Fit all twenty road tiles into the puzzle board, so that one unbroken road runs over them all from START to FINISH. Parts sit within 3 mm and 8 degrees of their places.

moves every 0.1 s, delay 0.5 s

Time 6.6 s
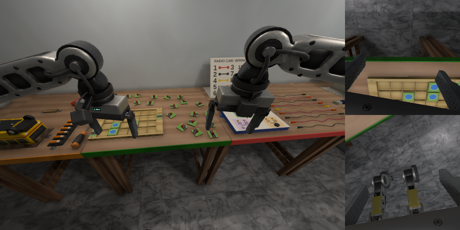C540 R543565308500600500599500487110e606519275 L457571308500600500401500513110e390531285

hold
B503500501
B512500505
B524500510
B535500515
B544501519
B552501522
B558501525
B562502527
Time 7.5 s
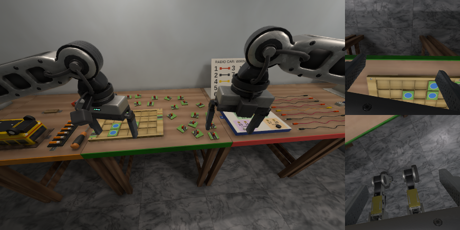C540 R543565308500600500599500487110e606519276 L457571308500600500401500513110e390531286

B564502527
R499500500 L499500500 B563502527
B560501526
B555501524
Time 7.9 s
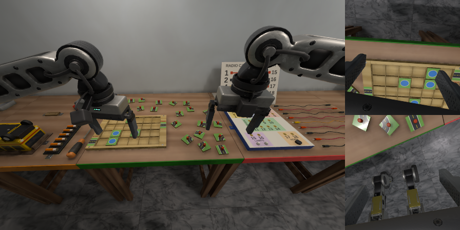C540 R543565308500600500599500487110e606519276 L457571308500600500401500512110e390531285

B548501521
B539501517
L500500499 B529501512
B518500508
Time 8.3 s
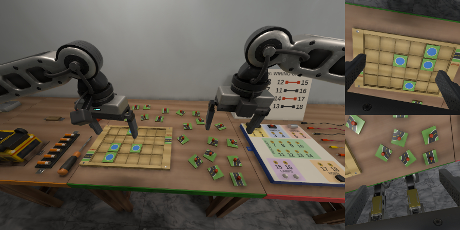C540 R542565308500600500599500487110e606519271 L456571308500600500401500512110e390531283

hold
hold
hold
hold
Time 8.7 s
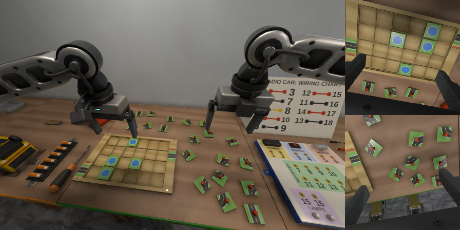C540 R542565308500600500599500487110e606519275 L456571308500600500401500512110e390531285

hold
hold
hold
R500502500 L500502500
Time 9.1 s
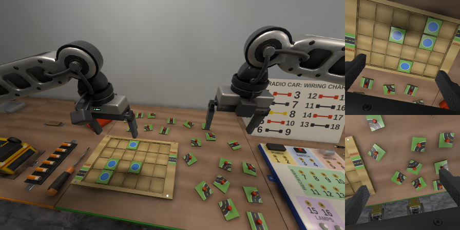C540 R542565308500600500599500487110e606519276 L457571308500600500401500513110e390531286

R500507500e500507500 L500507500e500507500
R500515500e500515500 L500514500e500515500
R500521500e500520500 L500521500e500520500
R500525500e500523500 L500526500e500522499
R500524500e500523500 L500525500e500523500
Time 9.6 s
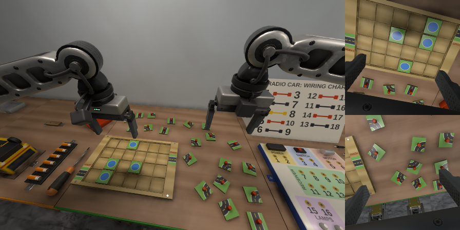C540 R542565308500600500599500487110e606519275 L457571308500600500401500513110e390531285

R500522500e500522500 L500522500e500522500
R500521500e500521500 L500521500e500521500
R500521500e500521500 L500520500e500521500
R500520500e500521500 L500520500e500521500
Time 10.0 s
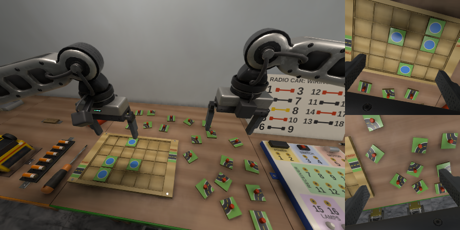C540 R542566308500600500599500487110e606520275 L457572308500600500401500513110e390531285

R500520500e500521500 L500520500e500521500
R500520500e500520500 L500519500e500520500
R500516500e499518500 L500515500e500518501
R500508500e499511500 L500508501e501511501
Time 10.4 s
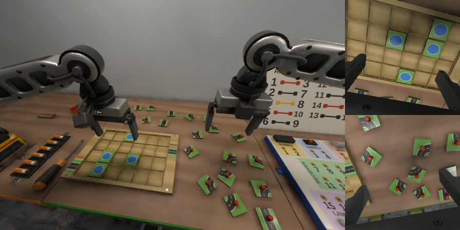C540 R542567308500600500599500487110e606519275 L457573308500600500401500513110e390530285

hold
hold
hold
hold
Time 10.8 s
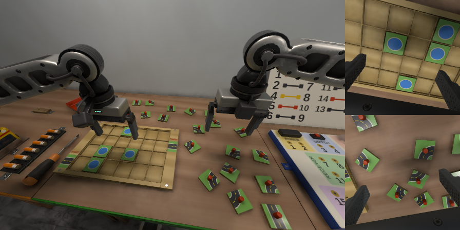C540 R543566308500600500599500487110e606520275 L457571308500600500401500513110e390531285

L500501500500500500460
L503502505500499500460
L508504512500498500460
L515507522500497500460
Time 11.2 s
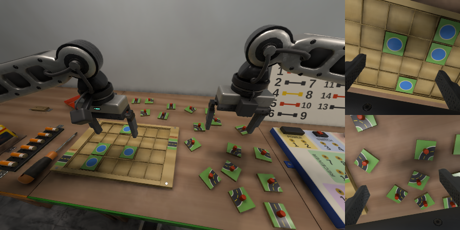C540 R542565308500600500599500487110e606519275 L457570308500600500401500512110e390530285

L520509531500497500462
L524511537500496500500
L526512540500496500500
L527512541501497500500
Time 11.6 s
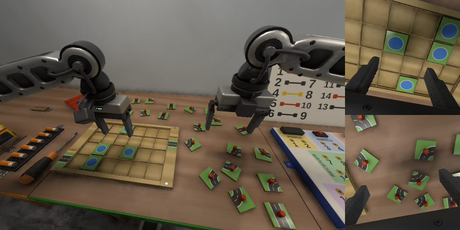C540 R542565308500600500599500487110e606519275 L458571311500600500401500511063e392531287

L527513542501497500500
L527513542501496500500
L527512542501496500500
L525511540501497499500
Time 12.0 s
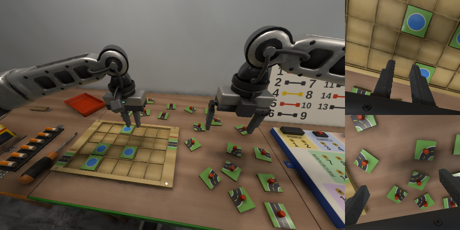C540 R542565308500600500599500487110e606519275 L468576326500600499400500505025e404533297

L523511536501497499500
L518509528501497500500
L513506520501498500500
L506502511
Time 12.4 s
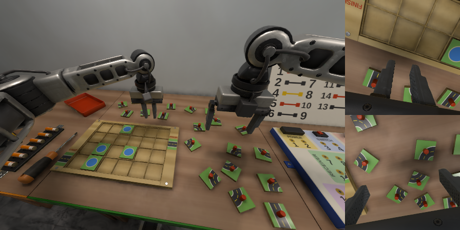C540 R542565308500600500599500487110e606519275 L479581342500600499400500501025e416534304

hold
L500500501
L500500500500499500500
hold
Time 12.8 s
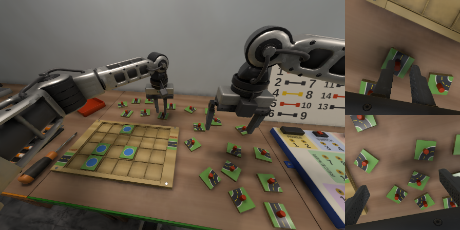C540 R542565308500600500599500487110e606519275 L488585356500600499400500496025e432535309

hold
L500508501
L500516502500501500500
L500517501
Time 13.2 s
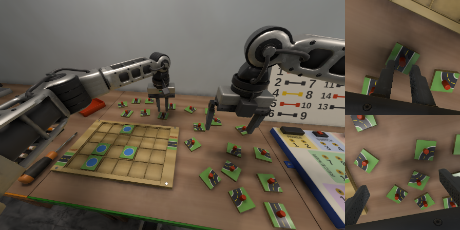C540 R542565308500600500599500487110e606519275 L489585358500600500400500495025e436535310

L500512500
L500507500
L500504500
hold
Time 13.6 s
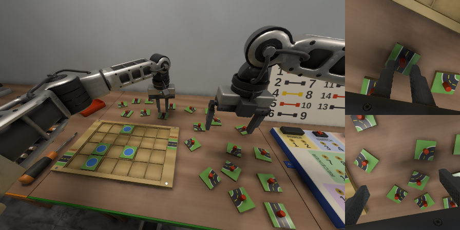C540 R542565308500600500599500487110e606519275 L489588358500600500400500495025e436536310

hold
L500499500500500500475
hold
hold
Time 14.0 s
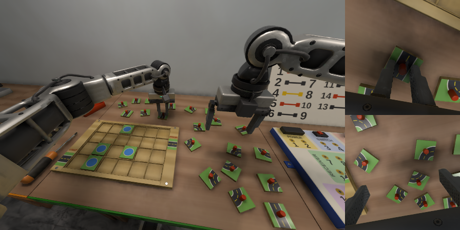C540 R542565308500600500599500487110e606519275 L489593358500600500400500496025e436539310

hold
R500500500500500500460 L500499500
R503502497499500500460 L500491500
R507505493498500500460 L500482499
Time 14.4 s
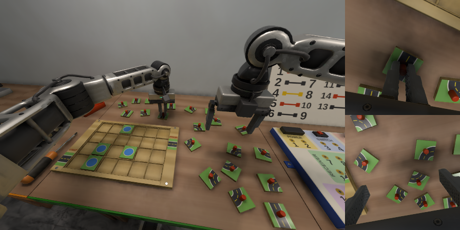C540 R542565308500600500599500487110e606519275 L489593358500600500400500496010e436539310

R513509488497500500460 L496478495500499500500
R519513483496500501470 L490479488
R523515480496500501500 L482484477500498500500
R524516479497500500500 L475490468
R524517478497500500500 L469494462500498500500
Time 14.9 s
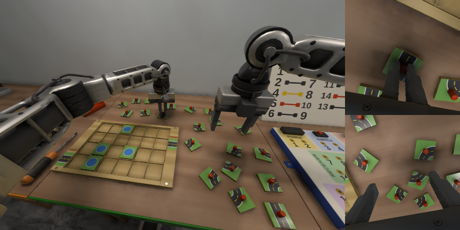C540 R543565307500600499599500487067e608520274 L489590358500600500400500496010e436537310

R524516478496500500500 L467496459499498500500
R524516478496500500500 L466497457499498500500
R524516479496500500500 L466499457499498500500
R523516480496500501500 L466500457499498500500
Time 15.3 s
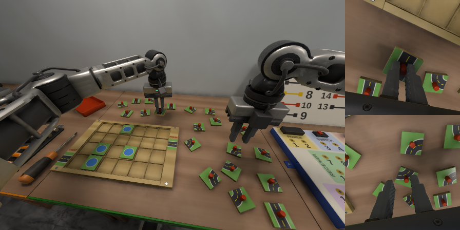C540 R552571299499600494599500487026e616525266 L483582351500600501400500493010e423534307

R521514481497500501500 L467502458e462496469
R517511485497500500500e508501478 L468504460499498500500
R512507490497500499500 L470505463
R506504495 L477508471499498500500
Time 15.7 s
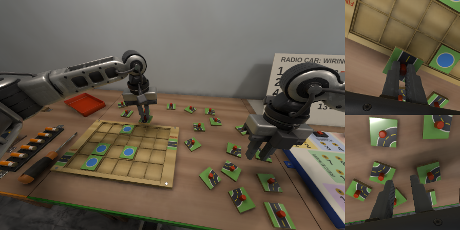C540 R563579289499599489599500487026e624529253 L468580333500600501400500491010e403535297

L485508480
L492505490
hold
hold
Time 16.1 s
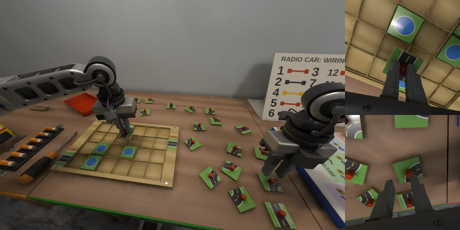C540 R571584283497599484599500487026e627530244 L456580317500600501401500488010e390534286

L500500500
R500501500 L500501500
R501508500500500501500 L500508499
R502515500 L500516498
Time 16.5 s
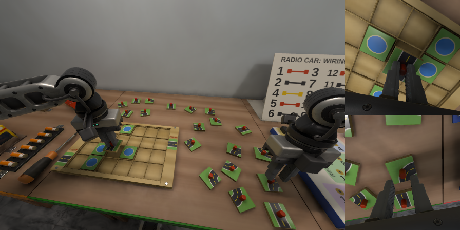C540 R572585281498598483599500487026e627531243 L448583307500600500401500486010e383534277

R501515500 L500516498
R500512499 L500512500
R500507500 L500507500
R500503500 L500503500
R500501500 L500501500
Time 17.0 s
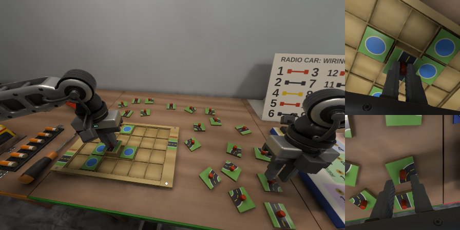C540 R573588281498598483599500487026e628532242 L448586307500600500401500486010e383536276

hold
R500500500500500500474 L500500500500500500515
hold
hold
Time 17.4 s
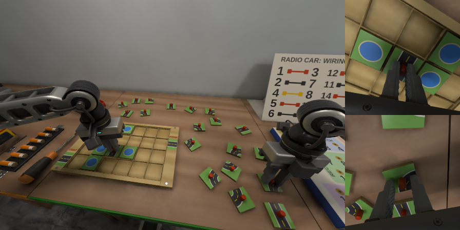C540 R573592281497598483599500487026e628533242 L448591307500600500401500486010e383537276

hold
R500498500 L500499500
R500491500 L500491500
R499483500500501500500 L500482500500499500500
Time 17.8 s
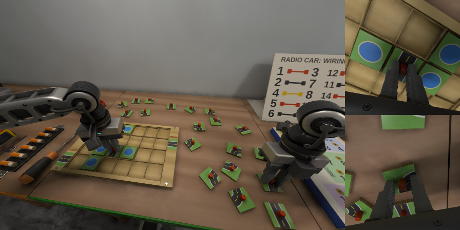C540 R573592281497598483599500487013e628533242 L448591307500600500401500486025e383537276

R495479502500505500500 L501479503500495500500
R488479504500511500500 L503480507500490500500
R477484508500515500500 L504486513500486500500
R468490512500517500500 L505491519500484500500
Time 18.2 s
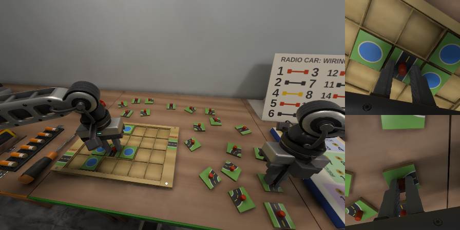C540 R573591281497598483599500487010e628532242 L448590307500600500401500486025e383536276

R462494514500518500500 L506496523500483500500
R459496515500519500500e482492536 L507498525500483500500
R458498515500519501500 L507500525500483500500
R459499515500519501500 L507501524500484500500
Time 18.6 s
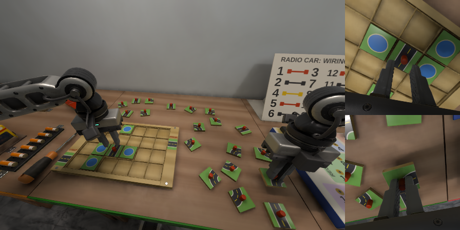C540 R569583282496599483597500476010e626530247 L449581309500600501403500476025e385534279

R459499514500519500500 L507501524500484500500
R458498515500519500500 L507501525501483500500
R458498515500519501500 L507501525501483500500
R459499515501519501500 L507500524500484500500
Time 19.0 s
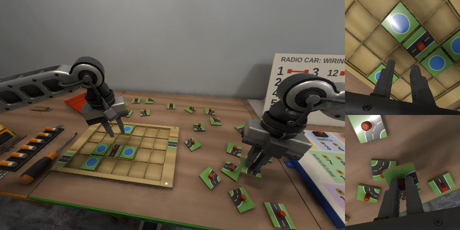C540 R552580289492599485587500450010e618527263 L452579319500600500412500452025e390534285

R459499515501518500500 L507500524500484500500
R459499516500518500500e465492523 L507501525501483500500
R459499516500519500500e466493520 L507501525501483500500
R459499515501519500500e464496518 L507501524500483500500
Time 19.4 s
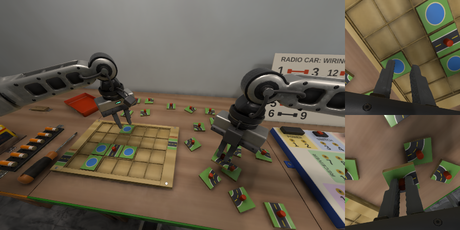C540 R533579295487598488569500427010e606526277 L455580330500600500428500431025e396535292

R459499515501519501500e465496515 L507501524500484500500
R459498516500519501500 L507501525501484500500
R459500515500518500500 L507502525501483500500
R460503515500518500500 L507504524500483500500
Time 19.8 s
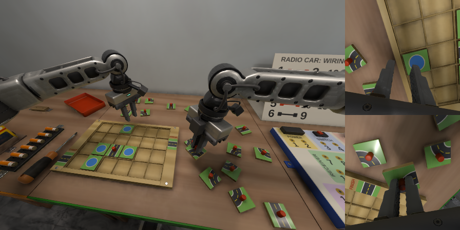C540 R515579302485598492545500411011e590524288 L458580341500600500448500415025e403535297

R462504515501519501500 L507506523500484500500
R465505513501518501500 L506507521501484500500
R472507510500516500500 L505509516501485500500
R480508507500513500500 L504509512500488500500
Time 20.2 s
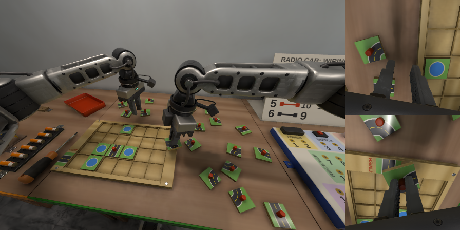C540 R496578309483598497518500402011e573523294 L461581352500600500472500404025e412535302

R490505504501507500500 L502505506500494500500
R498501502
R500499500500500501500
hold
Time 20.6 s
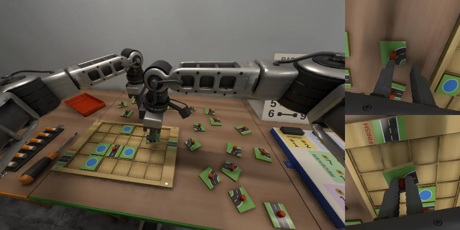C540 R480581315482598502490500400011e558523296 L464584362500600500497500400025e420535306

R500502500 L500502501
R500510500 L500509501
R500517500 L500515501
R500517500 L499516501
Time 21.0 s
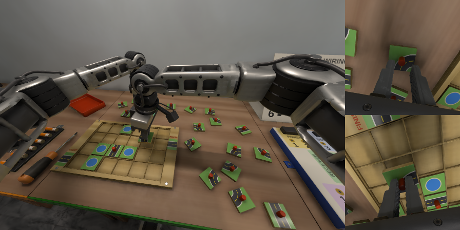C540 R476582317483598504481501402011e555524296 L465586364500600500505500400025e422536307

R500513500 L500513500
R500507500 L500507500
R500503500 L500503500
R500502500
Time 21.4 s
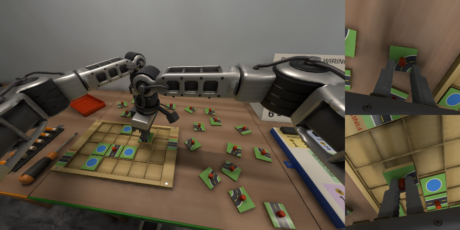C540 R476585317482598503481500402011e555526296 L465588365500600500505500400025e422537307

hold
hold
R500500500500500500515 L500500500500500500475
hold
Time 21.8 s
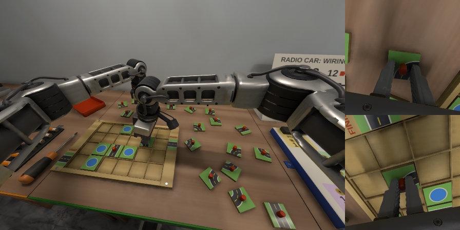C540 R476590317482598503481500402010e555528296 L465593365500600500505500400025e422539306

hold
hold
R500495500 L500495500
R500486500 L500486500
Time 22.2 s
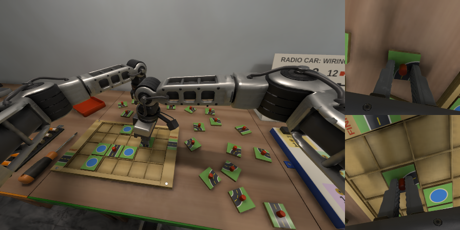C540 R476590317482598504481500402013e555528296 L465593365500600500505500400025e422539306

R504480499500499499500 L499479497
R509479495500496498500 L498478493500502500500
R518483489499494497500 L495481485500504500500
R529489482499493497500 L492486476500505500500
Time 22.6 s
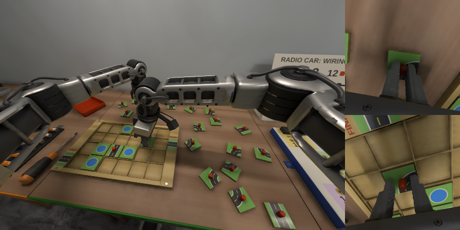C540 R476590317482598503481500402026e555527296 L465593365500600500505500400010e422539306

R537495478500492497500 L489492469500506500500
R542498475500491496500 L488495465500506500500
R543500474499491496500 L487497464499505500500
R544502473499492496500 L487498463499505500500e472496482
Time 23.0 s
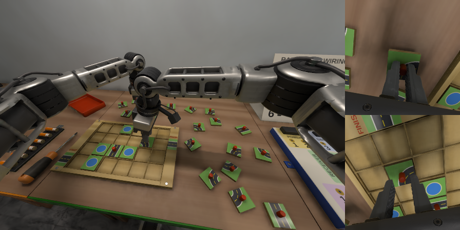C540 R479582315484599503485500401026e559522296 L464584362500600500503500400010e418535305

R545504473499492496500e537495486 L488499463499505500500e475497480
R544505473499492496500 L488500463499506500500
R542506474500492496500 L488503465499506500500
R541509476500492496500 L488505467499505500500
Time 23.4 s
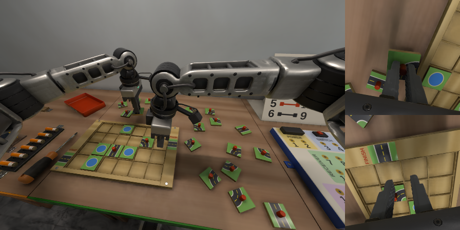C540 R495580305489599501498501400026e575520293 L459581348500600501494501400010e405535298

R535509480500492496500 L490506472500505500500
R526510484500493497500 L493508479500504500500
R515508490500495498500 L496507487499503500500
R506504496 L498503495
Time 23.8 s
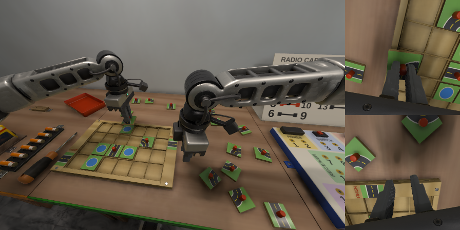C540 R515581293494600500510500400026e591519286 L454580332500600501485501401010e394535289

hold
hold
hold
R500507501500500499500 L501508500
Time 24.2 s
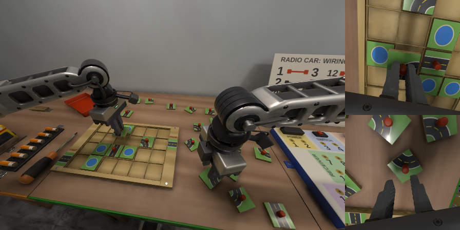C540 R528585286498600500520501402026e600521281 L450583322500600501479501402010e389536284

R501515502 L501516499
R501516501 L501516499
R500512500 L501512500
R500507500 L500508500
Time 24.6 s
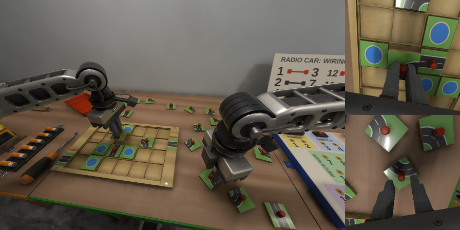C540 R529586285499600500522500402026e601521280 L449584320500600500478500402010e388536283

R500503500
L500501500
R500500500
hold
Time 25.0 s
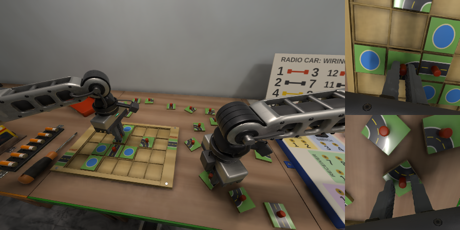C540 R529592285500600500522500402026e600524281 L450590320500600500478500402010e388538283

R500500500500500499474 L500500500500500500515
hold
R500500500500500500500
hold
R500495500 L500495500
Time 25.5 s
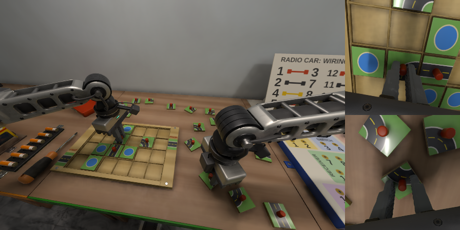C540 R529593285500600500522500402026e600525281 L450591320500600500478500402010e388538283

R500486500 L500486500
R497480501500497500500 L499480503500498501500
R491479503500492500500e493485503 L498479507500494502500
R481482507500488500500 L497483514501491502500
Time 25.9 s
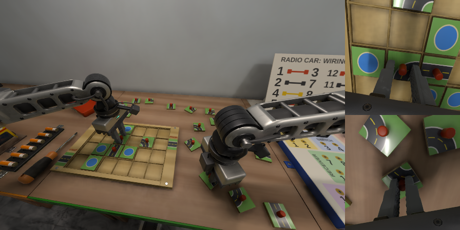C540 R529593285501600500522500402010e600525282 L450591320500600500478500402025e388538283

R470486510500485500500 L496489523501489503500
R462491513499483500500 L494494530500488504500
R458495515500482500500 L493497533500488504500e513495514
R456497515500483500500 L493499535500487503500
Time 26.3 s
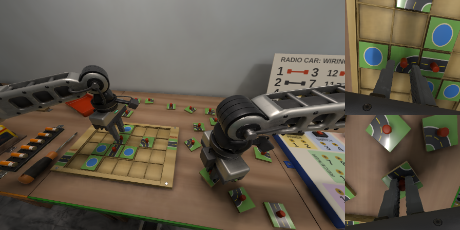C540 R528586285500600500526500403010e600522281 L449585321499600500481500402025e388537283

R455498515500483501500 L493500535500487503500
R455499516500483501500 L493502534500488504500
R455501516501483501500 L493504534500488504500
R456503515501483501500e456502505 L493506534500488504500
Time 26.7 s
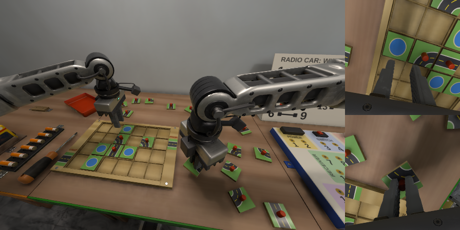C540 R512580291501600500551499414010e583518290 L447580334493600500500500400025e394534290

R458505514500483500500 L494507532500488504500
R465507512500484500500 L495508527500489503500
R475508510501486501500 L496510520500490502500
R485506506501490501500 L498508512500493502500
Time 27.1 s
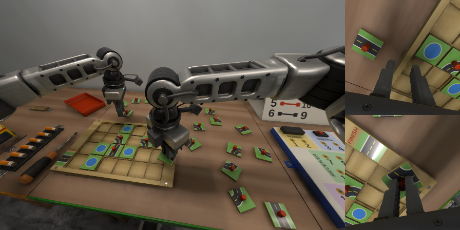C540 R492580298501600499571499430010e563520295 L444580349488599497520500402025e403533297

R494503502
L500500501
R500500500500500500500
hold
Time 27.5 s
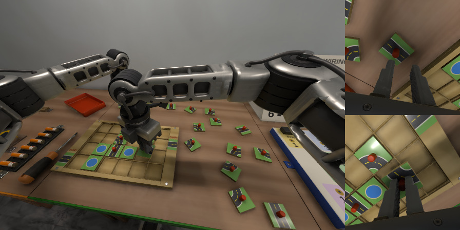C540 R476583303501600499586499449010e548523295 L441584361485599494536500407025e413534303

hold
R500508501 L499508500
R499516501 L499516500
R499516501 L499518501
R500512501 L500513501
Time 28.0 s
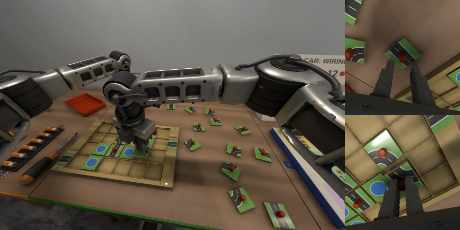C540 R475584303501600500588499453010e546523295 L441585362484598493539500408025e414534303

R500507500 L501507500
R500503500 L500503500
R500501500 L500501500
hold
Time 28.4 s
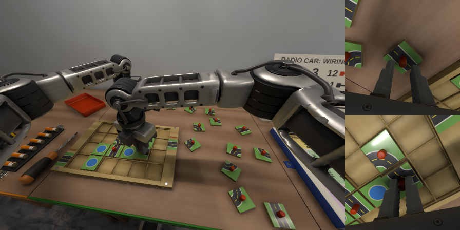C540 R474588304501600500588499453010e545525295 L441590362484598493539500408025e414536303

R500500500500500500515 L500500500500500500474
hold
hold
hold
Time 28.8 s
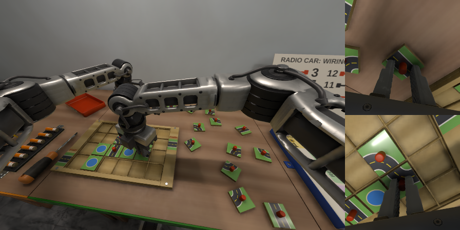C540 R474591304501600500588499453010e545527296 L441593362484598494538500408025e414537303

R500499500 L500499500
R500491500 L500491500
R501482500500499500500 L500482499
R506479500500497500500 L499478495500499500500
R514481501500495500500 L497479491
R527486502500493500500 L493484483500499500500
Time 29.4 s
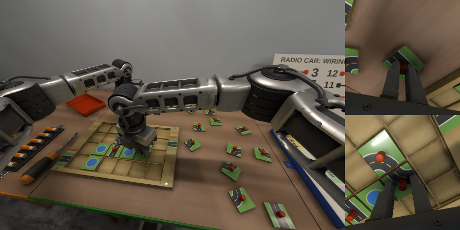C540 R474591304501600500588499453025e545527296 L441593362484598493538500408010e414537303

R539492503500492500500 L491490476500498500500
R546496503500492500500 L489494471
R549498503500492500500 L489496470
R549500503499492500500 L488498469499499500500
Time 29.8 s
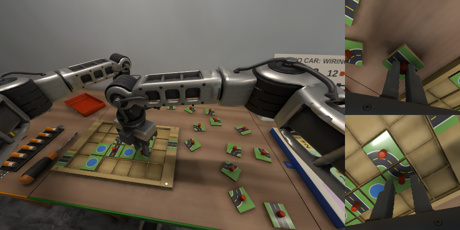C540 R476583304501600500590500456025e549523296 L441585361484598494539500408010e412534302

R549501504499492499500 L488499468499498500500
R550501504500492499500 L488499469500498500500
R550501503500492500500 L489499469
R550501503500492500500 L489499469499499500500
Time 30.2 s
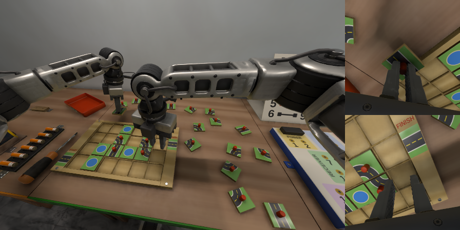C540 R494580305500600500594500467025e568521295 L437581350484598494541501409010e401533295

R550502504500492500500 L488499469499498500500
R550503504500492499500e537501474 L488500469
R549504503499492499500 L488502469500498500500
R547506503499492500500 L489504470
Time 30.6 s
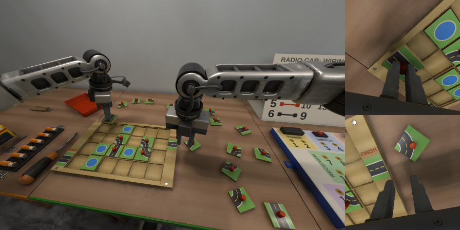C540 R516580307500600500598500479025e589523288 L431580336484598494543501410010e390534286

R544508503500492500500 L490505473499499500500
R534509502500492499500 L492507479499499500500
R523509502500494499500 L494508485
R512505502500497500500 L497505493
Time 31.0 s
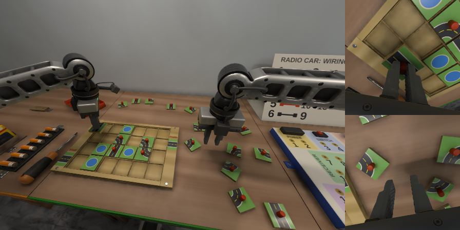C540 R539581308500600500600500491025e606524277 L426580322484598493545501410010e382534275

hold
R500500500 L500500500
hold
L500500500
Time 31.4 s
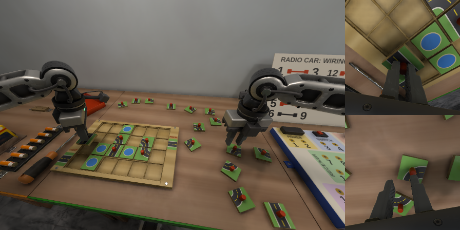C540 R556585309500600500600500503025e615527267 L422582311484598493546501411010e377534266

hold
R500505500 L500504500
R501512501 L501512500
R501516501 L501516500
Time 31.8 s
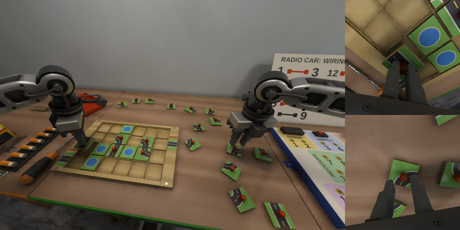C540 R558585310500600500600500505025e616528266 L422583310484598492546501411010e377534266

R501514500 L501514500
R500510500 L500509500
R500505500 L500505500
hold
L500501500
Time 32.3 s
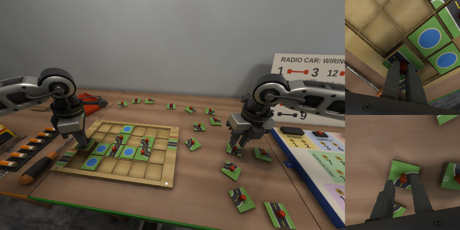C540 R558589310500600500600500505025e616529267 L422587310484598492546500411010e377535266

R500500500500500500475 L500500500500500499515
hold
hold
hold
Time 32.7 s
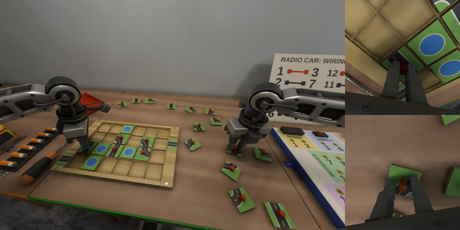C540 R558593310500600500600500505025e616531267 L422590310484598492546501411010e377535266

R500499500 L500499500
R500491500 L500491500
R499482500501501500500 L501482501500499500500
R495478499500505500500 L505479505501498499500
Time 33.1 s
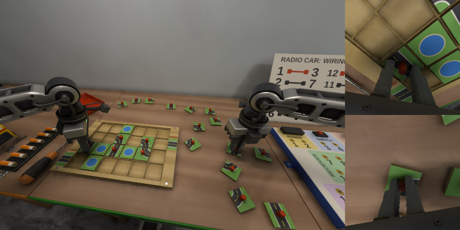C540 R558593310500600500600500505011e616531267 L422590310485599492546500411025e377535265

R490479498500510499500e493487507 L512480510502497497500
R480485498500514500500e489488512 L522486519503495495500e510495519
R471490497500516500500 L531492528503494494500
R466494496500517500500 L538496533503494494500
R464496495500518500500 L540498535504494494500
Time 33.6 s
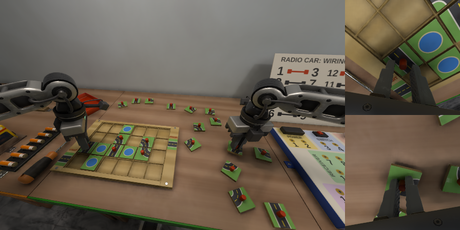C540 R558587310500600501600500503011e615528267 L422585311485599492547500412025e378534267

R463498496500518501500 L541500536504494495500
R463499496500517501500 L541501536504494495500
R463499496500517500500 L541501536505494494500
R463498496500517500500 L540500536505494494500
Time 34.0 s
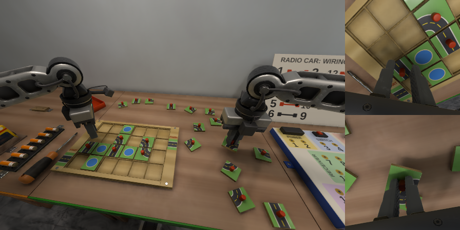C540 R548582309501600501598499481011e609524274 L433580320493600496554500416025e384534278

R463499496500517501500e471493516 L540500537505494495500
R463499496500518501500 L540501537505494495500
R463499495500518500500 L540501537506494495500e535499520
R462499495500517500500 L540501537506494495500e535497517
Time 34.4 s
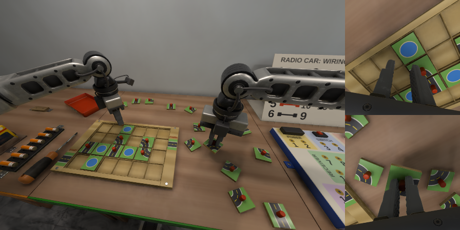C540 R531581306500600500590500456011e597523283 L452580336501600501562500421025e397535292

R463500496501517500500 L540501537506494495500
R464502496501517500500 L540503536506494495500
R465504496500517501500 L538505535506494495500
R468506496500517501500 L534507533506494495500
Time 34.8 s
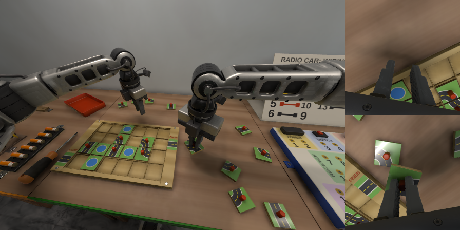C540 R514580305500600500575500433011e583520291 L470580352509599508569500427025e413535303

R475507497500515501500 L527509526505495496500
R482507498500512500500 L518509518504496497500
R491505499500507500500 L509505510503498498500
R497502500 L502501504
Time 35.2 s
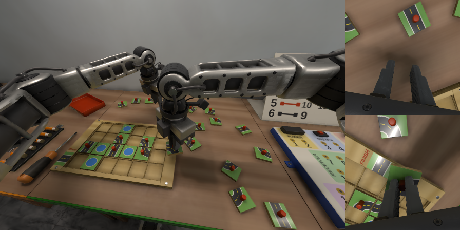C540 R498580303501600500555500416011e567520295 L488580368515597517575500434025e431535309

L500500501501500500500
hold
R500501500 L499502500
R500508501 L500509501
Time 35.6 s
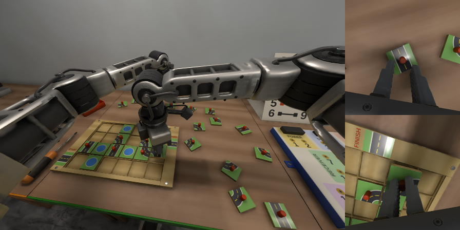C540 R488583301501600500536500407011e559521296 L498584378519595524580499440025e441536310

R500515502 L501516501500500501500
R500516502 L501517500
R500512500 L500513500
R500507500 L500507500
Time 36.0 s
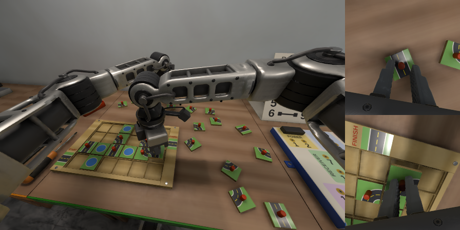C540 R488583302500600500536500407011e559521296 L499584379519595525580500440025e441537310

R500503500 L500503500
R500501500
hold
R500500500500500500515 L500500500500501500475
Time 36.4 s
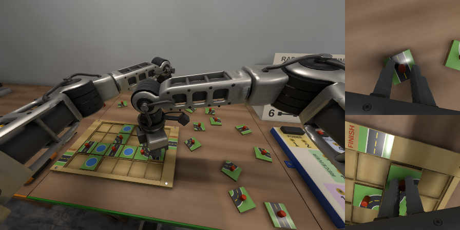C540 R488589302500600500536500407011e559524296 L499590379518595525580500440025e442539310

hold
hold
hold
R500499500 L500498500
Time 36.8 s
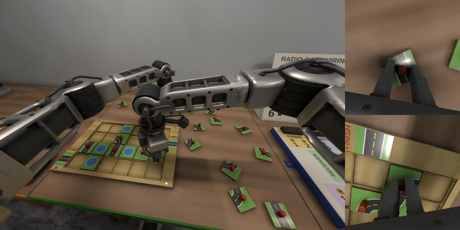C540 R488590302500600500536500407011e559525296 L499592379518595525580501440025e442540310

R500491500 L500491500
R501482500 L500482500500499500500
R506479502501497500500 L498478497500494500500
R512480504500493500500 L497479494500489500500
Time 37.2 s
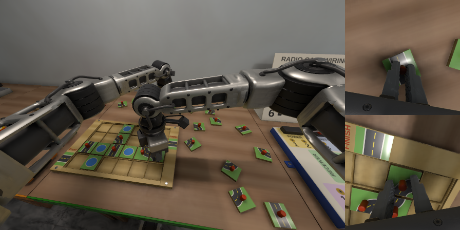C540 R488590302500600500536500407026e559525296 L499592379518595525579501439010e442540310

R523485508500491500500 L494485489500485500500
R533492512500489500500 L492490483500483500500
R539496514500489500500 L491494479500482500500
R542498514500489500500 L490496478500481500500
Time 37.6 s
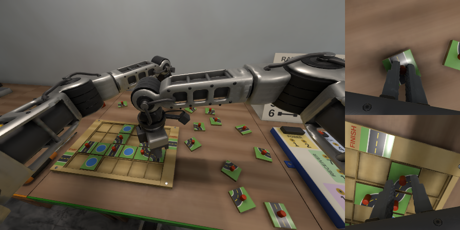C540 R489584302500600501537500407026e560521296 L499585378518595526582500442010e441537310

R543500515500489500500 L489498478499481500500
R543501516500489499500 L489499477499482500500
R543501515500489499500e530499487 L490500477500482500500
R542501515500489500500 L490500477500481500500
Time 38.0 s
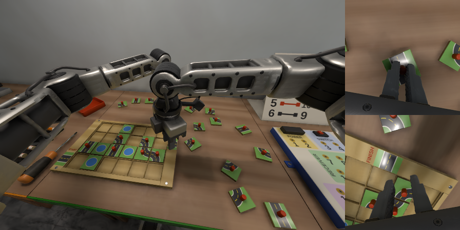C540 R502579307500600501551501414026e573520294 L495580372511595530593501464010e434534310

R542501515500488500500 L490500477499481500500
R543502515499488499500 L489499477499482500500
R543501516500489500500 L489499477500482500500
R542500516500489500500 L490499477500481500500
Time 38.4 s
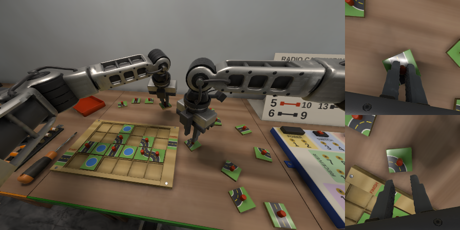C540 R521580314500600501565501424026e589521288 L491579361502595532600500492010e427534308

R543500515500489499500 L490499477499481500500
R543501515500489499500 L490499477499482500500
R542503515500488500500 L490501476500482500500
R542504515500488500500 L490503476500481500500e494499498
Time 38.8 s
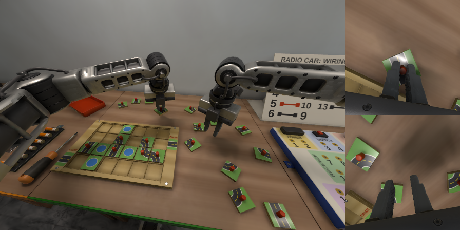C540 R540580321500600500578501437026e601523281 L486579351493595531598500520010e423534307

R540506515501489500500 L490505478500481500500e494491499
R537508514501489500500 L491506480500482500500
R529509511500490499500e504504496 L493507484499484500500e498491499
R520508507500492499500e502500498 L495508488499487500500e498489499
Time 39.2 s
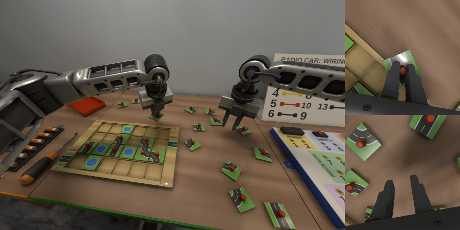C540 R559581328500600500587500451026e608525274 L481579341485595528588500547010e420535306

R511505503e501500498 L497504494500492500500e500493501
R503501501500499500500
hold
hold
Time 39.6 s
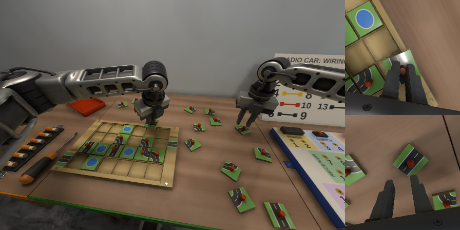C540 R575584333500600500594500466026e612527271 L477582332478595523572500569010e419531305

hold
hold
hold
hold
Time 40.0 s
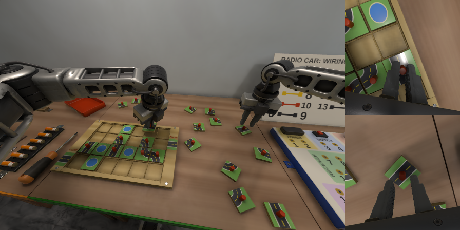C540 R578586334500600500595500470026e612527271 L477583330477595521567500574010e419530305

R501508501 L501509499
R501516501500499500500 L502516499500501500500
R501517501 L502516499
R501512500 L501512500
R500508500 L500508500
hold
R500501500 L500501500
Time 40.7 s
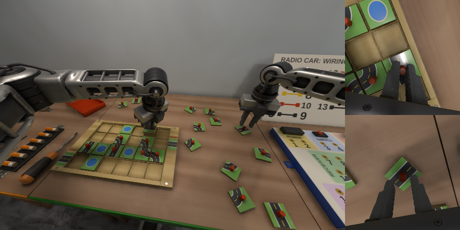C540 R578589334500600500596500471026e612529271 L477587330477595521568500573010e419531306

R500500500500500500474 L500501500500500500515
hold
hold
hold
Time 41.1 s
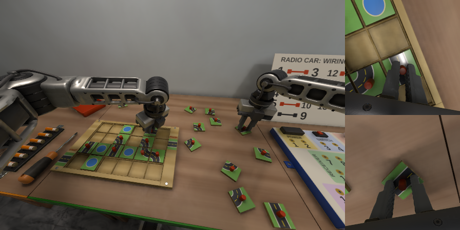C540 R579593335500600500596500471026e612531271 L477590330477595522568500573010e419533306

R500498500 L500498500
R500491500 L500490500
R499482499 L499482501
R494478497500502500500 L497479503500503499500
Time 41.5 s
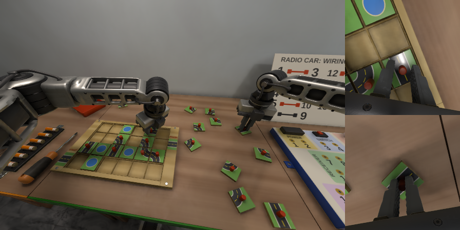C540 R579593335500600500596500471010e612531271 L477590330477595521568500573025e419533306

R486480494500504500500 L494480507499506499500
R473484489500504500500 L488486514499508499500
R461490484500505500500 L483492520499509499500
R454494481500505500500 L480496523499509499500
R451496479500505500500e487492512 L478498525498510499500
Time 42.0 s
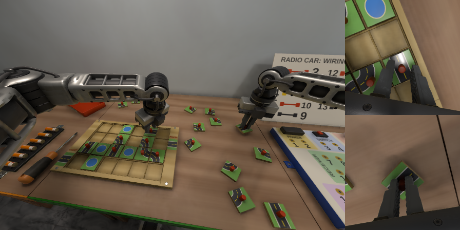C540 R578587334500600500596500470010e612528271 L477585330477595522569500573025e418530305

R450498479500505500500 L477500525498510499500
R450499479499506501500 L477501525499509499500
R450499479499506501500 L478501525499509499500
R450499479500505500500 L478501525499510499500
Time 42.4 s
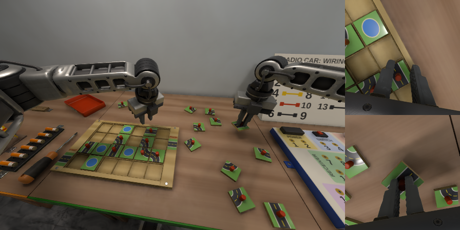C540 R564581329500600501593500464010e610526273 L471580337482596523577500564025e412529302

R450499479500505500500 L477501525499510499500
R450499479500505501500 L477501525499510499500
R450499479500505501500 L478501525499510500500
R451499479500506500500 L478501525499510500500
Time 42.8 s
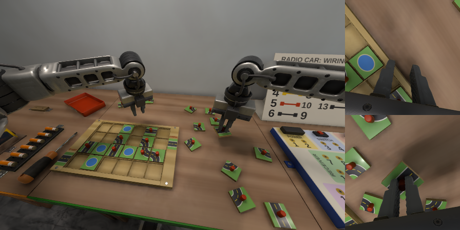C540 R545580320500600501590500457010e604523278 L462579347486596522585500553025e407529300

R451499479500506500500 L478501525498510500500
R450499480500505501500e456494512 L478501525498510499500
R450500480500505501500 L478503525499510499500
R451502479500505500500 L477505524499509500500
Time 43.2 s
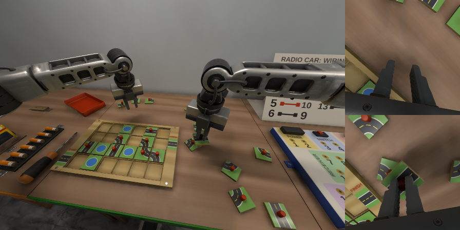C540 R520580310500600501586500449010e586522289 L451580360491597522592500538025e404530298

R453505480500505500500 L479506523499509500500
R457506482500505501500 L481507521499510500500
R466507486500505501500 L485508517499509500500
R476507491500504501500 L489508512499507501500
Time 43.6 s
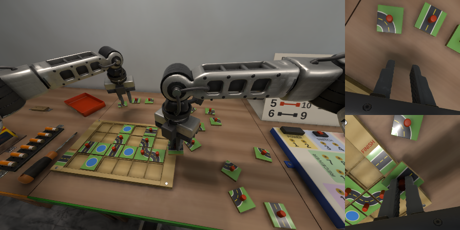C540 R497580301500600501582500442010e566520295 L441581371496598520597500524025e406531299

R488505495 L494505506
L499502502500501500500
L500500500
hold
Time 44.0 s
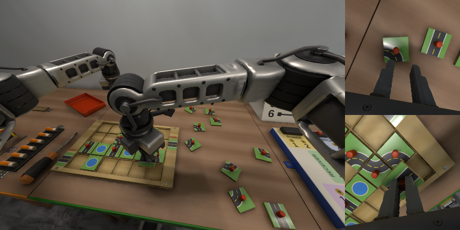C540 R478582292500600500577500436010e548521295 L432584380499598518600499509025e412532302

hold
hold
R500508502 L500508501
R499516502 L499515501
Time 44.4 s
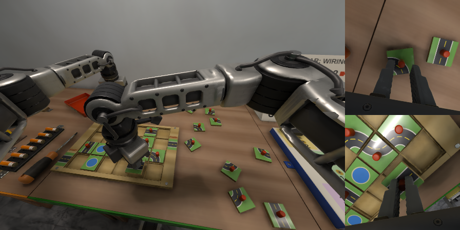C540 R473584290500600500575501434010e545522295 L430586383499599517600500505025e414533303

R499517501 L499516501
R499512500 L499512500501500501500
R500507500 L500507500
R500503500 L500503500500500500500
L500501500
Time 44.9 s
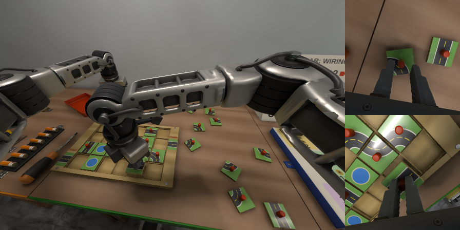C540 R473586291500600500575500434010e544524295 L430588383499599517600500505025e414534303

hold
R500500500500500500515 L500500500500500500475
hold
hold
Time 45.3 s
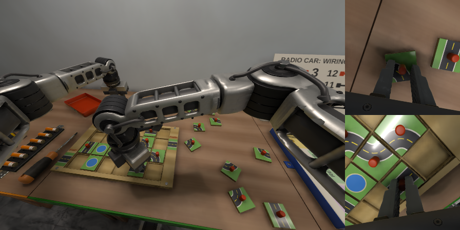C540 R473591291500600500575501434010e544525295 L429592383499598518600501505025e414536303

hold
R500499500 L500498500
R500491500 L500490500
R501482500 L500482499
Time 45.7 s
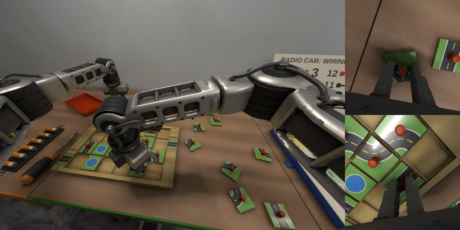C540 R473591291500600500575501434025e544525295 L430593383499598518600500505011e414536303

R506479498499495501500 L501479495500502500500
R514480496497490501500 L502479490500505500500
R527485492496487502500 L503484482500508500500
R539491489496485503500 L505490475500509500500
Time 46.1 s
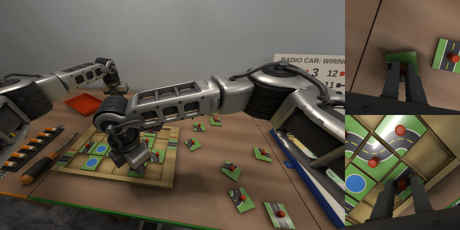C540 R473589291500600500575501434025e544525295 L430591383499598518600500505010e413535303

R546496487495484503500 L506494470499509500500
R550499486494483502500 L506496468499509500500
R552500486494483501500 L506498467499509499500
R552501486494483501500 L506499466499509499500e479498481
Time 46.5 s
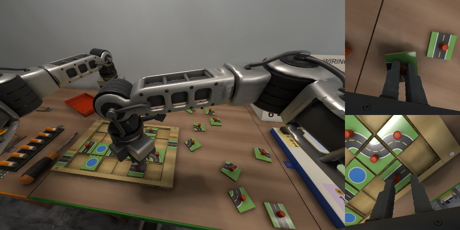C540 R477581289498600498581500442025e548522295 L430583380500598518600500499010e410532302

R552501485494483501500 L506499466500509500500e481497482
R552501485494484500500 L506499467500510500500
R552503486494484500500 L506500467499510500500
R552505486494483500500e543506471 L506502467499509500500
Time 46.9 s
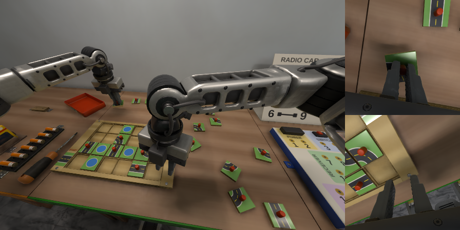C540 R501580283495599488594501467025e575524294 L433580365502598518599501483010e397532292

R550506486494483499500 L506504468499509500500
R546507488494484499500 L505506471500509500500
R537508490495486499500 L504507478500508500500
R526508493496488498500 L503507484499506500500
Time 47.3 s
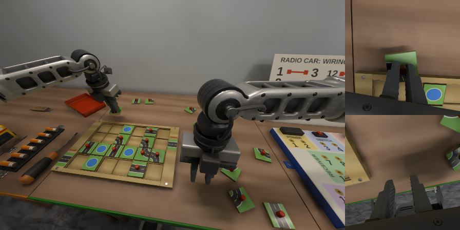C540 R524580277498598479600500492025e597529284 L436580350505598517595501469010e388531284

R513505497497493498500 L502505492
R504502500 L501502498500501500500
R501501500500500500500
hold
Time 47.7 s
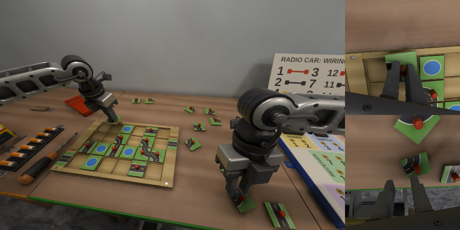C540 R544583271504596472599501515025e612531271 L438582337507598517590501457010e383532277

hold
R500508501 L500508500
R501517501500499500500 L501516500
R501517501 L501516500500501500500
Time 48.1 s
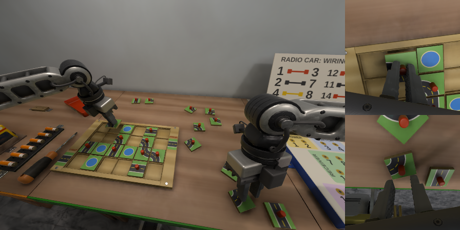C540 R547584270507595470598500522025e613532270 L439583335507598516589501454010e383532276

R500512500 L500512500
R500507500 L499508500
R500503500
R500501500 L500501500
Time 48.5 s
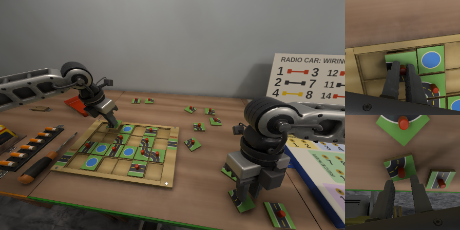C540 R547587271507595470598500522025e613533270 L439586335507598516589501454010e383533276

R500500500500500500475 L500500500500500500515
R500500500
hold
hold
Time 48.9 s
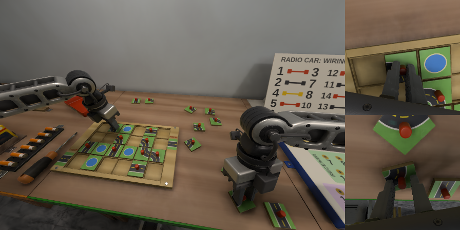C540 R547592271507595470597500522025e613536269 L439590335508598516588501453010e383534276

R500498500 L501499500
R500491500 L501491500e499494500
R499483500 L501482501500499500500
R493479501500503500500 L502479506501494499500
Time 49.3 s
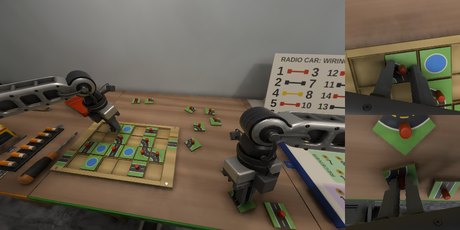C540 R547592271507595470597500522010e613536269 L439590335508598516588501453025e383535276

R485479504500505500500e490486512 L506480514503489498500e501498503
R473484508500506500500e479488521 L512486526504486498500e512496518
R462489511500507500500e469491529 L518492536504483499500
R454493514500508500500 L522496543505482499500
R450495514500508500500 L523498545506482499500
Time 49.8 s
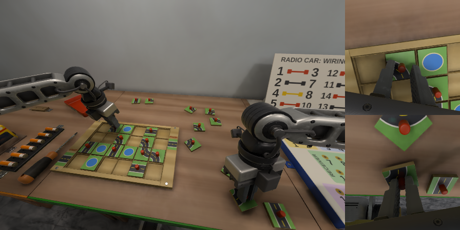C540 R547587271507595470598500522010e613533270 L439585336508598516589501455025e383532277

R449497514500508501500 L523500547506483499500
R450499515501508501500 L523501547507483499500
R450501515501508501500 L522503547507482500500
R450502514500508501500 L522505546506482501500
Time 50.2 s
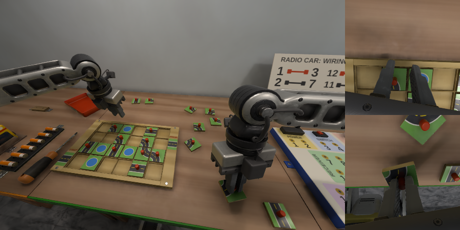C540 R533580275504595469599499512010e600529282 L445580348505597524597500477025e392531287

R452504514500508500500e457498511 L521506544506482501500
R456506513501508500500 L519508540506483501500
R466507511501507501500 L514509532506485501500
R477508508501505501500 L510509523505488501500
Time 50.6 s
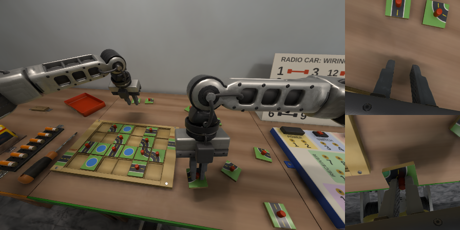C540 R511579281501595469600499500010e580528293 L455580369499594533600500504025e408531301

R488505504501503501500 L505505512503493501500
R496502501500501500500
hold
R501500500500500500500 L499501500
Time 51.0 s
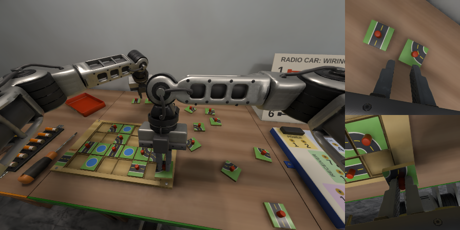C540 R490581286497595469599499488010e563529296 L464583387488592538595500530025e430533309

R501500500
hold
hold
R500509501
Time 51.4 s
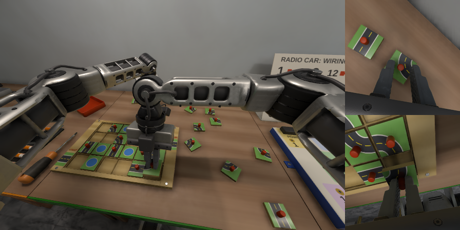C540 R486582288495595470599500484010e560529296 L466584392484590540592500538025e435534310

R499517502
R499517501
R500512500
R500507500
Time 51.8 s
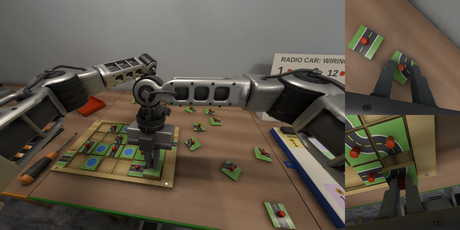C540 R486582288495595470599500484010e560529296 L466584392484590541592499538025e435534310

R500503501500500500515
R500501500
hold
hold
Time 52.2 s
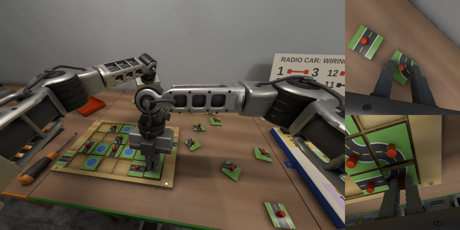C540 R486589288495595470599500484010e560533296 L466584392484590541592500538025e435534310

R500498500
R500491500
R501483501
R505479506502499500500
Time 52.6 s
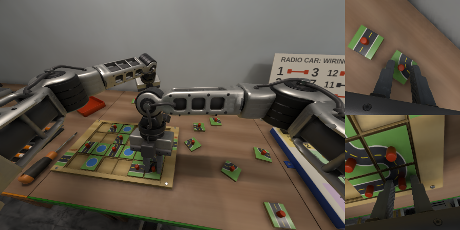C540 R486590289495595470599500484025e560534296 L466584392484590541592500538025e435534310

R511480512504497499500
R520486522505496499500
R528493532506496500500
R533497538506496500500
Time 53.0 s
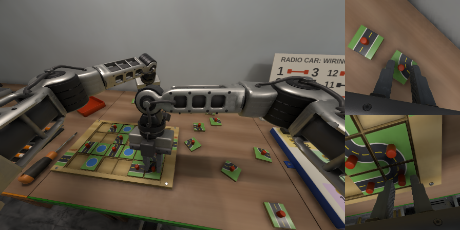C540 R486587289495595470599500484025e560533296 L466584392484590541592500538025e435534310

R535500540506496499500
R537501541506496499500
R537502541506496499500
R537504541507496499500
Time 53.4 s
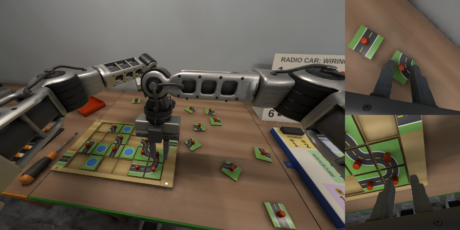C540 R494580298497597477599500489025e566527296 L466584392484590541592499538025e435534310

R536506541507496500500e516498495
R534507539506496500500
R531508536506496500500
R524509528506496500500
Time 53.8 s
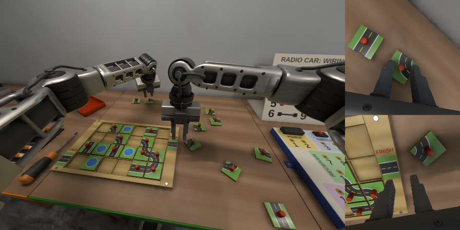C540 R510580316499599486600500495025e576526294 L466584392484590541592499538025e435534310

R517509520505497500500
R509506510503498500500
hold
R500500500
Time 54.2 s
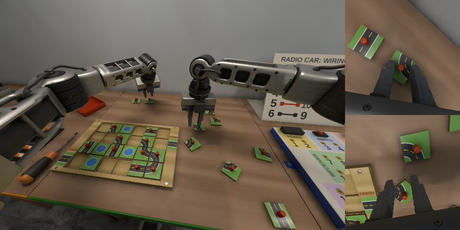C540 R526583333500600495600500502025e582527292 L466584392484590541592499538025e435534310

hold
R500501500 L500502500
R500508500 L500508501
R501515501 L499515502500499501500
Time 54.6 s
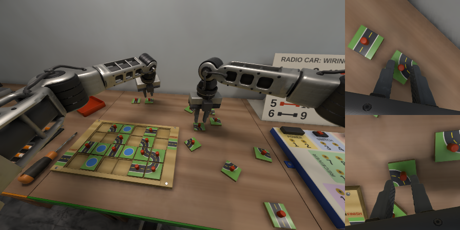C540 R530585339500600500600500505025e584528291 L466584392484590541592499538025e435534310

R501516501500501500500 L499516502
R500512500 L500512501
R500507500 L500507500
R500503500 L500503500
R500501500 L500501500
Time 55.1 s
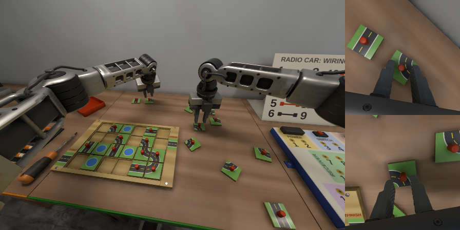C540 R530588339500600500600500505025e584530291 L466587392484590541592500538025e436535310

R500500500500500500475 L500500500500500500475
R500500500
hold
hold
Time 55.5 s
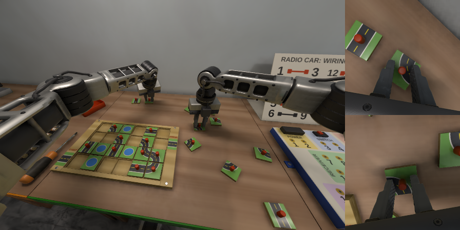C540 R531592339500600500600500504025e584532291 L466591392483590540592500539025e436537310

R500499500 L500498500
R500491500 L500491500
R499482500 L500482499
R496478499 L498478493500501500500
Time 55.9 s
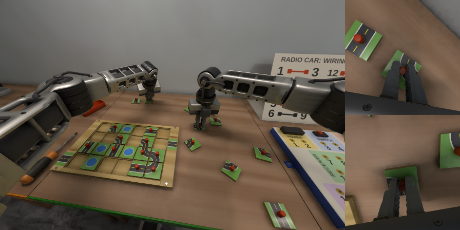C540 R531592339500600500600500504011e584532291 L466591392483590540592500539010e436537310

R492479498500501499500 L494479486500502500500
R485484496 L488485475500502500500
R479490494500502500500e493497501 L484490463499502500500e455491487
R475493493e487495504 L481494456499502500500e453492481
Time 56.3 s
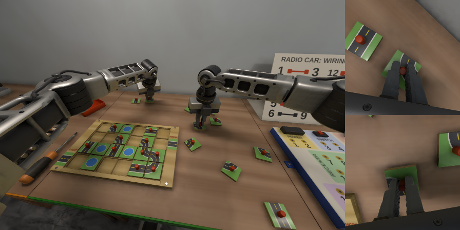C540 R531589339500600500600500504011e584530291 L466587392483590541592500539010e436535310

R472496492500502500500 L480496452499502500500
R472497493 L479498451499502500500
R472497493500502500500 L479498451499503500500
R473498492 L480499451499503500500
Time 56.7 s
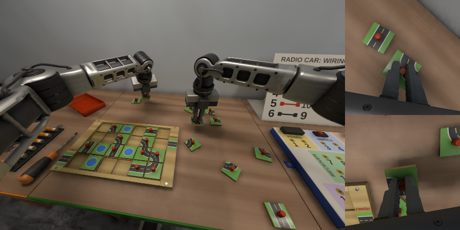C540 R526582338500600500600500503011e582527292 L462581384484590541593500536010e426532308

R473499492500502500500 L479500451499502500500
R473500493 L479501451499502500500
R472502493500502501500 L480503451499502500500
R473504492 L481505453499502500500
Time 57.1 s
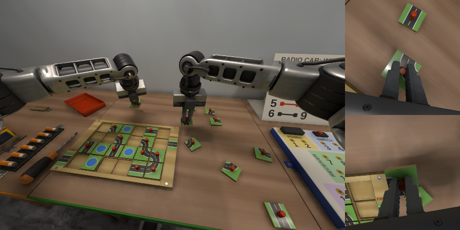C540 R512580334501600500600499499011e572525294 L452579360486590542595500532010e401530296

R476506493501501500500 L482506457499502500500
R482507495501502500500 L486507467500502500500
R487507497 L490508477500502500500
R494505499 L495506488
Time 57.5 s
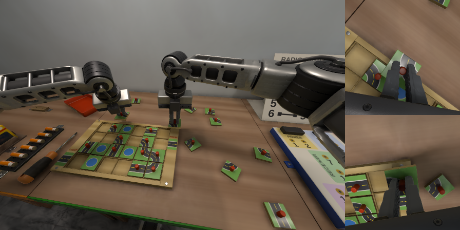C540 R500580331500600500600500497011e563525296 L443579338487590542596500529010e387531282

hold
R500500500
hold
R500501500 L500501500
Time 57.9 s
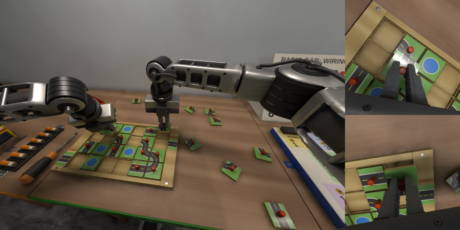C540 R491583328500600501600500494011e556526296 L437582323489590543597500526010e379532268

R500508499 L500509500
R500515499 L500517500500501500500
R500516500 L500517500e499501500
R500513500 L500512500
R500507500 L500507501
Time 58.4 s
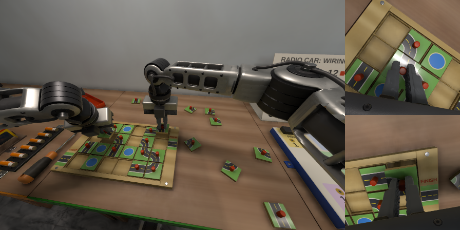C540 R491583328500600501600500494011e556527296 L437582322489590543597500526010e378532268

R500503500500501500515 L500504500499500500515
L500502500
R500501500 L500501500500500500500
hold
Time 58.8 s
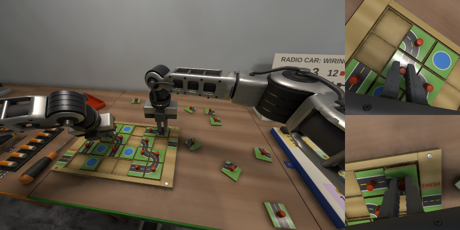C540 R491588328500600501600500494011e556529296 L437588322489590543597500525010e378533267

R500499500 L500498500
R500490500 L500491500
R501482500 L500482501
R506479501500501500500 L500479506501496500500
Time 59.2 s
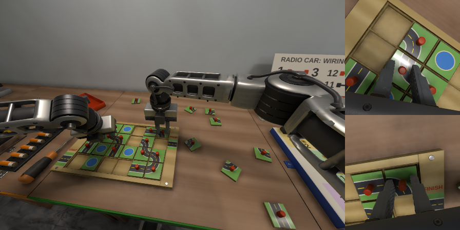C540 R491590328500600501600500493026e556530297 L437590323489590542597500525025e378534268

R512480504499502500500 L501480514501493500500
R523486508499503500500 L504485527502491501500
R532492511500504500500 L505492538502489501500
R538496513500505500500 L506496545502488501500e524495534
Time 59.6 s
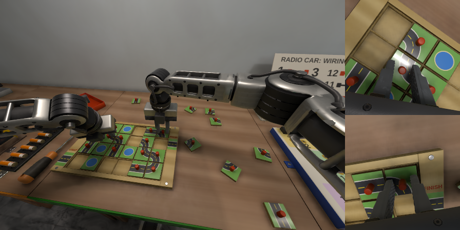C540 R491588328500600501600500494026e556528296 L437587323489590542597500525025e378533268

R541498513500504499500 L506498547502488501500
R542500513500504499500 L506499548502488501500
R542501513500504500500 L506501549502488501500
R542502514499504500500 L507502549503489501500
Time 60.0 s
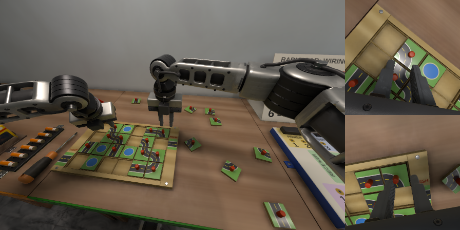C540 R496581330500600500600500491026e560525296 L437580329485589543594500534025e381531274

R542502514499504500500 L507502549503489502500
R541503513500504500500 L506504549502489502500
R541505513500504500500 L506505548502489501500
R539506513500504500500 L506506545502489501500
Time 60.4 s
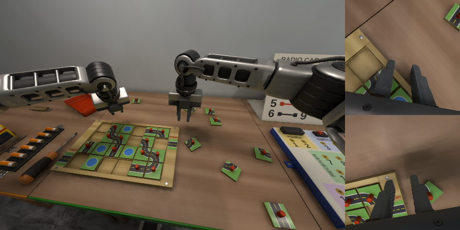C540 R516580336500600501599500483026e576525293 L440579352474588541585500553025e396530292

R535507512500504499500 L505508542502489502500
R528508509500504499500 L504509533502490502500
R520509507500503500500 L503509524502492502500
R511506503500502500500 L501506513502495501500
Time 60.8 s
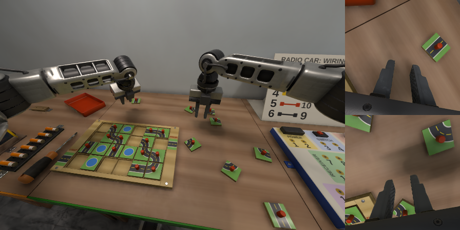C540 R535581342500600500597500477026e586527290 L443580374466586537575501567025e414532303

hold
hold
hold
R501508502501500500500 L499508502
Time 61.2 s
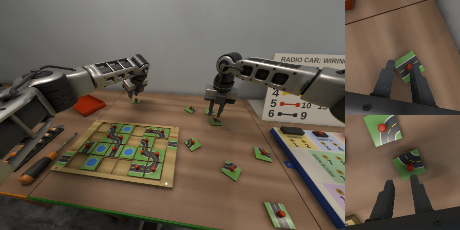C540 R549584347500600499596500472026e590529288 L446583390458585533562501578025e435534310

R502516502 L499515502
R501517501 L500516502
R500513500 L500512501
R500508500 L500507500
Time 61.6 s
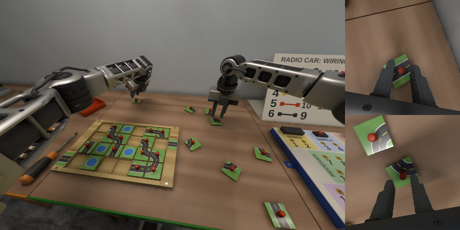C540 R551585347500600499596500470026e591529288 L446584392457584533560500580025e437535310

L500503500
R500501500
hold
R500500500500500500474 L500500500500501500474
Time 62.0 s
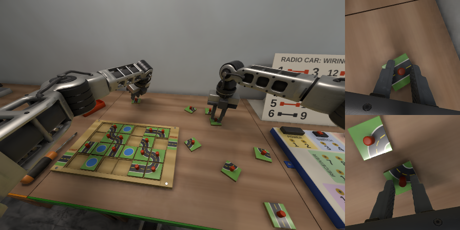C540 R551591348500600500596500470026e591532288 L445590393457584533560500580025e439538310

hold
hold
hold
R500498500 L500498500
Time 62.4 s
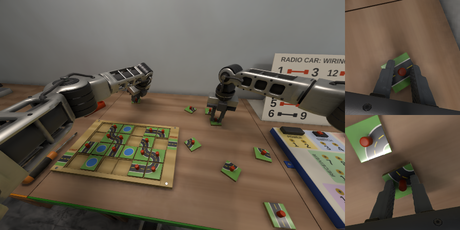C540 R552593348500600500596500470026e591532288 L445591393457584533560500580025e439538310

R500491500 L500491500
R499482499 L500482499
R494478497 L498478494
R488479494 L496479486500502500500
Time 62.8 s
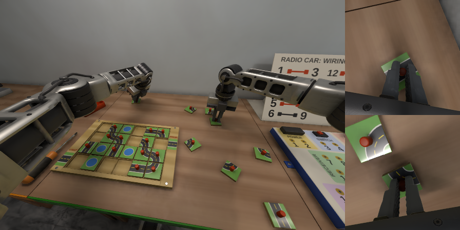C540 R552593348500600500596500470011e591532288 L445591393457584533561500579010e438538310

R477485488500500500500e496488501 L492485476500503500500
R468489483500501500500 L488490465500503500500
R462493480 L485494458500503500500e451492482
R458496478500501501500 L484496454499503500500
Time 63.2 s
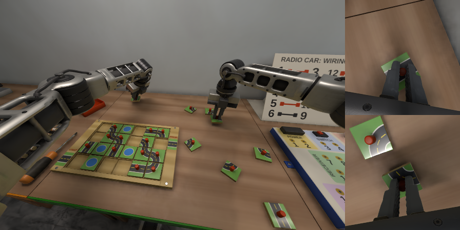C540 R551586347500600500595500470011e591529288 L445585392457584533561500579010e435535310

R457498477 L484498452499503500500
R457498477500501500500 L484499451499503500500
R456498477 L484499451499503500500
R456499477 L484499452499504500500
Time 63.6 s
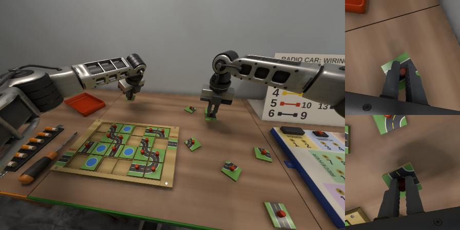C540 R540581342501600501595500470011e589526288 L441579380458583536565499576010e421532306

R457500478500501501500 L483501453499504500500
R457501478 L483503453499503500500
R459504478499501500500 L485505454499503500500
R462506480 L486506457499503500500
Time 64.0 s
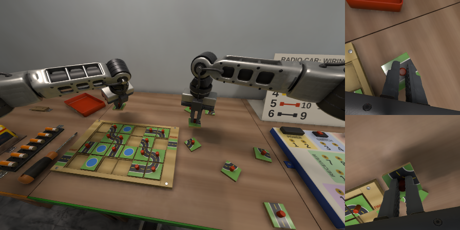C540 R518580330500600501595500468011e579524292 L433579356460584538569500572010e397531293

R470507484 L489508466500503500500
R479507489 L492508476500502500500
R489505495 L496506488499501500500
hold
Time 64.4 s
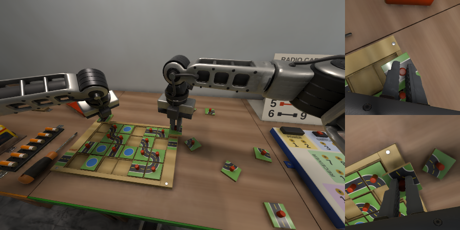C540 R499581320500600500594500467011e567524295 L426579336463584540573500568010e384532278

L500500500
hold
R500501499501501500500 L500501500
R501508500 L500508500
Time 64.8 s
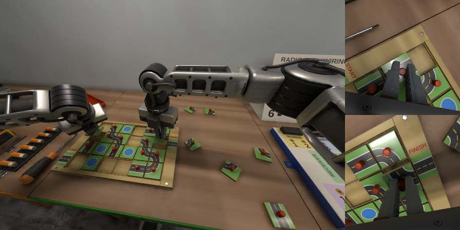C540 R489583315500600500594500467011e559525296 L423582324464584541575500566010e379533269

R501515500500501500500 L500515500e501501502
R501516500 L501515500e501501502
R500512500500501500500 L501512500e501501502
R500507500 L500508500
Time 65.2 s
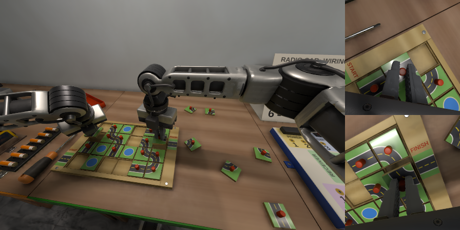C540 R489584315500600501594500466011e559526296 L423582324464584541575500566010e379533268

R500504500500500500515 L500504500500500500515
R500502500
hold
L500500500
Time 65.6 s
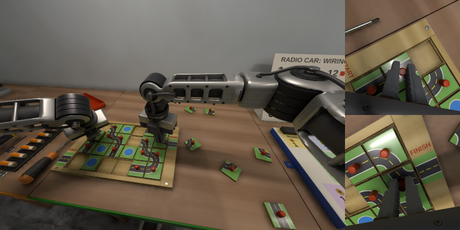C540 R489589315500600501594500465011e559528296 L423588324464584541575500566010e379533269

R500499500 L500499500
R500492500 L500492500
R501483500500501500500 L501483500500501500500
R505479499499504501500 L506479503500504500500
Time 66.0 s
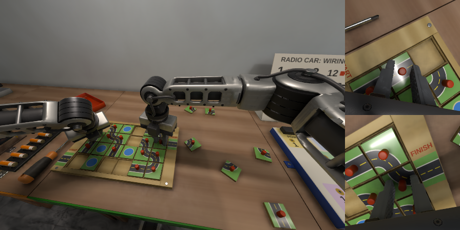C540 R489591315500600501594500465026e559529296 L423589324464584541575500566025e379534269

R511479498498508501500 L513480507499508499500
R522485497497511501500 L525485513498512498500
R532491495496514502500 L536491518497514498500
R540496494496515502500 L544496521497515499500
R543498494497514502500 L548498522497515499500
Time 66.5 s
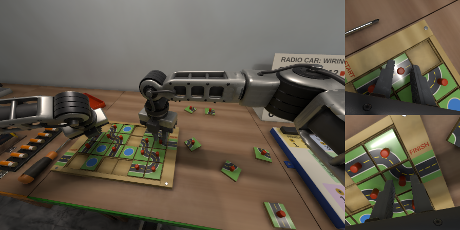C540 R490586315500600500593500463026e559527296 L423585324465584541576500565025e379533269

R543499494497514502500 L549500523497515498500e530494534
R543500494496514503500 L548501523497515498500
R543501494497514503500 L548501523498515499500
R543501495497514503500 L548501522498515499500
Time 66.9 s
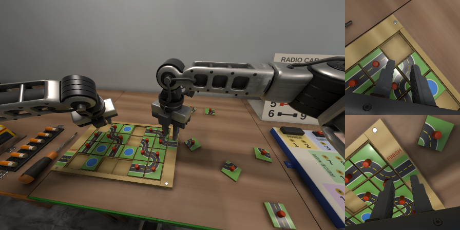C540 R503580313497600496583500444026e574525294 L439579332476586544588501547025e385531280

R543501495497514503500e538501473 L548501522497515499500
R543501494497514503500 L548501522497514499500
R543501495498515503500 L548501522497514499500
R543501495498515503500 L548501522497515500500
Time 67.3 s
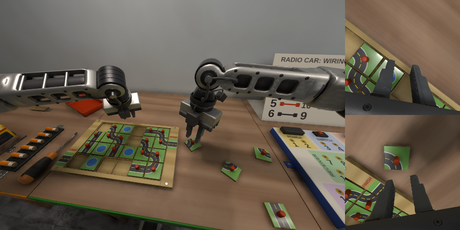C540 R523580310491599493569501428026e594526286 L460579342488589544597501525025e399529294

R543500495498514503500 L547501522497515500500
R543501495498514503500 L547501522497515500500
R542502496498514503500 L547503522497515500500
R542504496498514504500 L547504522498515500500
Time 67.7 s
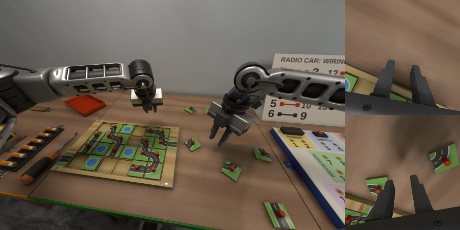C540 R542580308484598492551501414026e611528272 L482580352498591541600500503025e415530304

R541506496499514504500 L545506521498515501500
R538507496499514503500 L542507520497515501500
R530508497499513503500 L533509516498513501500
R521508499500511503500 L522509511499510501500
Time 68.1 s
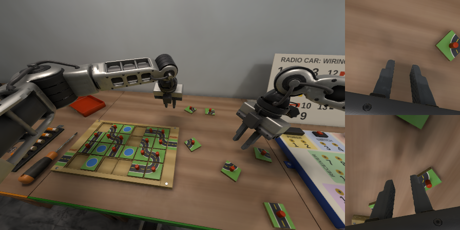C540 R561581306477597493531501405026e622530256 L503581362507593535598501480025e435531310

R511505500 L511506506499506500500
R503502500500502500500
L500500501
hold
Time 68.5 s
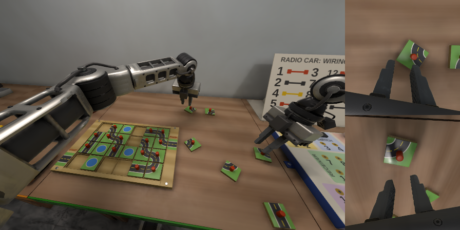C540 R576583304471596497512500401026e627532244 L520583369512595530592500461025e453532310

hold
R501507500500499500500 L500508501
R502514501499498500500 L501515502
R502516501 L501516501
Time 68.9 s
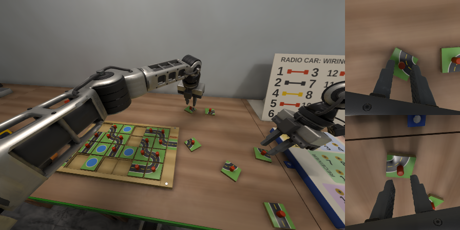C540 R581585304469595500504501400026e628533239 L525585372514595527589500454025e463534308

R501512500 L500512500
R500507500 L500507500
R500503500 L500503500
hold
hold
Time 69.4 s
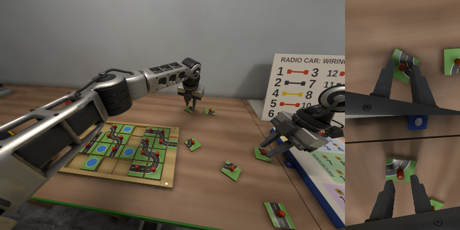C540 R581588304469595498505500400026e628534240 L525589372514595527589500454025e464535308

R500500500500500500474 L500500500501500500474
hold
hold
hold
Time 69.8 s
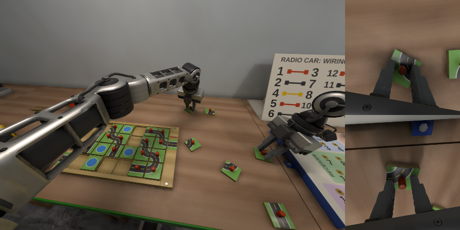C540 R581592304469595498506500400026e628535240 L525592372514595528589500454025e464537308

hold
hold
R500499500 L500498500
R500491500e501495500 L500491500
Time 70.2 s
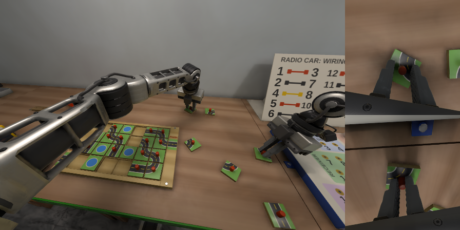C540 R581592304469595498506500400011e628535240 L525592372514595529589501454025e464537308

R499482500e501492500 L499482500500501500500
R493478500 L494478498500503500500
R485479502500499500500 L488479496500506500500
R472484503500498500500 L478485492499509500500
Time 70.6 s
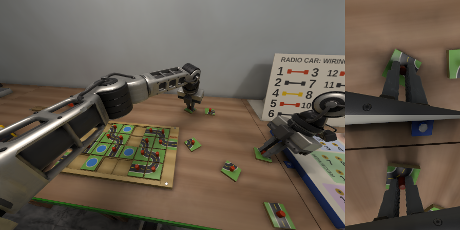C540 R581592304469595498506500400011e628535240 L525592372514595528589501454010e464537308

R461490504500497500500 L468491488499511500500
R454495505 L461494487500511500500
R450496506500498500500 L459496486500511500500
R449498506500498500500e482494536 L458498485499511500500
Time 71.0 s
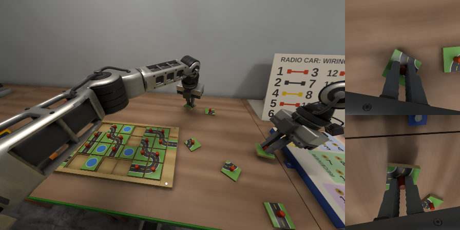C540 R578583305469595498506500400011e628532242 L522583371515595528587501450010e458533309

R449499505500498500500 L457500485499511500500
R450498506500497501500 L457500485499511500500
R450499506500497501500 L458500485499511500500
R449499506501498500500 L458500485500511500500
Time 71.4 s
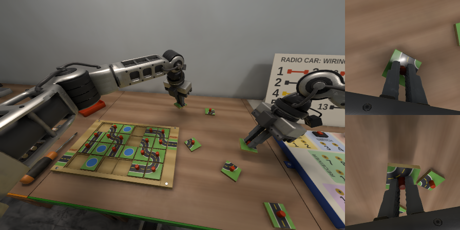C540 R561580306470595497509500400011e625531251 L508580366519595526578501438010e442532310

R449499505501498500500 L458499485500511500500
R450499506500498500500 L458499485499510501500
R450499506500498501500e460494528 L458499485499510501500
R449499506500498501500e459494525 L457499485500511500500e468499476
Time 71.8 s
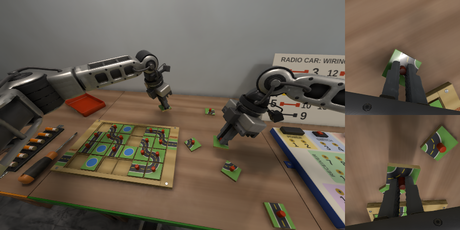C540 R539579309469595495514499401011e615529267 L489580360523595521567500426010e421533306

R450498506501498500500 L457499485500511500500e470496474
R450498506501498500500 L458500485500511500500
R450499506500498500500 L458500485499511500500
R449501505500497501500 L457501485499511500500
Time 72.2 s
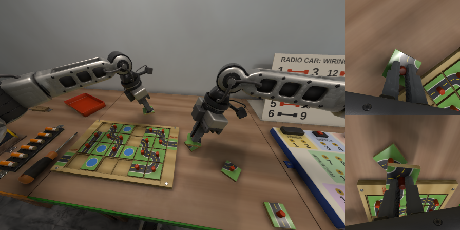C540 R513579312470595494517499401011e595527285 L468579352526595517552501415010e400534295

R450503505 L458503485500511501500
R452504506501498500500 L460504486500511501500
R456505505501498500500 L463505487500510500500
R466508504500498500500 L470508490500509500500
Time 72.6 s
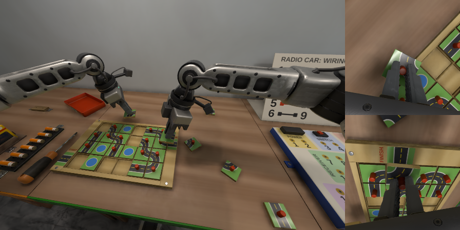C540 R490578315470595493520499402011e575526294 L449579345529595512537501407010e388534283

R477508503500498501500 L480508493500508500500
R489505502 L490505496
hold
R500500500
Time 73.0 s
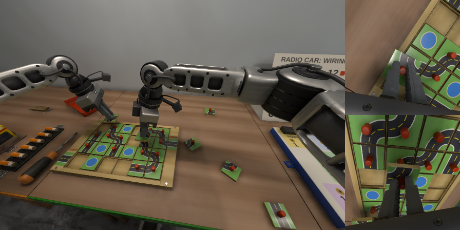C540 R471580316470595492524500403011e558527296 L433580339530595508523501403010e382534274

hold
R500501500 L501501501500501500500
R500509502 L501508500
R500517503500501500500 L502515499
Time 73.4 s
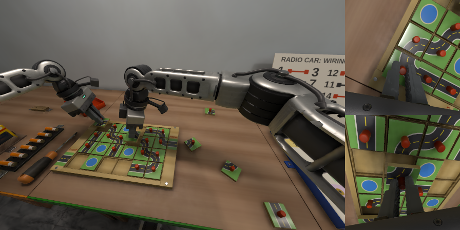C540 R463582317470595492526500403011e546530296 L426583337531595505514501401010e379534269

R500516502 L501515500
R501512501 L500512500
R500507500 L500507500
R500503500500500500515 L500504500500500500515
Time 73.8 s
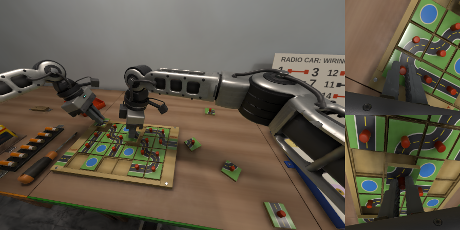C540 R462584318470595492525500403011e546530296 L426584337531595505513501401010e379535269

R500501500
hold
hold
R500499500 L500498500
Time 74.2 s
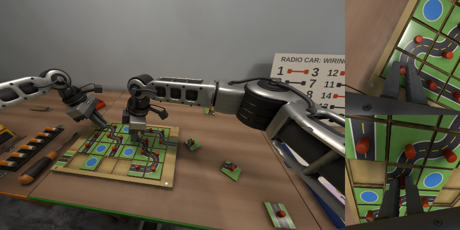C540 R463589318470595492525500403011e546533296 L426589337531595505513501401010e379536269

R500491500 L500491500
R501482499500499500500 L501482499500501500500
R506479496500496500500 L505478498500505500500
R512480493500492500500 L512480497500509499500
R523485487500489501500 L523486495500512499500
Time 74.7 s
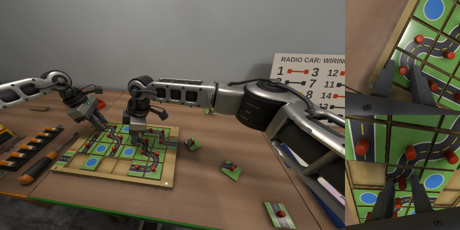C540 R463590318470595492525500403026e546534296 L426590337531595505513501401025e379536269

R533492481499487502500 L532491493500514499500
R541496478499487502500 L538495491500515499500e510496518
R543498476499486501500 L540498491499515498500e512498519
R544500475498486501500 L541500491499515498500e513502519
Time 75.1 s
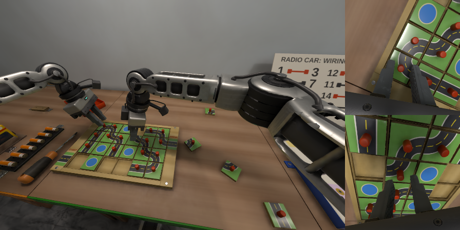C540 R464584318470595491527500404026e547530296 L427583336531595504510501400025e379535269

R544501476498486501500 L540502491499515498500e515502521
R545501476499486501500 L540501491500514498500e517501521
R545501475498486500500 L541500491500514498500e520505522
R544500475498487500500 L541500490499515499500e522502523
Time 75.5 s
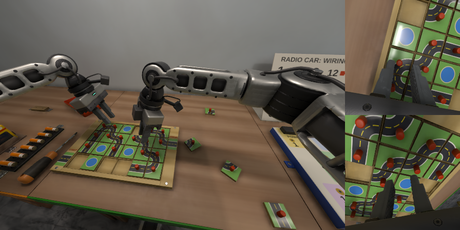C540 R480579309470594485547501412026e567530296 L442579333533594496486501401025e384534277

R545502475498487501500 L540502490499515499500
R545502476498486501500 L539501491499514498500
R544500476498486501500 L540500491499514498500
R544500476498486500500e533499474 L540501491499515499500
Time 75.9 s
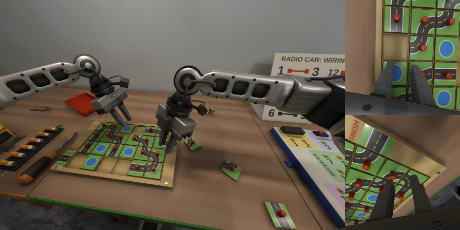C540 R499579298472593478564501424026e586531290 L460579329534593488464500407025e392535287

R545501476498486500500 L540501490499515499500
R545501476498486500500 L539501490499514499500
R545501476498486500500 L539501491499514499500
R545503476498487500500 L539503491499515499500
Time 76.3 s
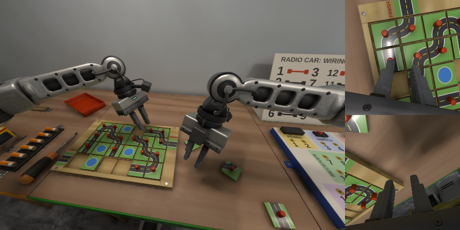C540 R519579287476593470579501438026e602534280 L478579324532592479444500417025e403536297

R545504476498487501500 L539505491499515498500
R543505477498486500500e522497460 L537506491499514499500
R539507480498486500500 L534507492499514499500
R531508485499488500500 L527508494499513499500
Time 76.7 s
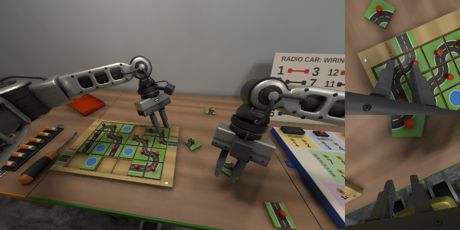C540 R539579276483592464590500456026e616534266 L496579320527592470427500432025e419537306

R521509489499491500500 L518509496499510499500
R511505494499495499500 L509505498499506500500
L502502499500502500500
hold
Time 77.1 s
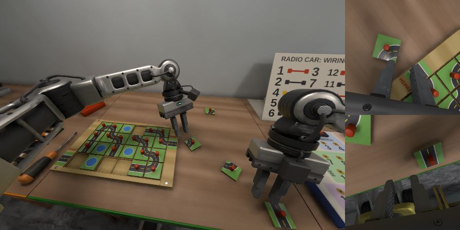C540 R558581266490591459597500476026e626534248 L513582316521591463413500450025e437539310

R499500501500500500500
R500502501 L500501500
R501508500 L501507501500499500500
R502515500500500501500 L502513501
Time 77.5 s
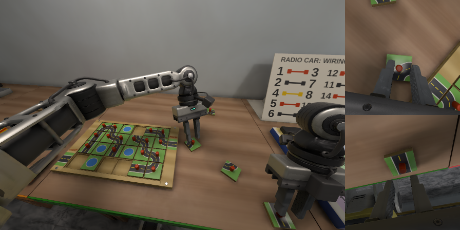C540 R566584262495590457599500487026e627535243 L520585315516590459407499462025e444540310

R501515500 L502514501
R500512500 L500511501
R500507501 L500507500500499499500
R500503501 L500503500
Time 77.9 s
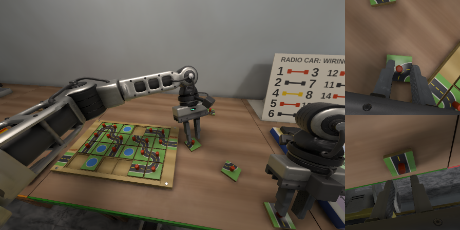C540 R566585262495590457599500487026e627535243 L520586315516590460408500462025e444541310

R500501500 L500501500500500500500
hold
hold
R500500500500500500474 L500500501500500500475
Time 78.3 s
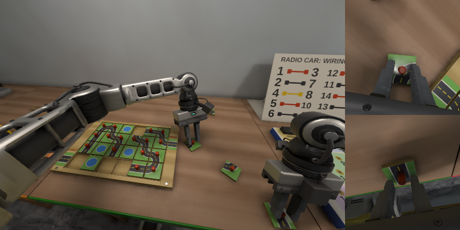C540 R567591262494590456599500487026e627537243 L520591315517590460408500461025e444544310

hold
hold
hold
R500499500 L500498500
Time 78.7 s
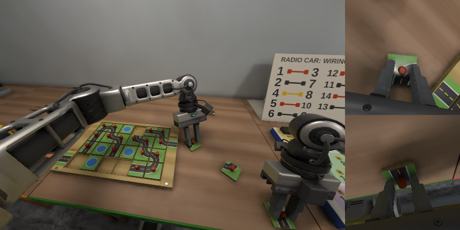C540 R567591262494590457599500487026e627537243 L520592315517590460408500461025e444544310

R500491500 L500490499
R499482500 L499482499
R494479501500505500500 L494479499500502500500
R486480503500511500500 L487480498500505500500
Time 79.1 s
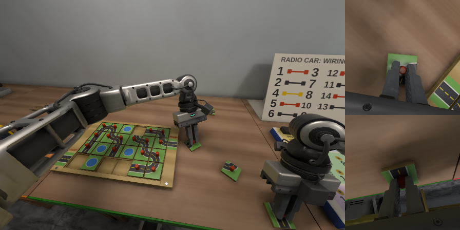C540 R567591262494590457599501487010e627537243 L520592315517590460408500461010e444544310

R474484507500515500500 L477484495500506500500
R463489509500517500500 L467490493500507500500
R457494511500518500500e487497532 L460494493499508500500
R454497512500519500500 L458496493499508501500e464496493
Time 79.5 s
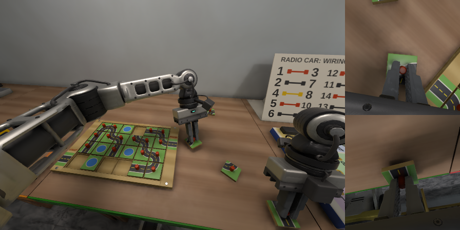C540 R566585262493590457599501484010e627536243 L519585315517590460408500462010e443541310

R453498513500519500500 L458498492500507500500
R453498513500519501500 L457499492500507500500
R453499513500519501500 L457500492499508501500
R454499513500519500500 L457499492499508501500
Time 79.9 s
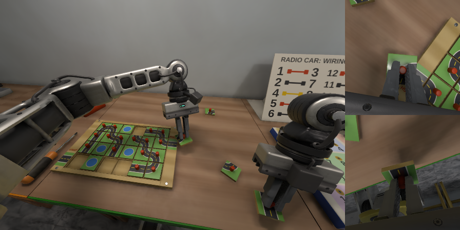C540 R551580266483590460592500460010e623534253 L506580312513590458404501472010e432539309

R454500513500519500500 L457499492500507500500
R453499513501519501500e470493528 L457499492500507500500
R454499513501518501500 L457500492500508501500
R454499514500518500500 L458499492500508500500
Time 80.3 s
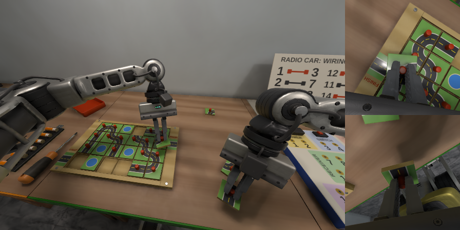C540 R532579271473590466579500439010e617534265 L489579309509590457402501481010e420538306

R454499514500519500500 L458499492500507500500e471491477
R454499514501519501500 L457499492499507501500e472485476
R455499514501519501500 L457499492499508501500
R455500514500519500500 L457499493500508500500
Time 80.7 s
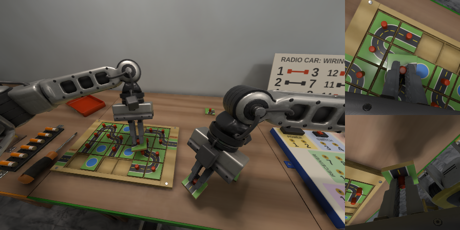C540 R509578277464590476556500417010e601532282 L467579305503590457400500494010e402538296

R454501514500519500500 L457501492500507500500
R455502514501518500500 L458503492500507500500
R458504513501518501500 L460504493500508501500
R462506512501518501500 L463506493500507501500
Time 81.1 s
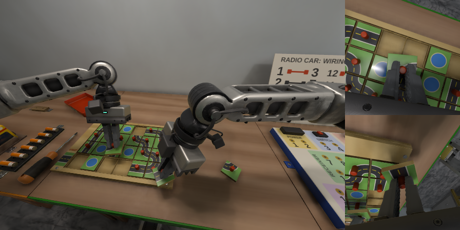C540 R488578283458590487530500405010e584529291 L448578301497590456400500506010e390534285

R470507511500517500500 L471507495500506500500
R479508508500514500500 L479507497500506500500
R490505505 L489505499
R497501502500502500500
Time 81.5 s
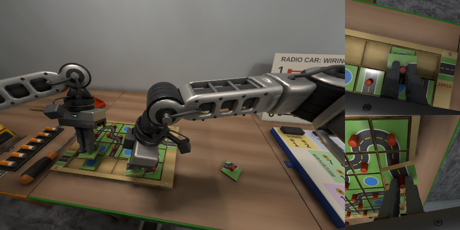C540 R471578288456590497506500400010e569527295 L432579298494590457401501516010e383534276

hold
hold
R502509500 L501508500
R502518500 L502516501
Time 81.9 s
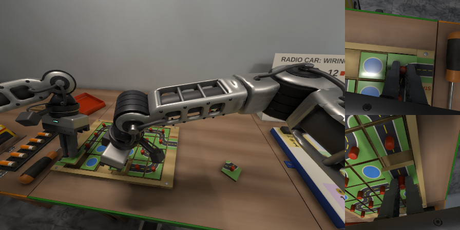C540 R459582292457590507483500401010e554527296 L420582296489590457403500525010e378534266

R501518500 L502517501
R500512500 L501512500
R501507499 L500507500
R500504500500500500515 L500504500500500500515
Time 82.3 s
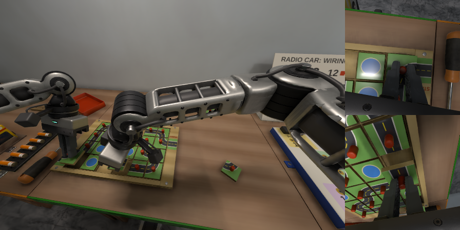C540 R459583293457590508483500401010e554527296 L420584296489590458403500525010e378535266

hold
hold
hold
R500498499 L500498500
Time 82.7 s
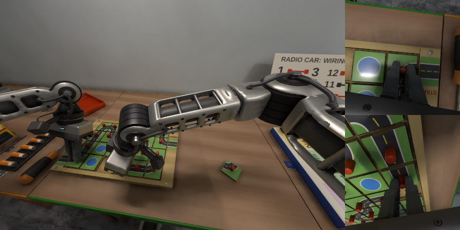C540 R459589292457590508483500401010e554531297 L421589296489590457403500525010e378536267

R500490500 L500490500
R501482501500501500500 L501482500
R506479504500502500500 L505479499501497500500
R511480509500503499500 L512480499501495500500e501494504
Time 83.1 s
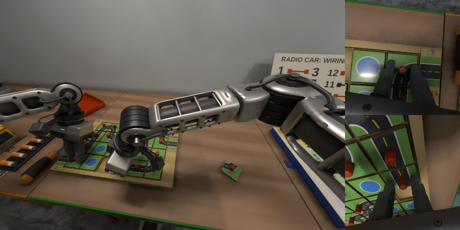C540 R459589293457590508483500401025e554531297 L421590296489590457403500525025e378536267

R521486518500504499500 L522485499501493500500e505494511
R529492525500505499500 L530492499501492500500
R535496529500506498500 L536496498500492500500
R537498531500505498500 L539498497501492499500
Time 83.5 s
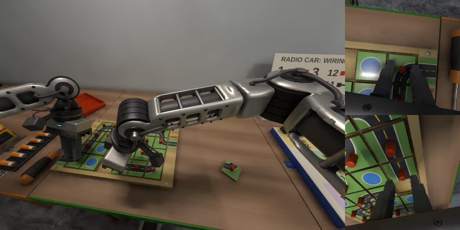C540 R460583293457590508481500402025e555528296 L422583296490590458403500523025e378535267

R538500532499505499500 L540500498501491499500
R538501532499506499500 L540500498501491500500
R538501532499506498500e527499492 L540501498501492500500
R539500532500505498500e523498492 L539501498501492499500
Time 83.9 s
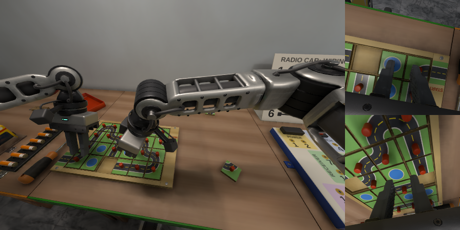C540 R472579303460591512474501403025e566525296 L434579296494591458401499512025e381534273

R538500532500505498500e521500492 L539501498501491499500
R538501532499506498500 L539501498501491500500e520497521
R538501532499506498500 L539501498501492500500
R538501532500505499500 L539500498502492500500
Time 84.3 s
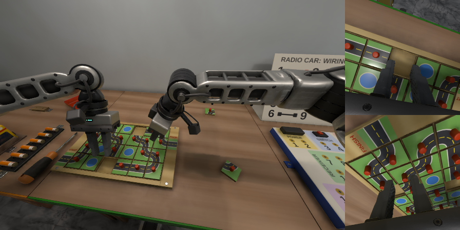C540 R489579318462592513466500406025e580526292 L452579295500591460400500499025e388535283

R538501532500505499500 L539500498502491500500
R538501531500505498500 L540500498501491500500
R538500531499506498500 L539501499501492500500
R538501532499506499500 L539501499501492500500
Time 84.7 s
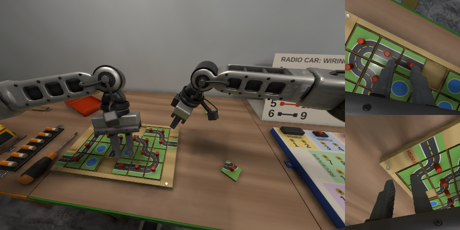C540 R504579330466593515459500409025e587526290 L467579294505592461401500488025e395534291

R539503532500505499500 L539501498501492499500
R539505532500505498500 L539501498502492500500
R536505530500506498500 L539501498502491500500e532494511
R532507527499506498500 L539500498501491500500
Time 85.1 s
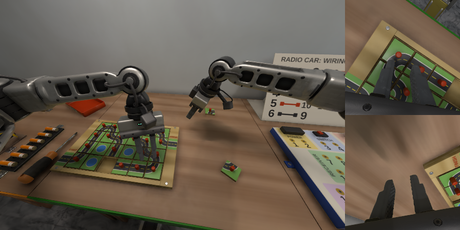C540 R523579346469594517451500413025e593528287 L487579293509593464404499473025e411534302

R526508522499505499500 L539500498501492500500
R518509516500503499500 L539501498501492500500
R509505508501502499500 L539501498501491500500
R502501502 L538501499501492500500
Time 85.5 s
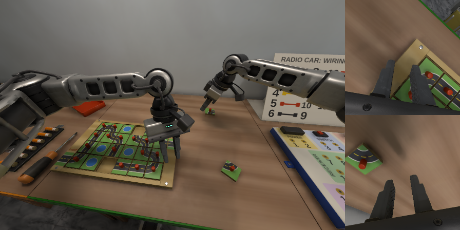C540 R540581360473594519444500417025e592530287 L504580292513594468408500461025e425534308

L539502499501492500500
L539504498502491500500
R500500500 L537506498502491500500
L533507499501492500500
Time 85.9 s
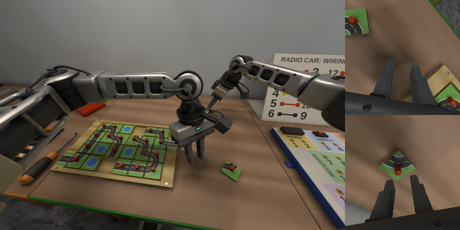C540 R549585367475595519440500420025e589532289 L522580291517594471414499449025e441533310

L526508499501493500500
L518509499501494500500
L509505500
L503501500500499500500
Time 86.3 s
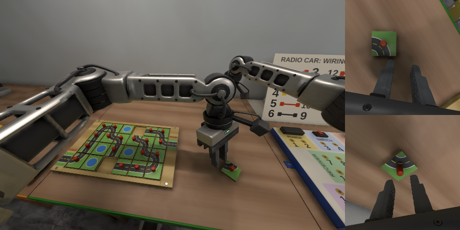C540 R549585367475595520439501420025e589532289 L539582291519595475421500439025e457532310

hold
L500500500
L500501500
L500507500
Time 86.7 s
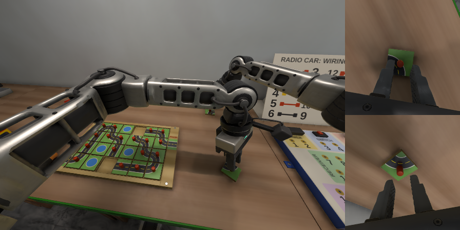C540 R549585367475595520439501420025e589532289 L547585290521595478426500432025e464533308

L501514499
L501515499
L501512499
L500507500
L500504500
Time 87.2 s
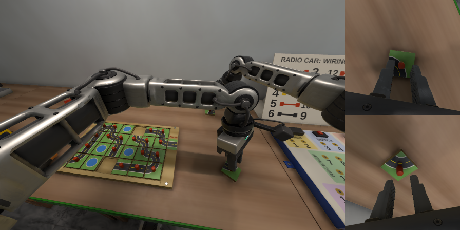C540 R549585367475595520439501420025e589532289 L548586290521595478427500432025e464534308

hold
hold
L500500500500500500474
hold
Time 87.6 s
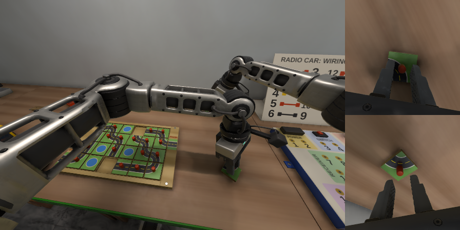C540 R549585367475595520439501420025e589532289 L548591290521595478427500432025e465537308

hold
hold
L500498500
L500491500
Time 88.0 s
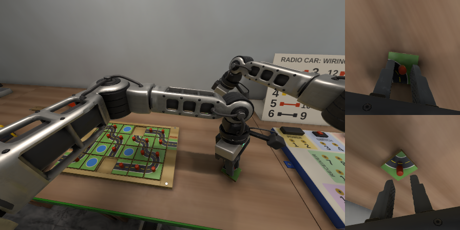C540 R549585367475595520439501420025e589532289 L548592290521595478427500432025e465537308

L499482500500501500500
L493478500500504500500
L484479500500508500500
L471485501500511500500
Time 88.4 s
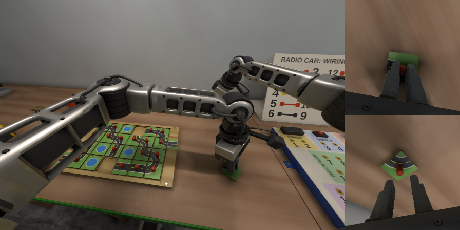C540 R549585367475595520439501420025e589532289 L548592290521595478427500432010e465537308

L459490502499513500500
L450494502499513500500
L447496501500513500500
L446498501500513501500e454499499
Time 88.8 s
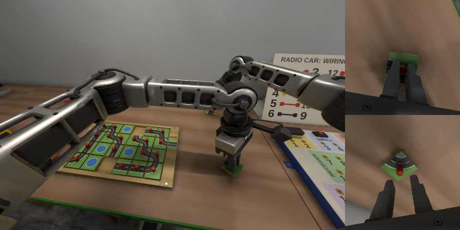C540 R549585367475595520439501420025e589532289 L546584290520595477424500435010e464533308

L446499502500513501500e454499496
L445499502500514501500e454500493
L445499502499514501500e454501489
L446499502499513501500e455500486
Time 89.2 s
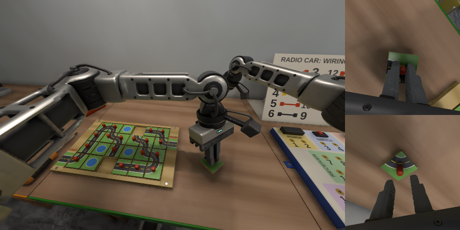C540 R549585367475595520439501420025e589532289 L524580291515595473412501453010e444532310

L446499502500513501500
L445499503500514500500
L445500503500514500500
L446502502500513501500
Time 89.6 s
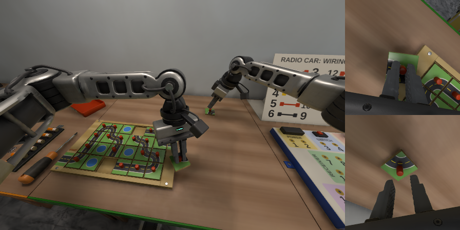C540 R549585367475595520439501420025e589532289 L500579291509595471404501472010e423532307

L446503502500513501500
L448504503499513501500
L452506503500513501500
L463508502500512501500
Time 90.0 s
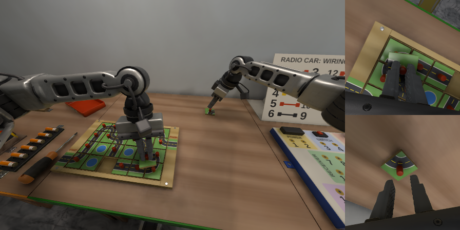C540 R549585367475595520439501420025e589532289 L476579292503595470400501492010e403533297

L474508501500509500500
L487505501500505500500
hold
L500500500
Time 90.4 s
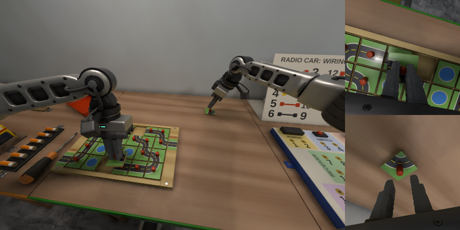C540 R549585367475595520439501420025e589532289 L453581293497595470401500512010e388534283

Le500497500
hold
hold
R500509501499500500500 L501508500
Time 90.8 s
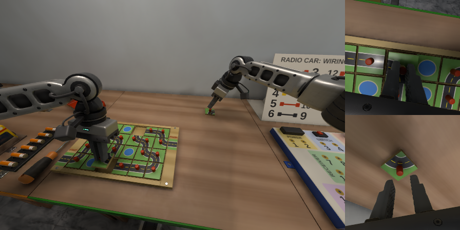C540 R549585367475595520439501420025e589532289 L446583294494595470402500521010e385535279

R501517501 L502516499
R501518501 L502517499
R501512500 L501512499
R500507500 L500507500
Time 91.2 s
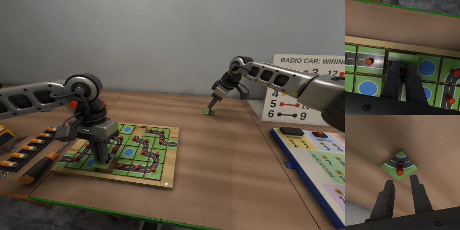C540 R549585367475595520439501420025e589532289 L446583294494595470402500521010e384535279

R500503500 L500503501
R500501500
L500501500
R500500500499500500475 L500501500500500500515
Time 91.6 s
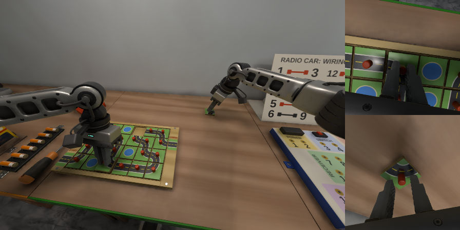C540 R549592367475595519439500420025e588535289 L446590293494595470402500521010e385537279

hold
hold
hold
R500498501 L500498500
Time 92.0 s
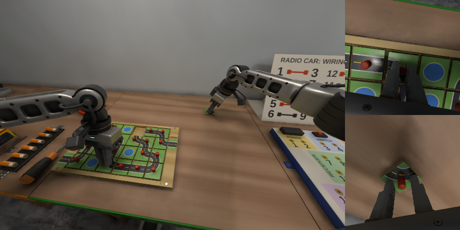C540 R549593367475595519439500420025e588535289 L446591294494595470402500521010e385537279

R500491500 L500490500
R499482499 L499483500500499500500
R494478497 L499482501501496500500
R487480495 L497484504503492500500
R476485490500499500500 L494486509504489500500
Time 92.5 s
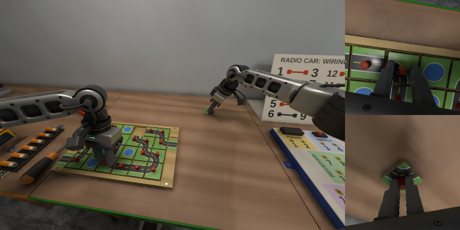C540 R549593367475595518439499420011e587535290 L446591293494595470402500521025e385537279

R466490485 L492487512504487499540
R459493483500499500500 L490487514504486499500
R456496482500499500500 L489486515504487500500
R456498481500499500500 L489485515504487501500
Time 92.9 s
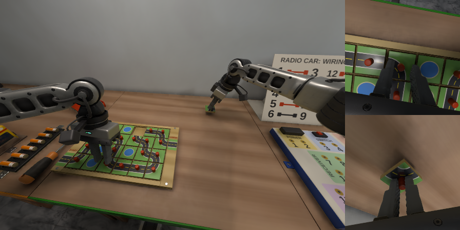C540 R548586367475595518439499420011e588532289 L446585294495595470402500518025e384535278

R455499481500499500500 L489485515504487501500
R455499481500499500500 L489485515504487501500
R455499481e478493507 L488485515504486501500
R456499481500499500500 L488485515504486501500e498495495
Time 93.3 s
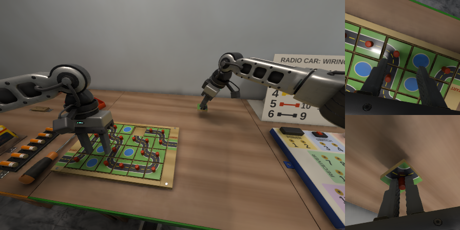C540 R532581360475595518441500420011e585529291 L442578299501597477400500496065e381533273

R455498481 L488485515504487501500e498494496
R455498481500499501500 L488485515504487502500e499495498
R455499481 L488485515504487502500e500494499
R456500481500499500500 L488484515504487503500e501497502
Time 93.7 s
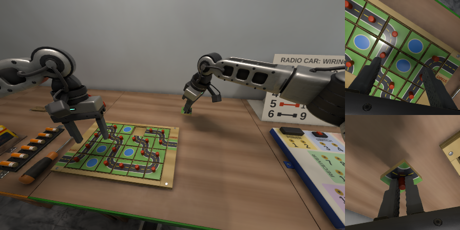C540 R514580352475595518442500419011e580528293 L438572305504598482402500479065e380531271

R456502482500499500500 L488485515504487503500e501498502
R458504483500499500500 L489486514504487502500e501495501
R461506483500499500500 L489487513504487502500e501495501
R469507487 L491490510503488503500
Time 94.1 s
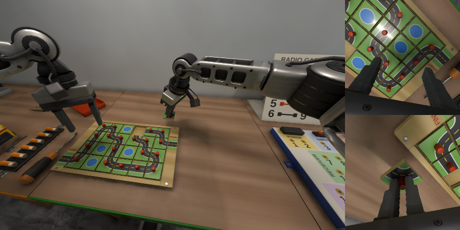C540 R492579343475595518443500418011e565524296 L432564313505599490410500456065e379528270

R479507491500499501500 L494493508502490503500
R490504496 L498496504
R497502499 L500499501501499500500
hold
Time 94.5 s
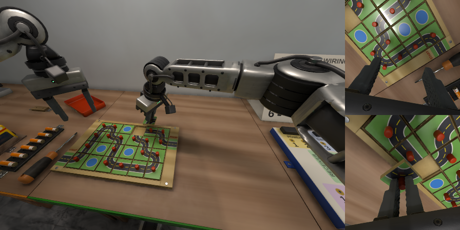C540 R475580336475595517444500417011e554524296 L427558319503600496419500441065e380527270

hold
R501508500
R501516501500501499500
R500517501
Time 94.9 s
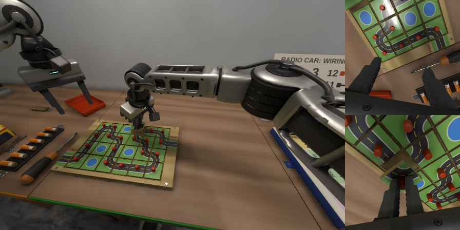C540 R464582332474595517445499417011e546526296 L424554322500600500428500430065e380526271

R499512500
R500507500
R501503500500500500515
hold
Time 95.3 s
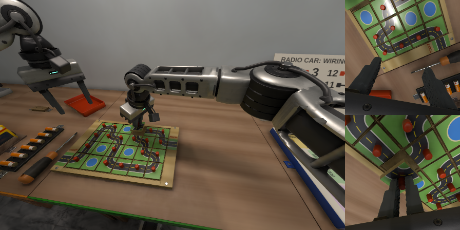C540 R465585332474595517445500417011e545527296 L424554322500600500428500430065e380526271

R500500501
hold
R500499500
R500491500
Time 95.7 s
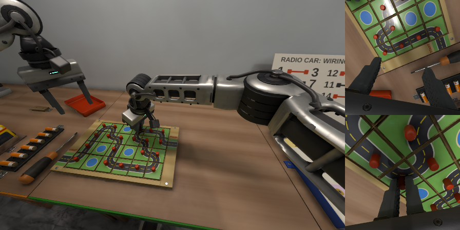C540 R464590332475595517444500417011e545529296 L424555322500600500428500430065e380526271

R501483499
R507482497500500499500
R515485494499500498500
R527488489498500497500
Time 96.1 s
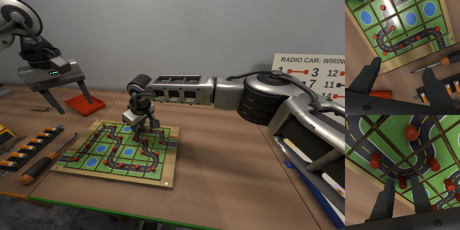C540 R464590332475595517444500417026e545529296 L424555322500600500428500430065e380526271

R538490485497500497540
R546490482497500496500
R550490481497500496500
R551489480497501496500
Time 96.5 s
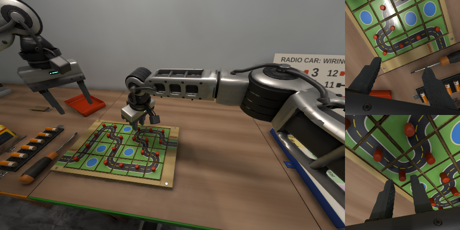C540 R467583331476596517444500417026e548525296 L424555322500600500428500430065e380526271

R551489480497501496500
R551489480497500496500
R551490480497500496500
R551489480497500496500e541491479
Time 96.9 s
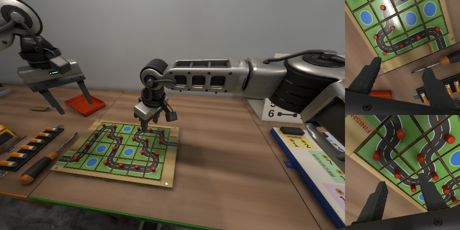C540 R484579324481597514444500417066e566520295 L424555322500600500428500430065e380526271

R551489480497500496500e539492476
R551489479497500496500e539496473
R551489480497500496500e537497470
R551489480497500496500
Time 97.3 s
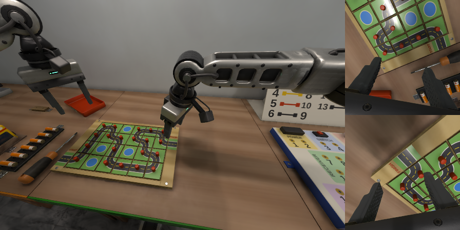C540 R507574315486598510443500418066e586516288 L424555322500600500428500430065e380526271

R551489480496500496500
R548490481497501496500
R544491483497501496500
R535492486497500496500
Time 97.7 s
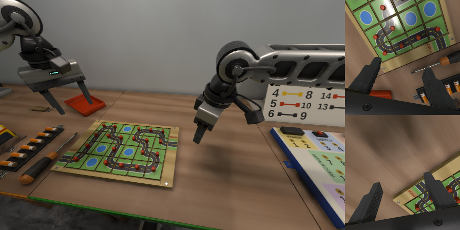C540 R529569306491599507443501418066e604514276 L424555322500600500428500430065e380526271

R525494490498500497500
R513497495499500498500
hold
hold
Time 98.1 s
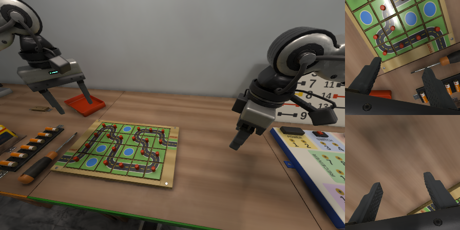C540 R551564298497600503442501418066e617515261 L424554322500600500428500430065e380526271

hold
hold
hold
hold
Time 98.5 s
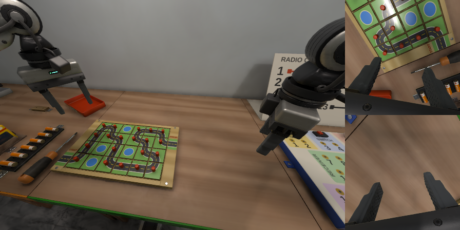C540 R560562294500600501443501418066e620516256 L424554322500600500428500430065e380526271

hold
hold
hold
hold
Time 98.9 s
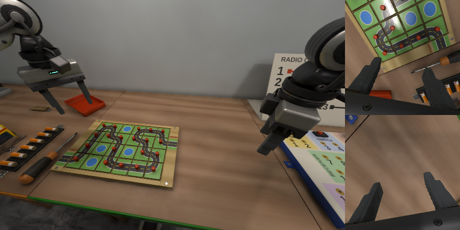C540 R560562294500600501442501418066e620516256 L424554322500600500428500430065e380526271

hold
hold
hold
hold
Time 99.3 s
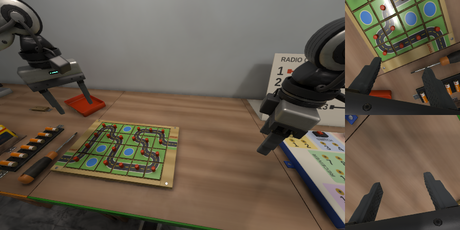C540 R560562294500600501442501418066e620516256 L424554322500600500428500430065e380526271

done
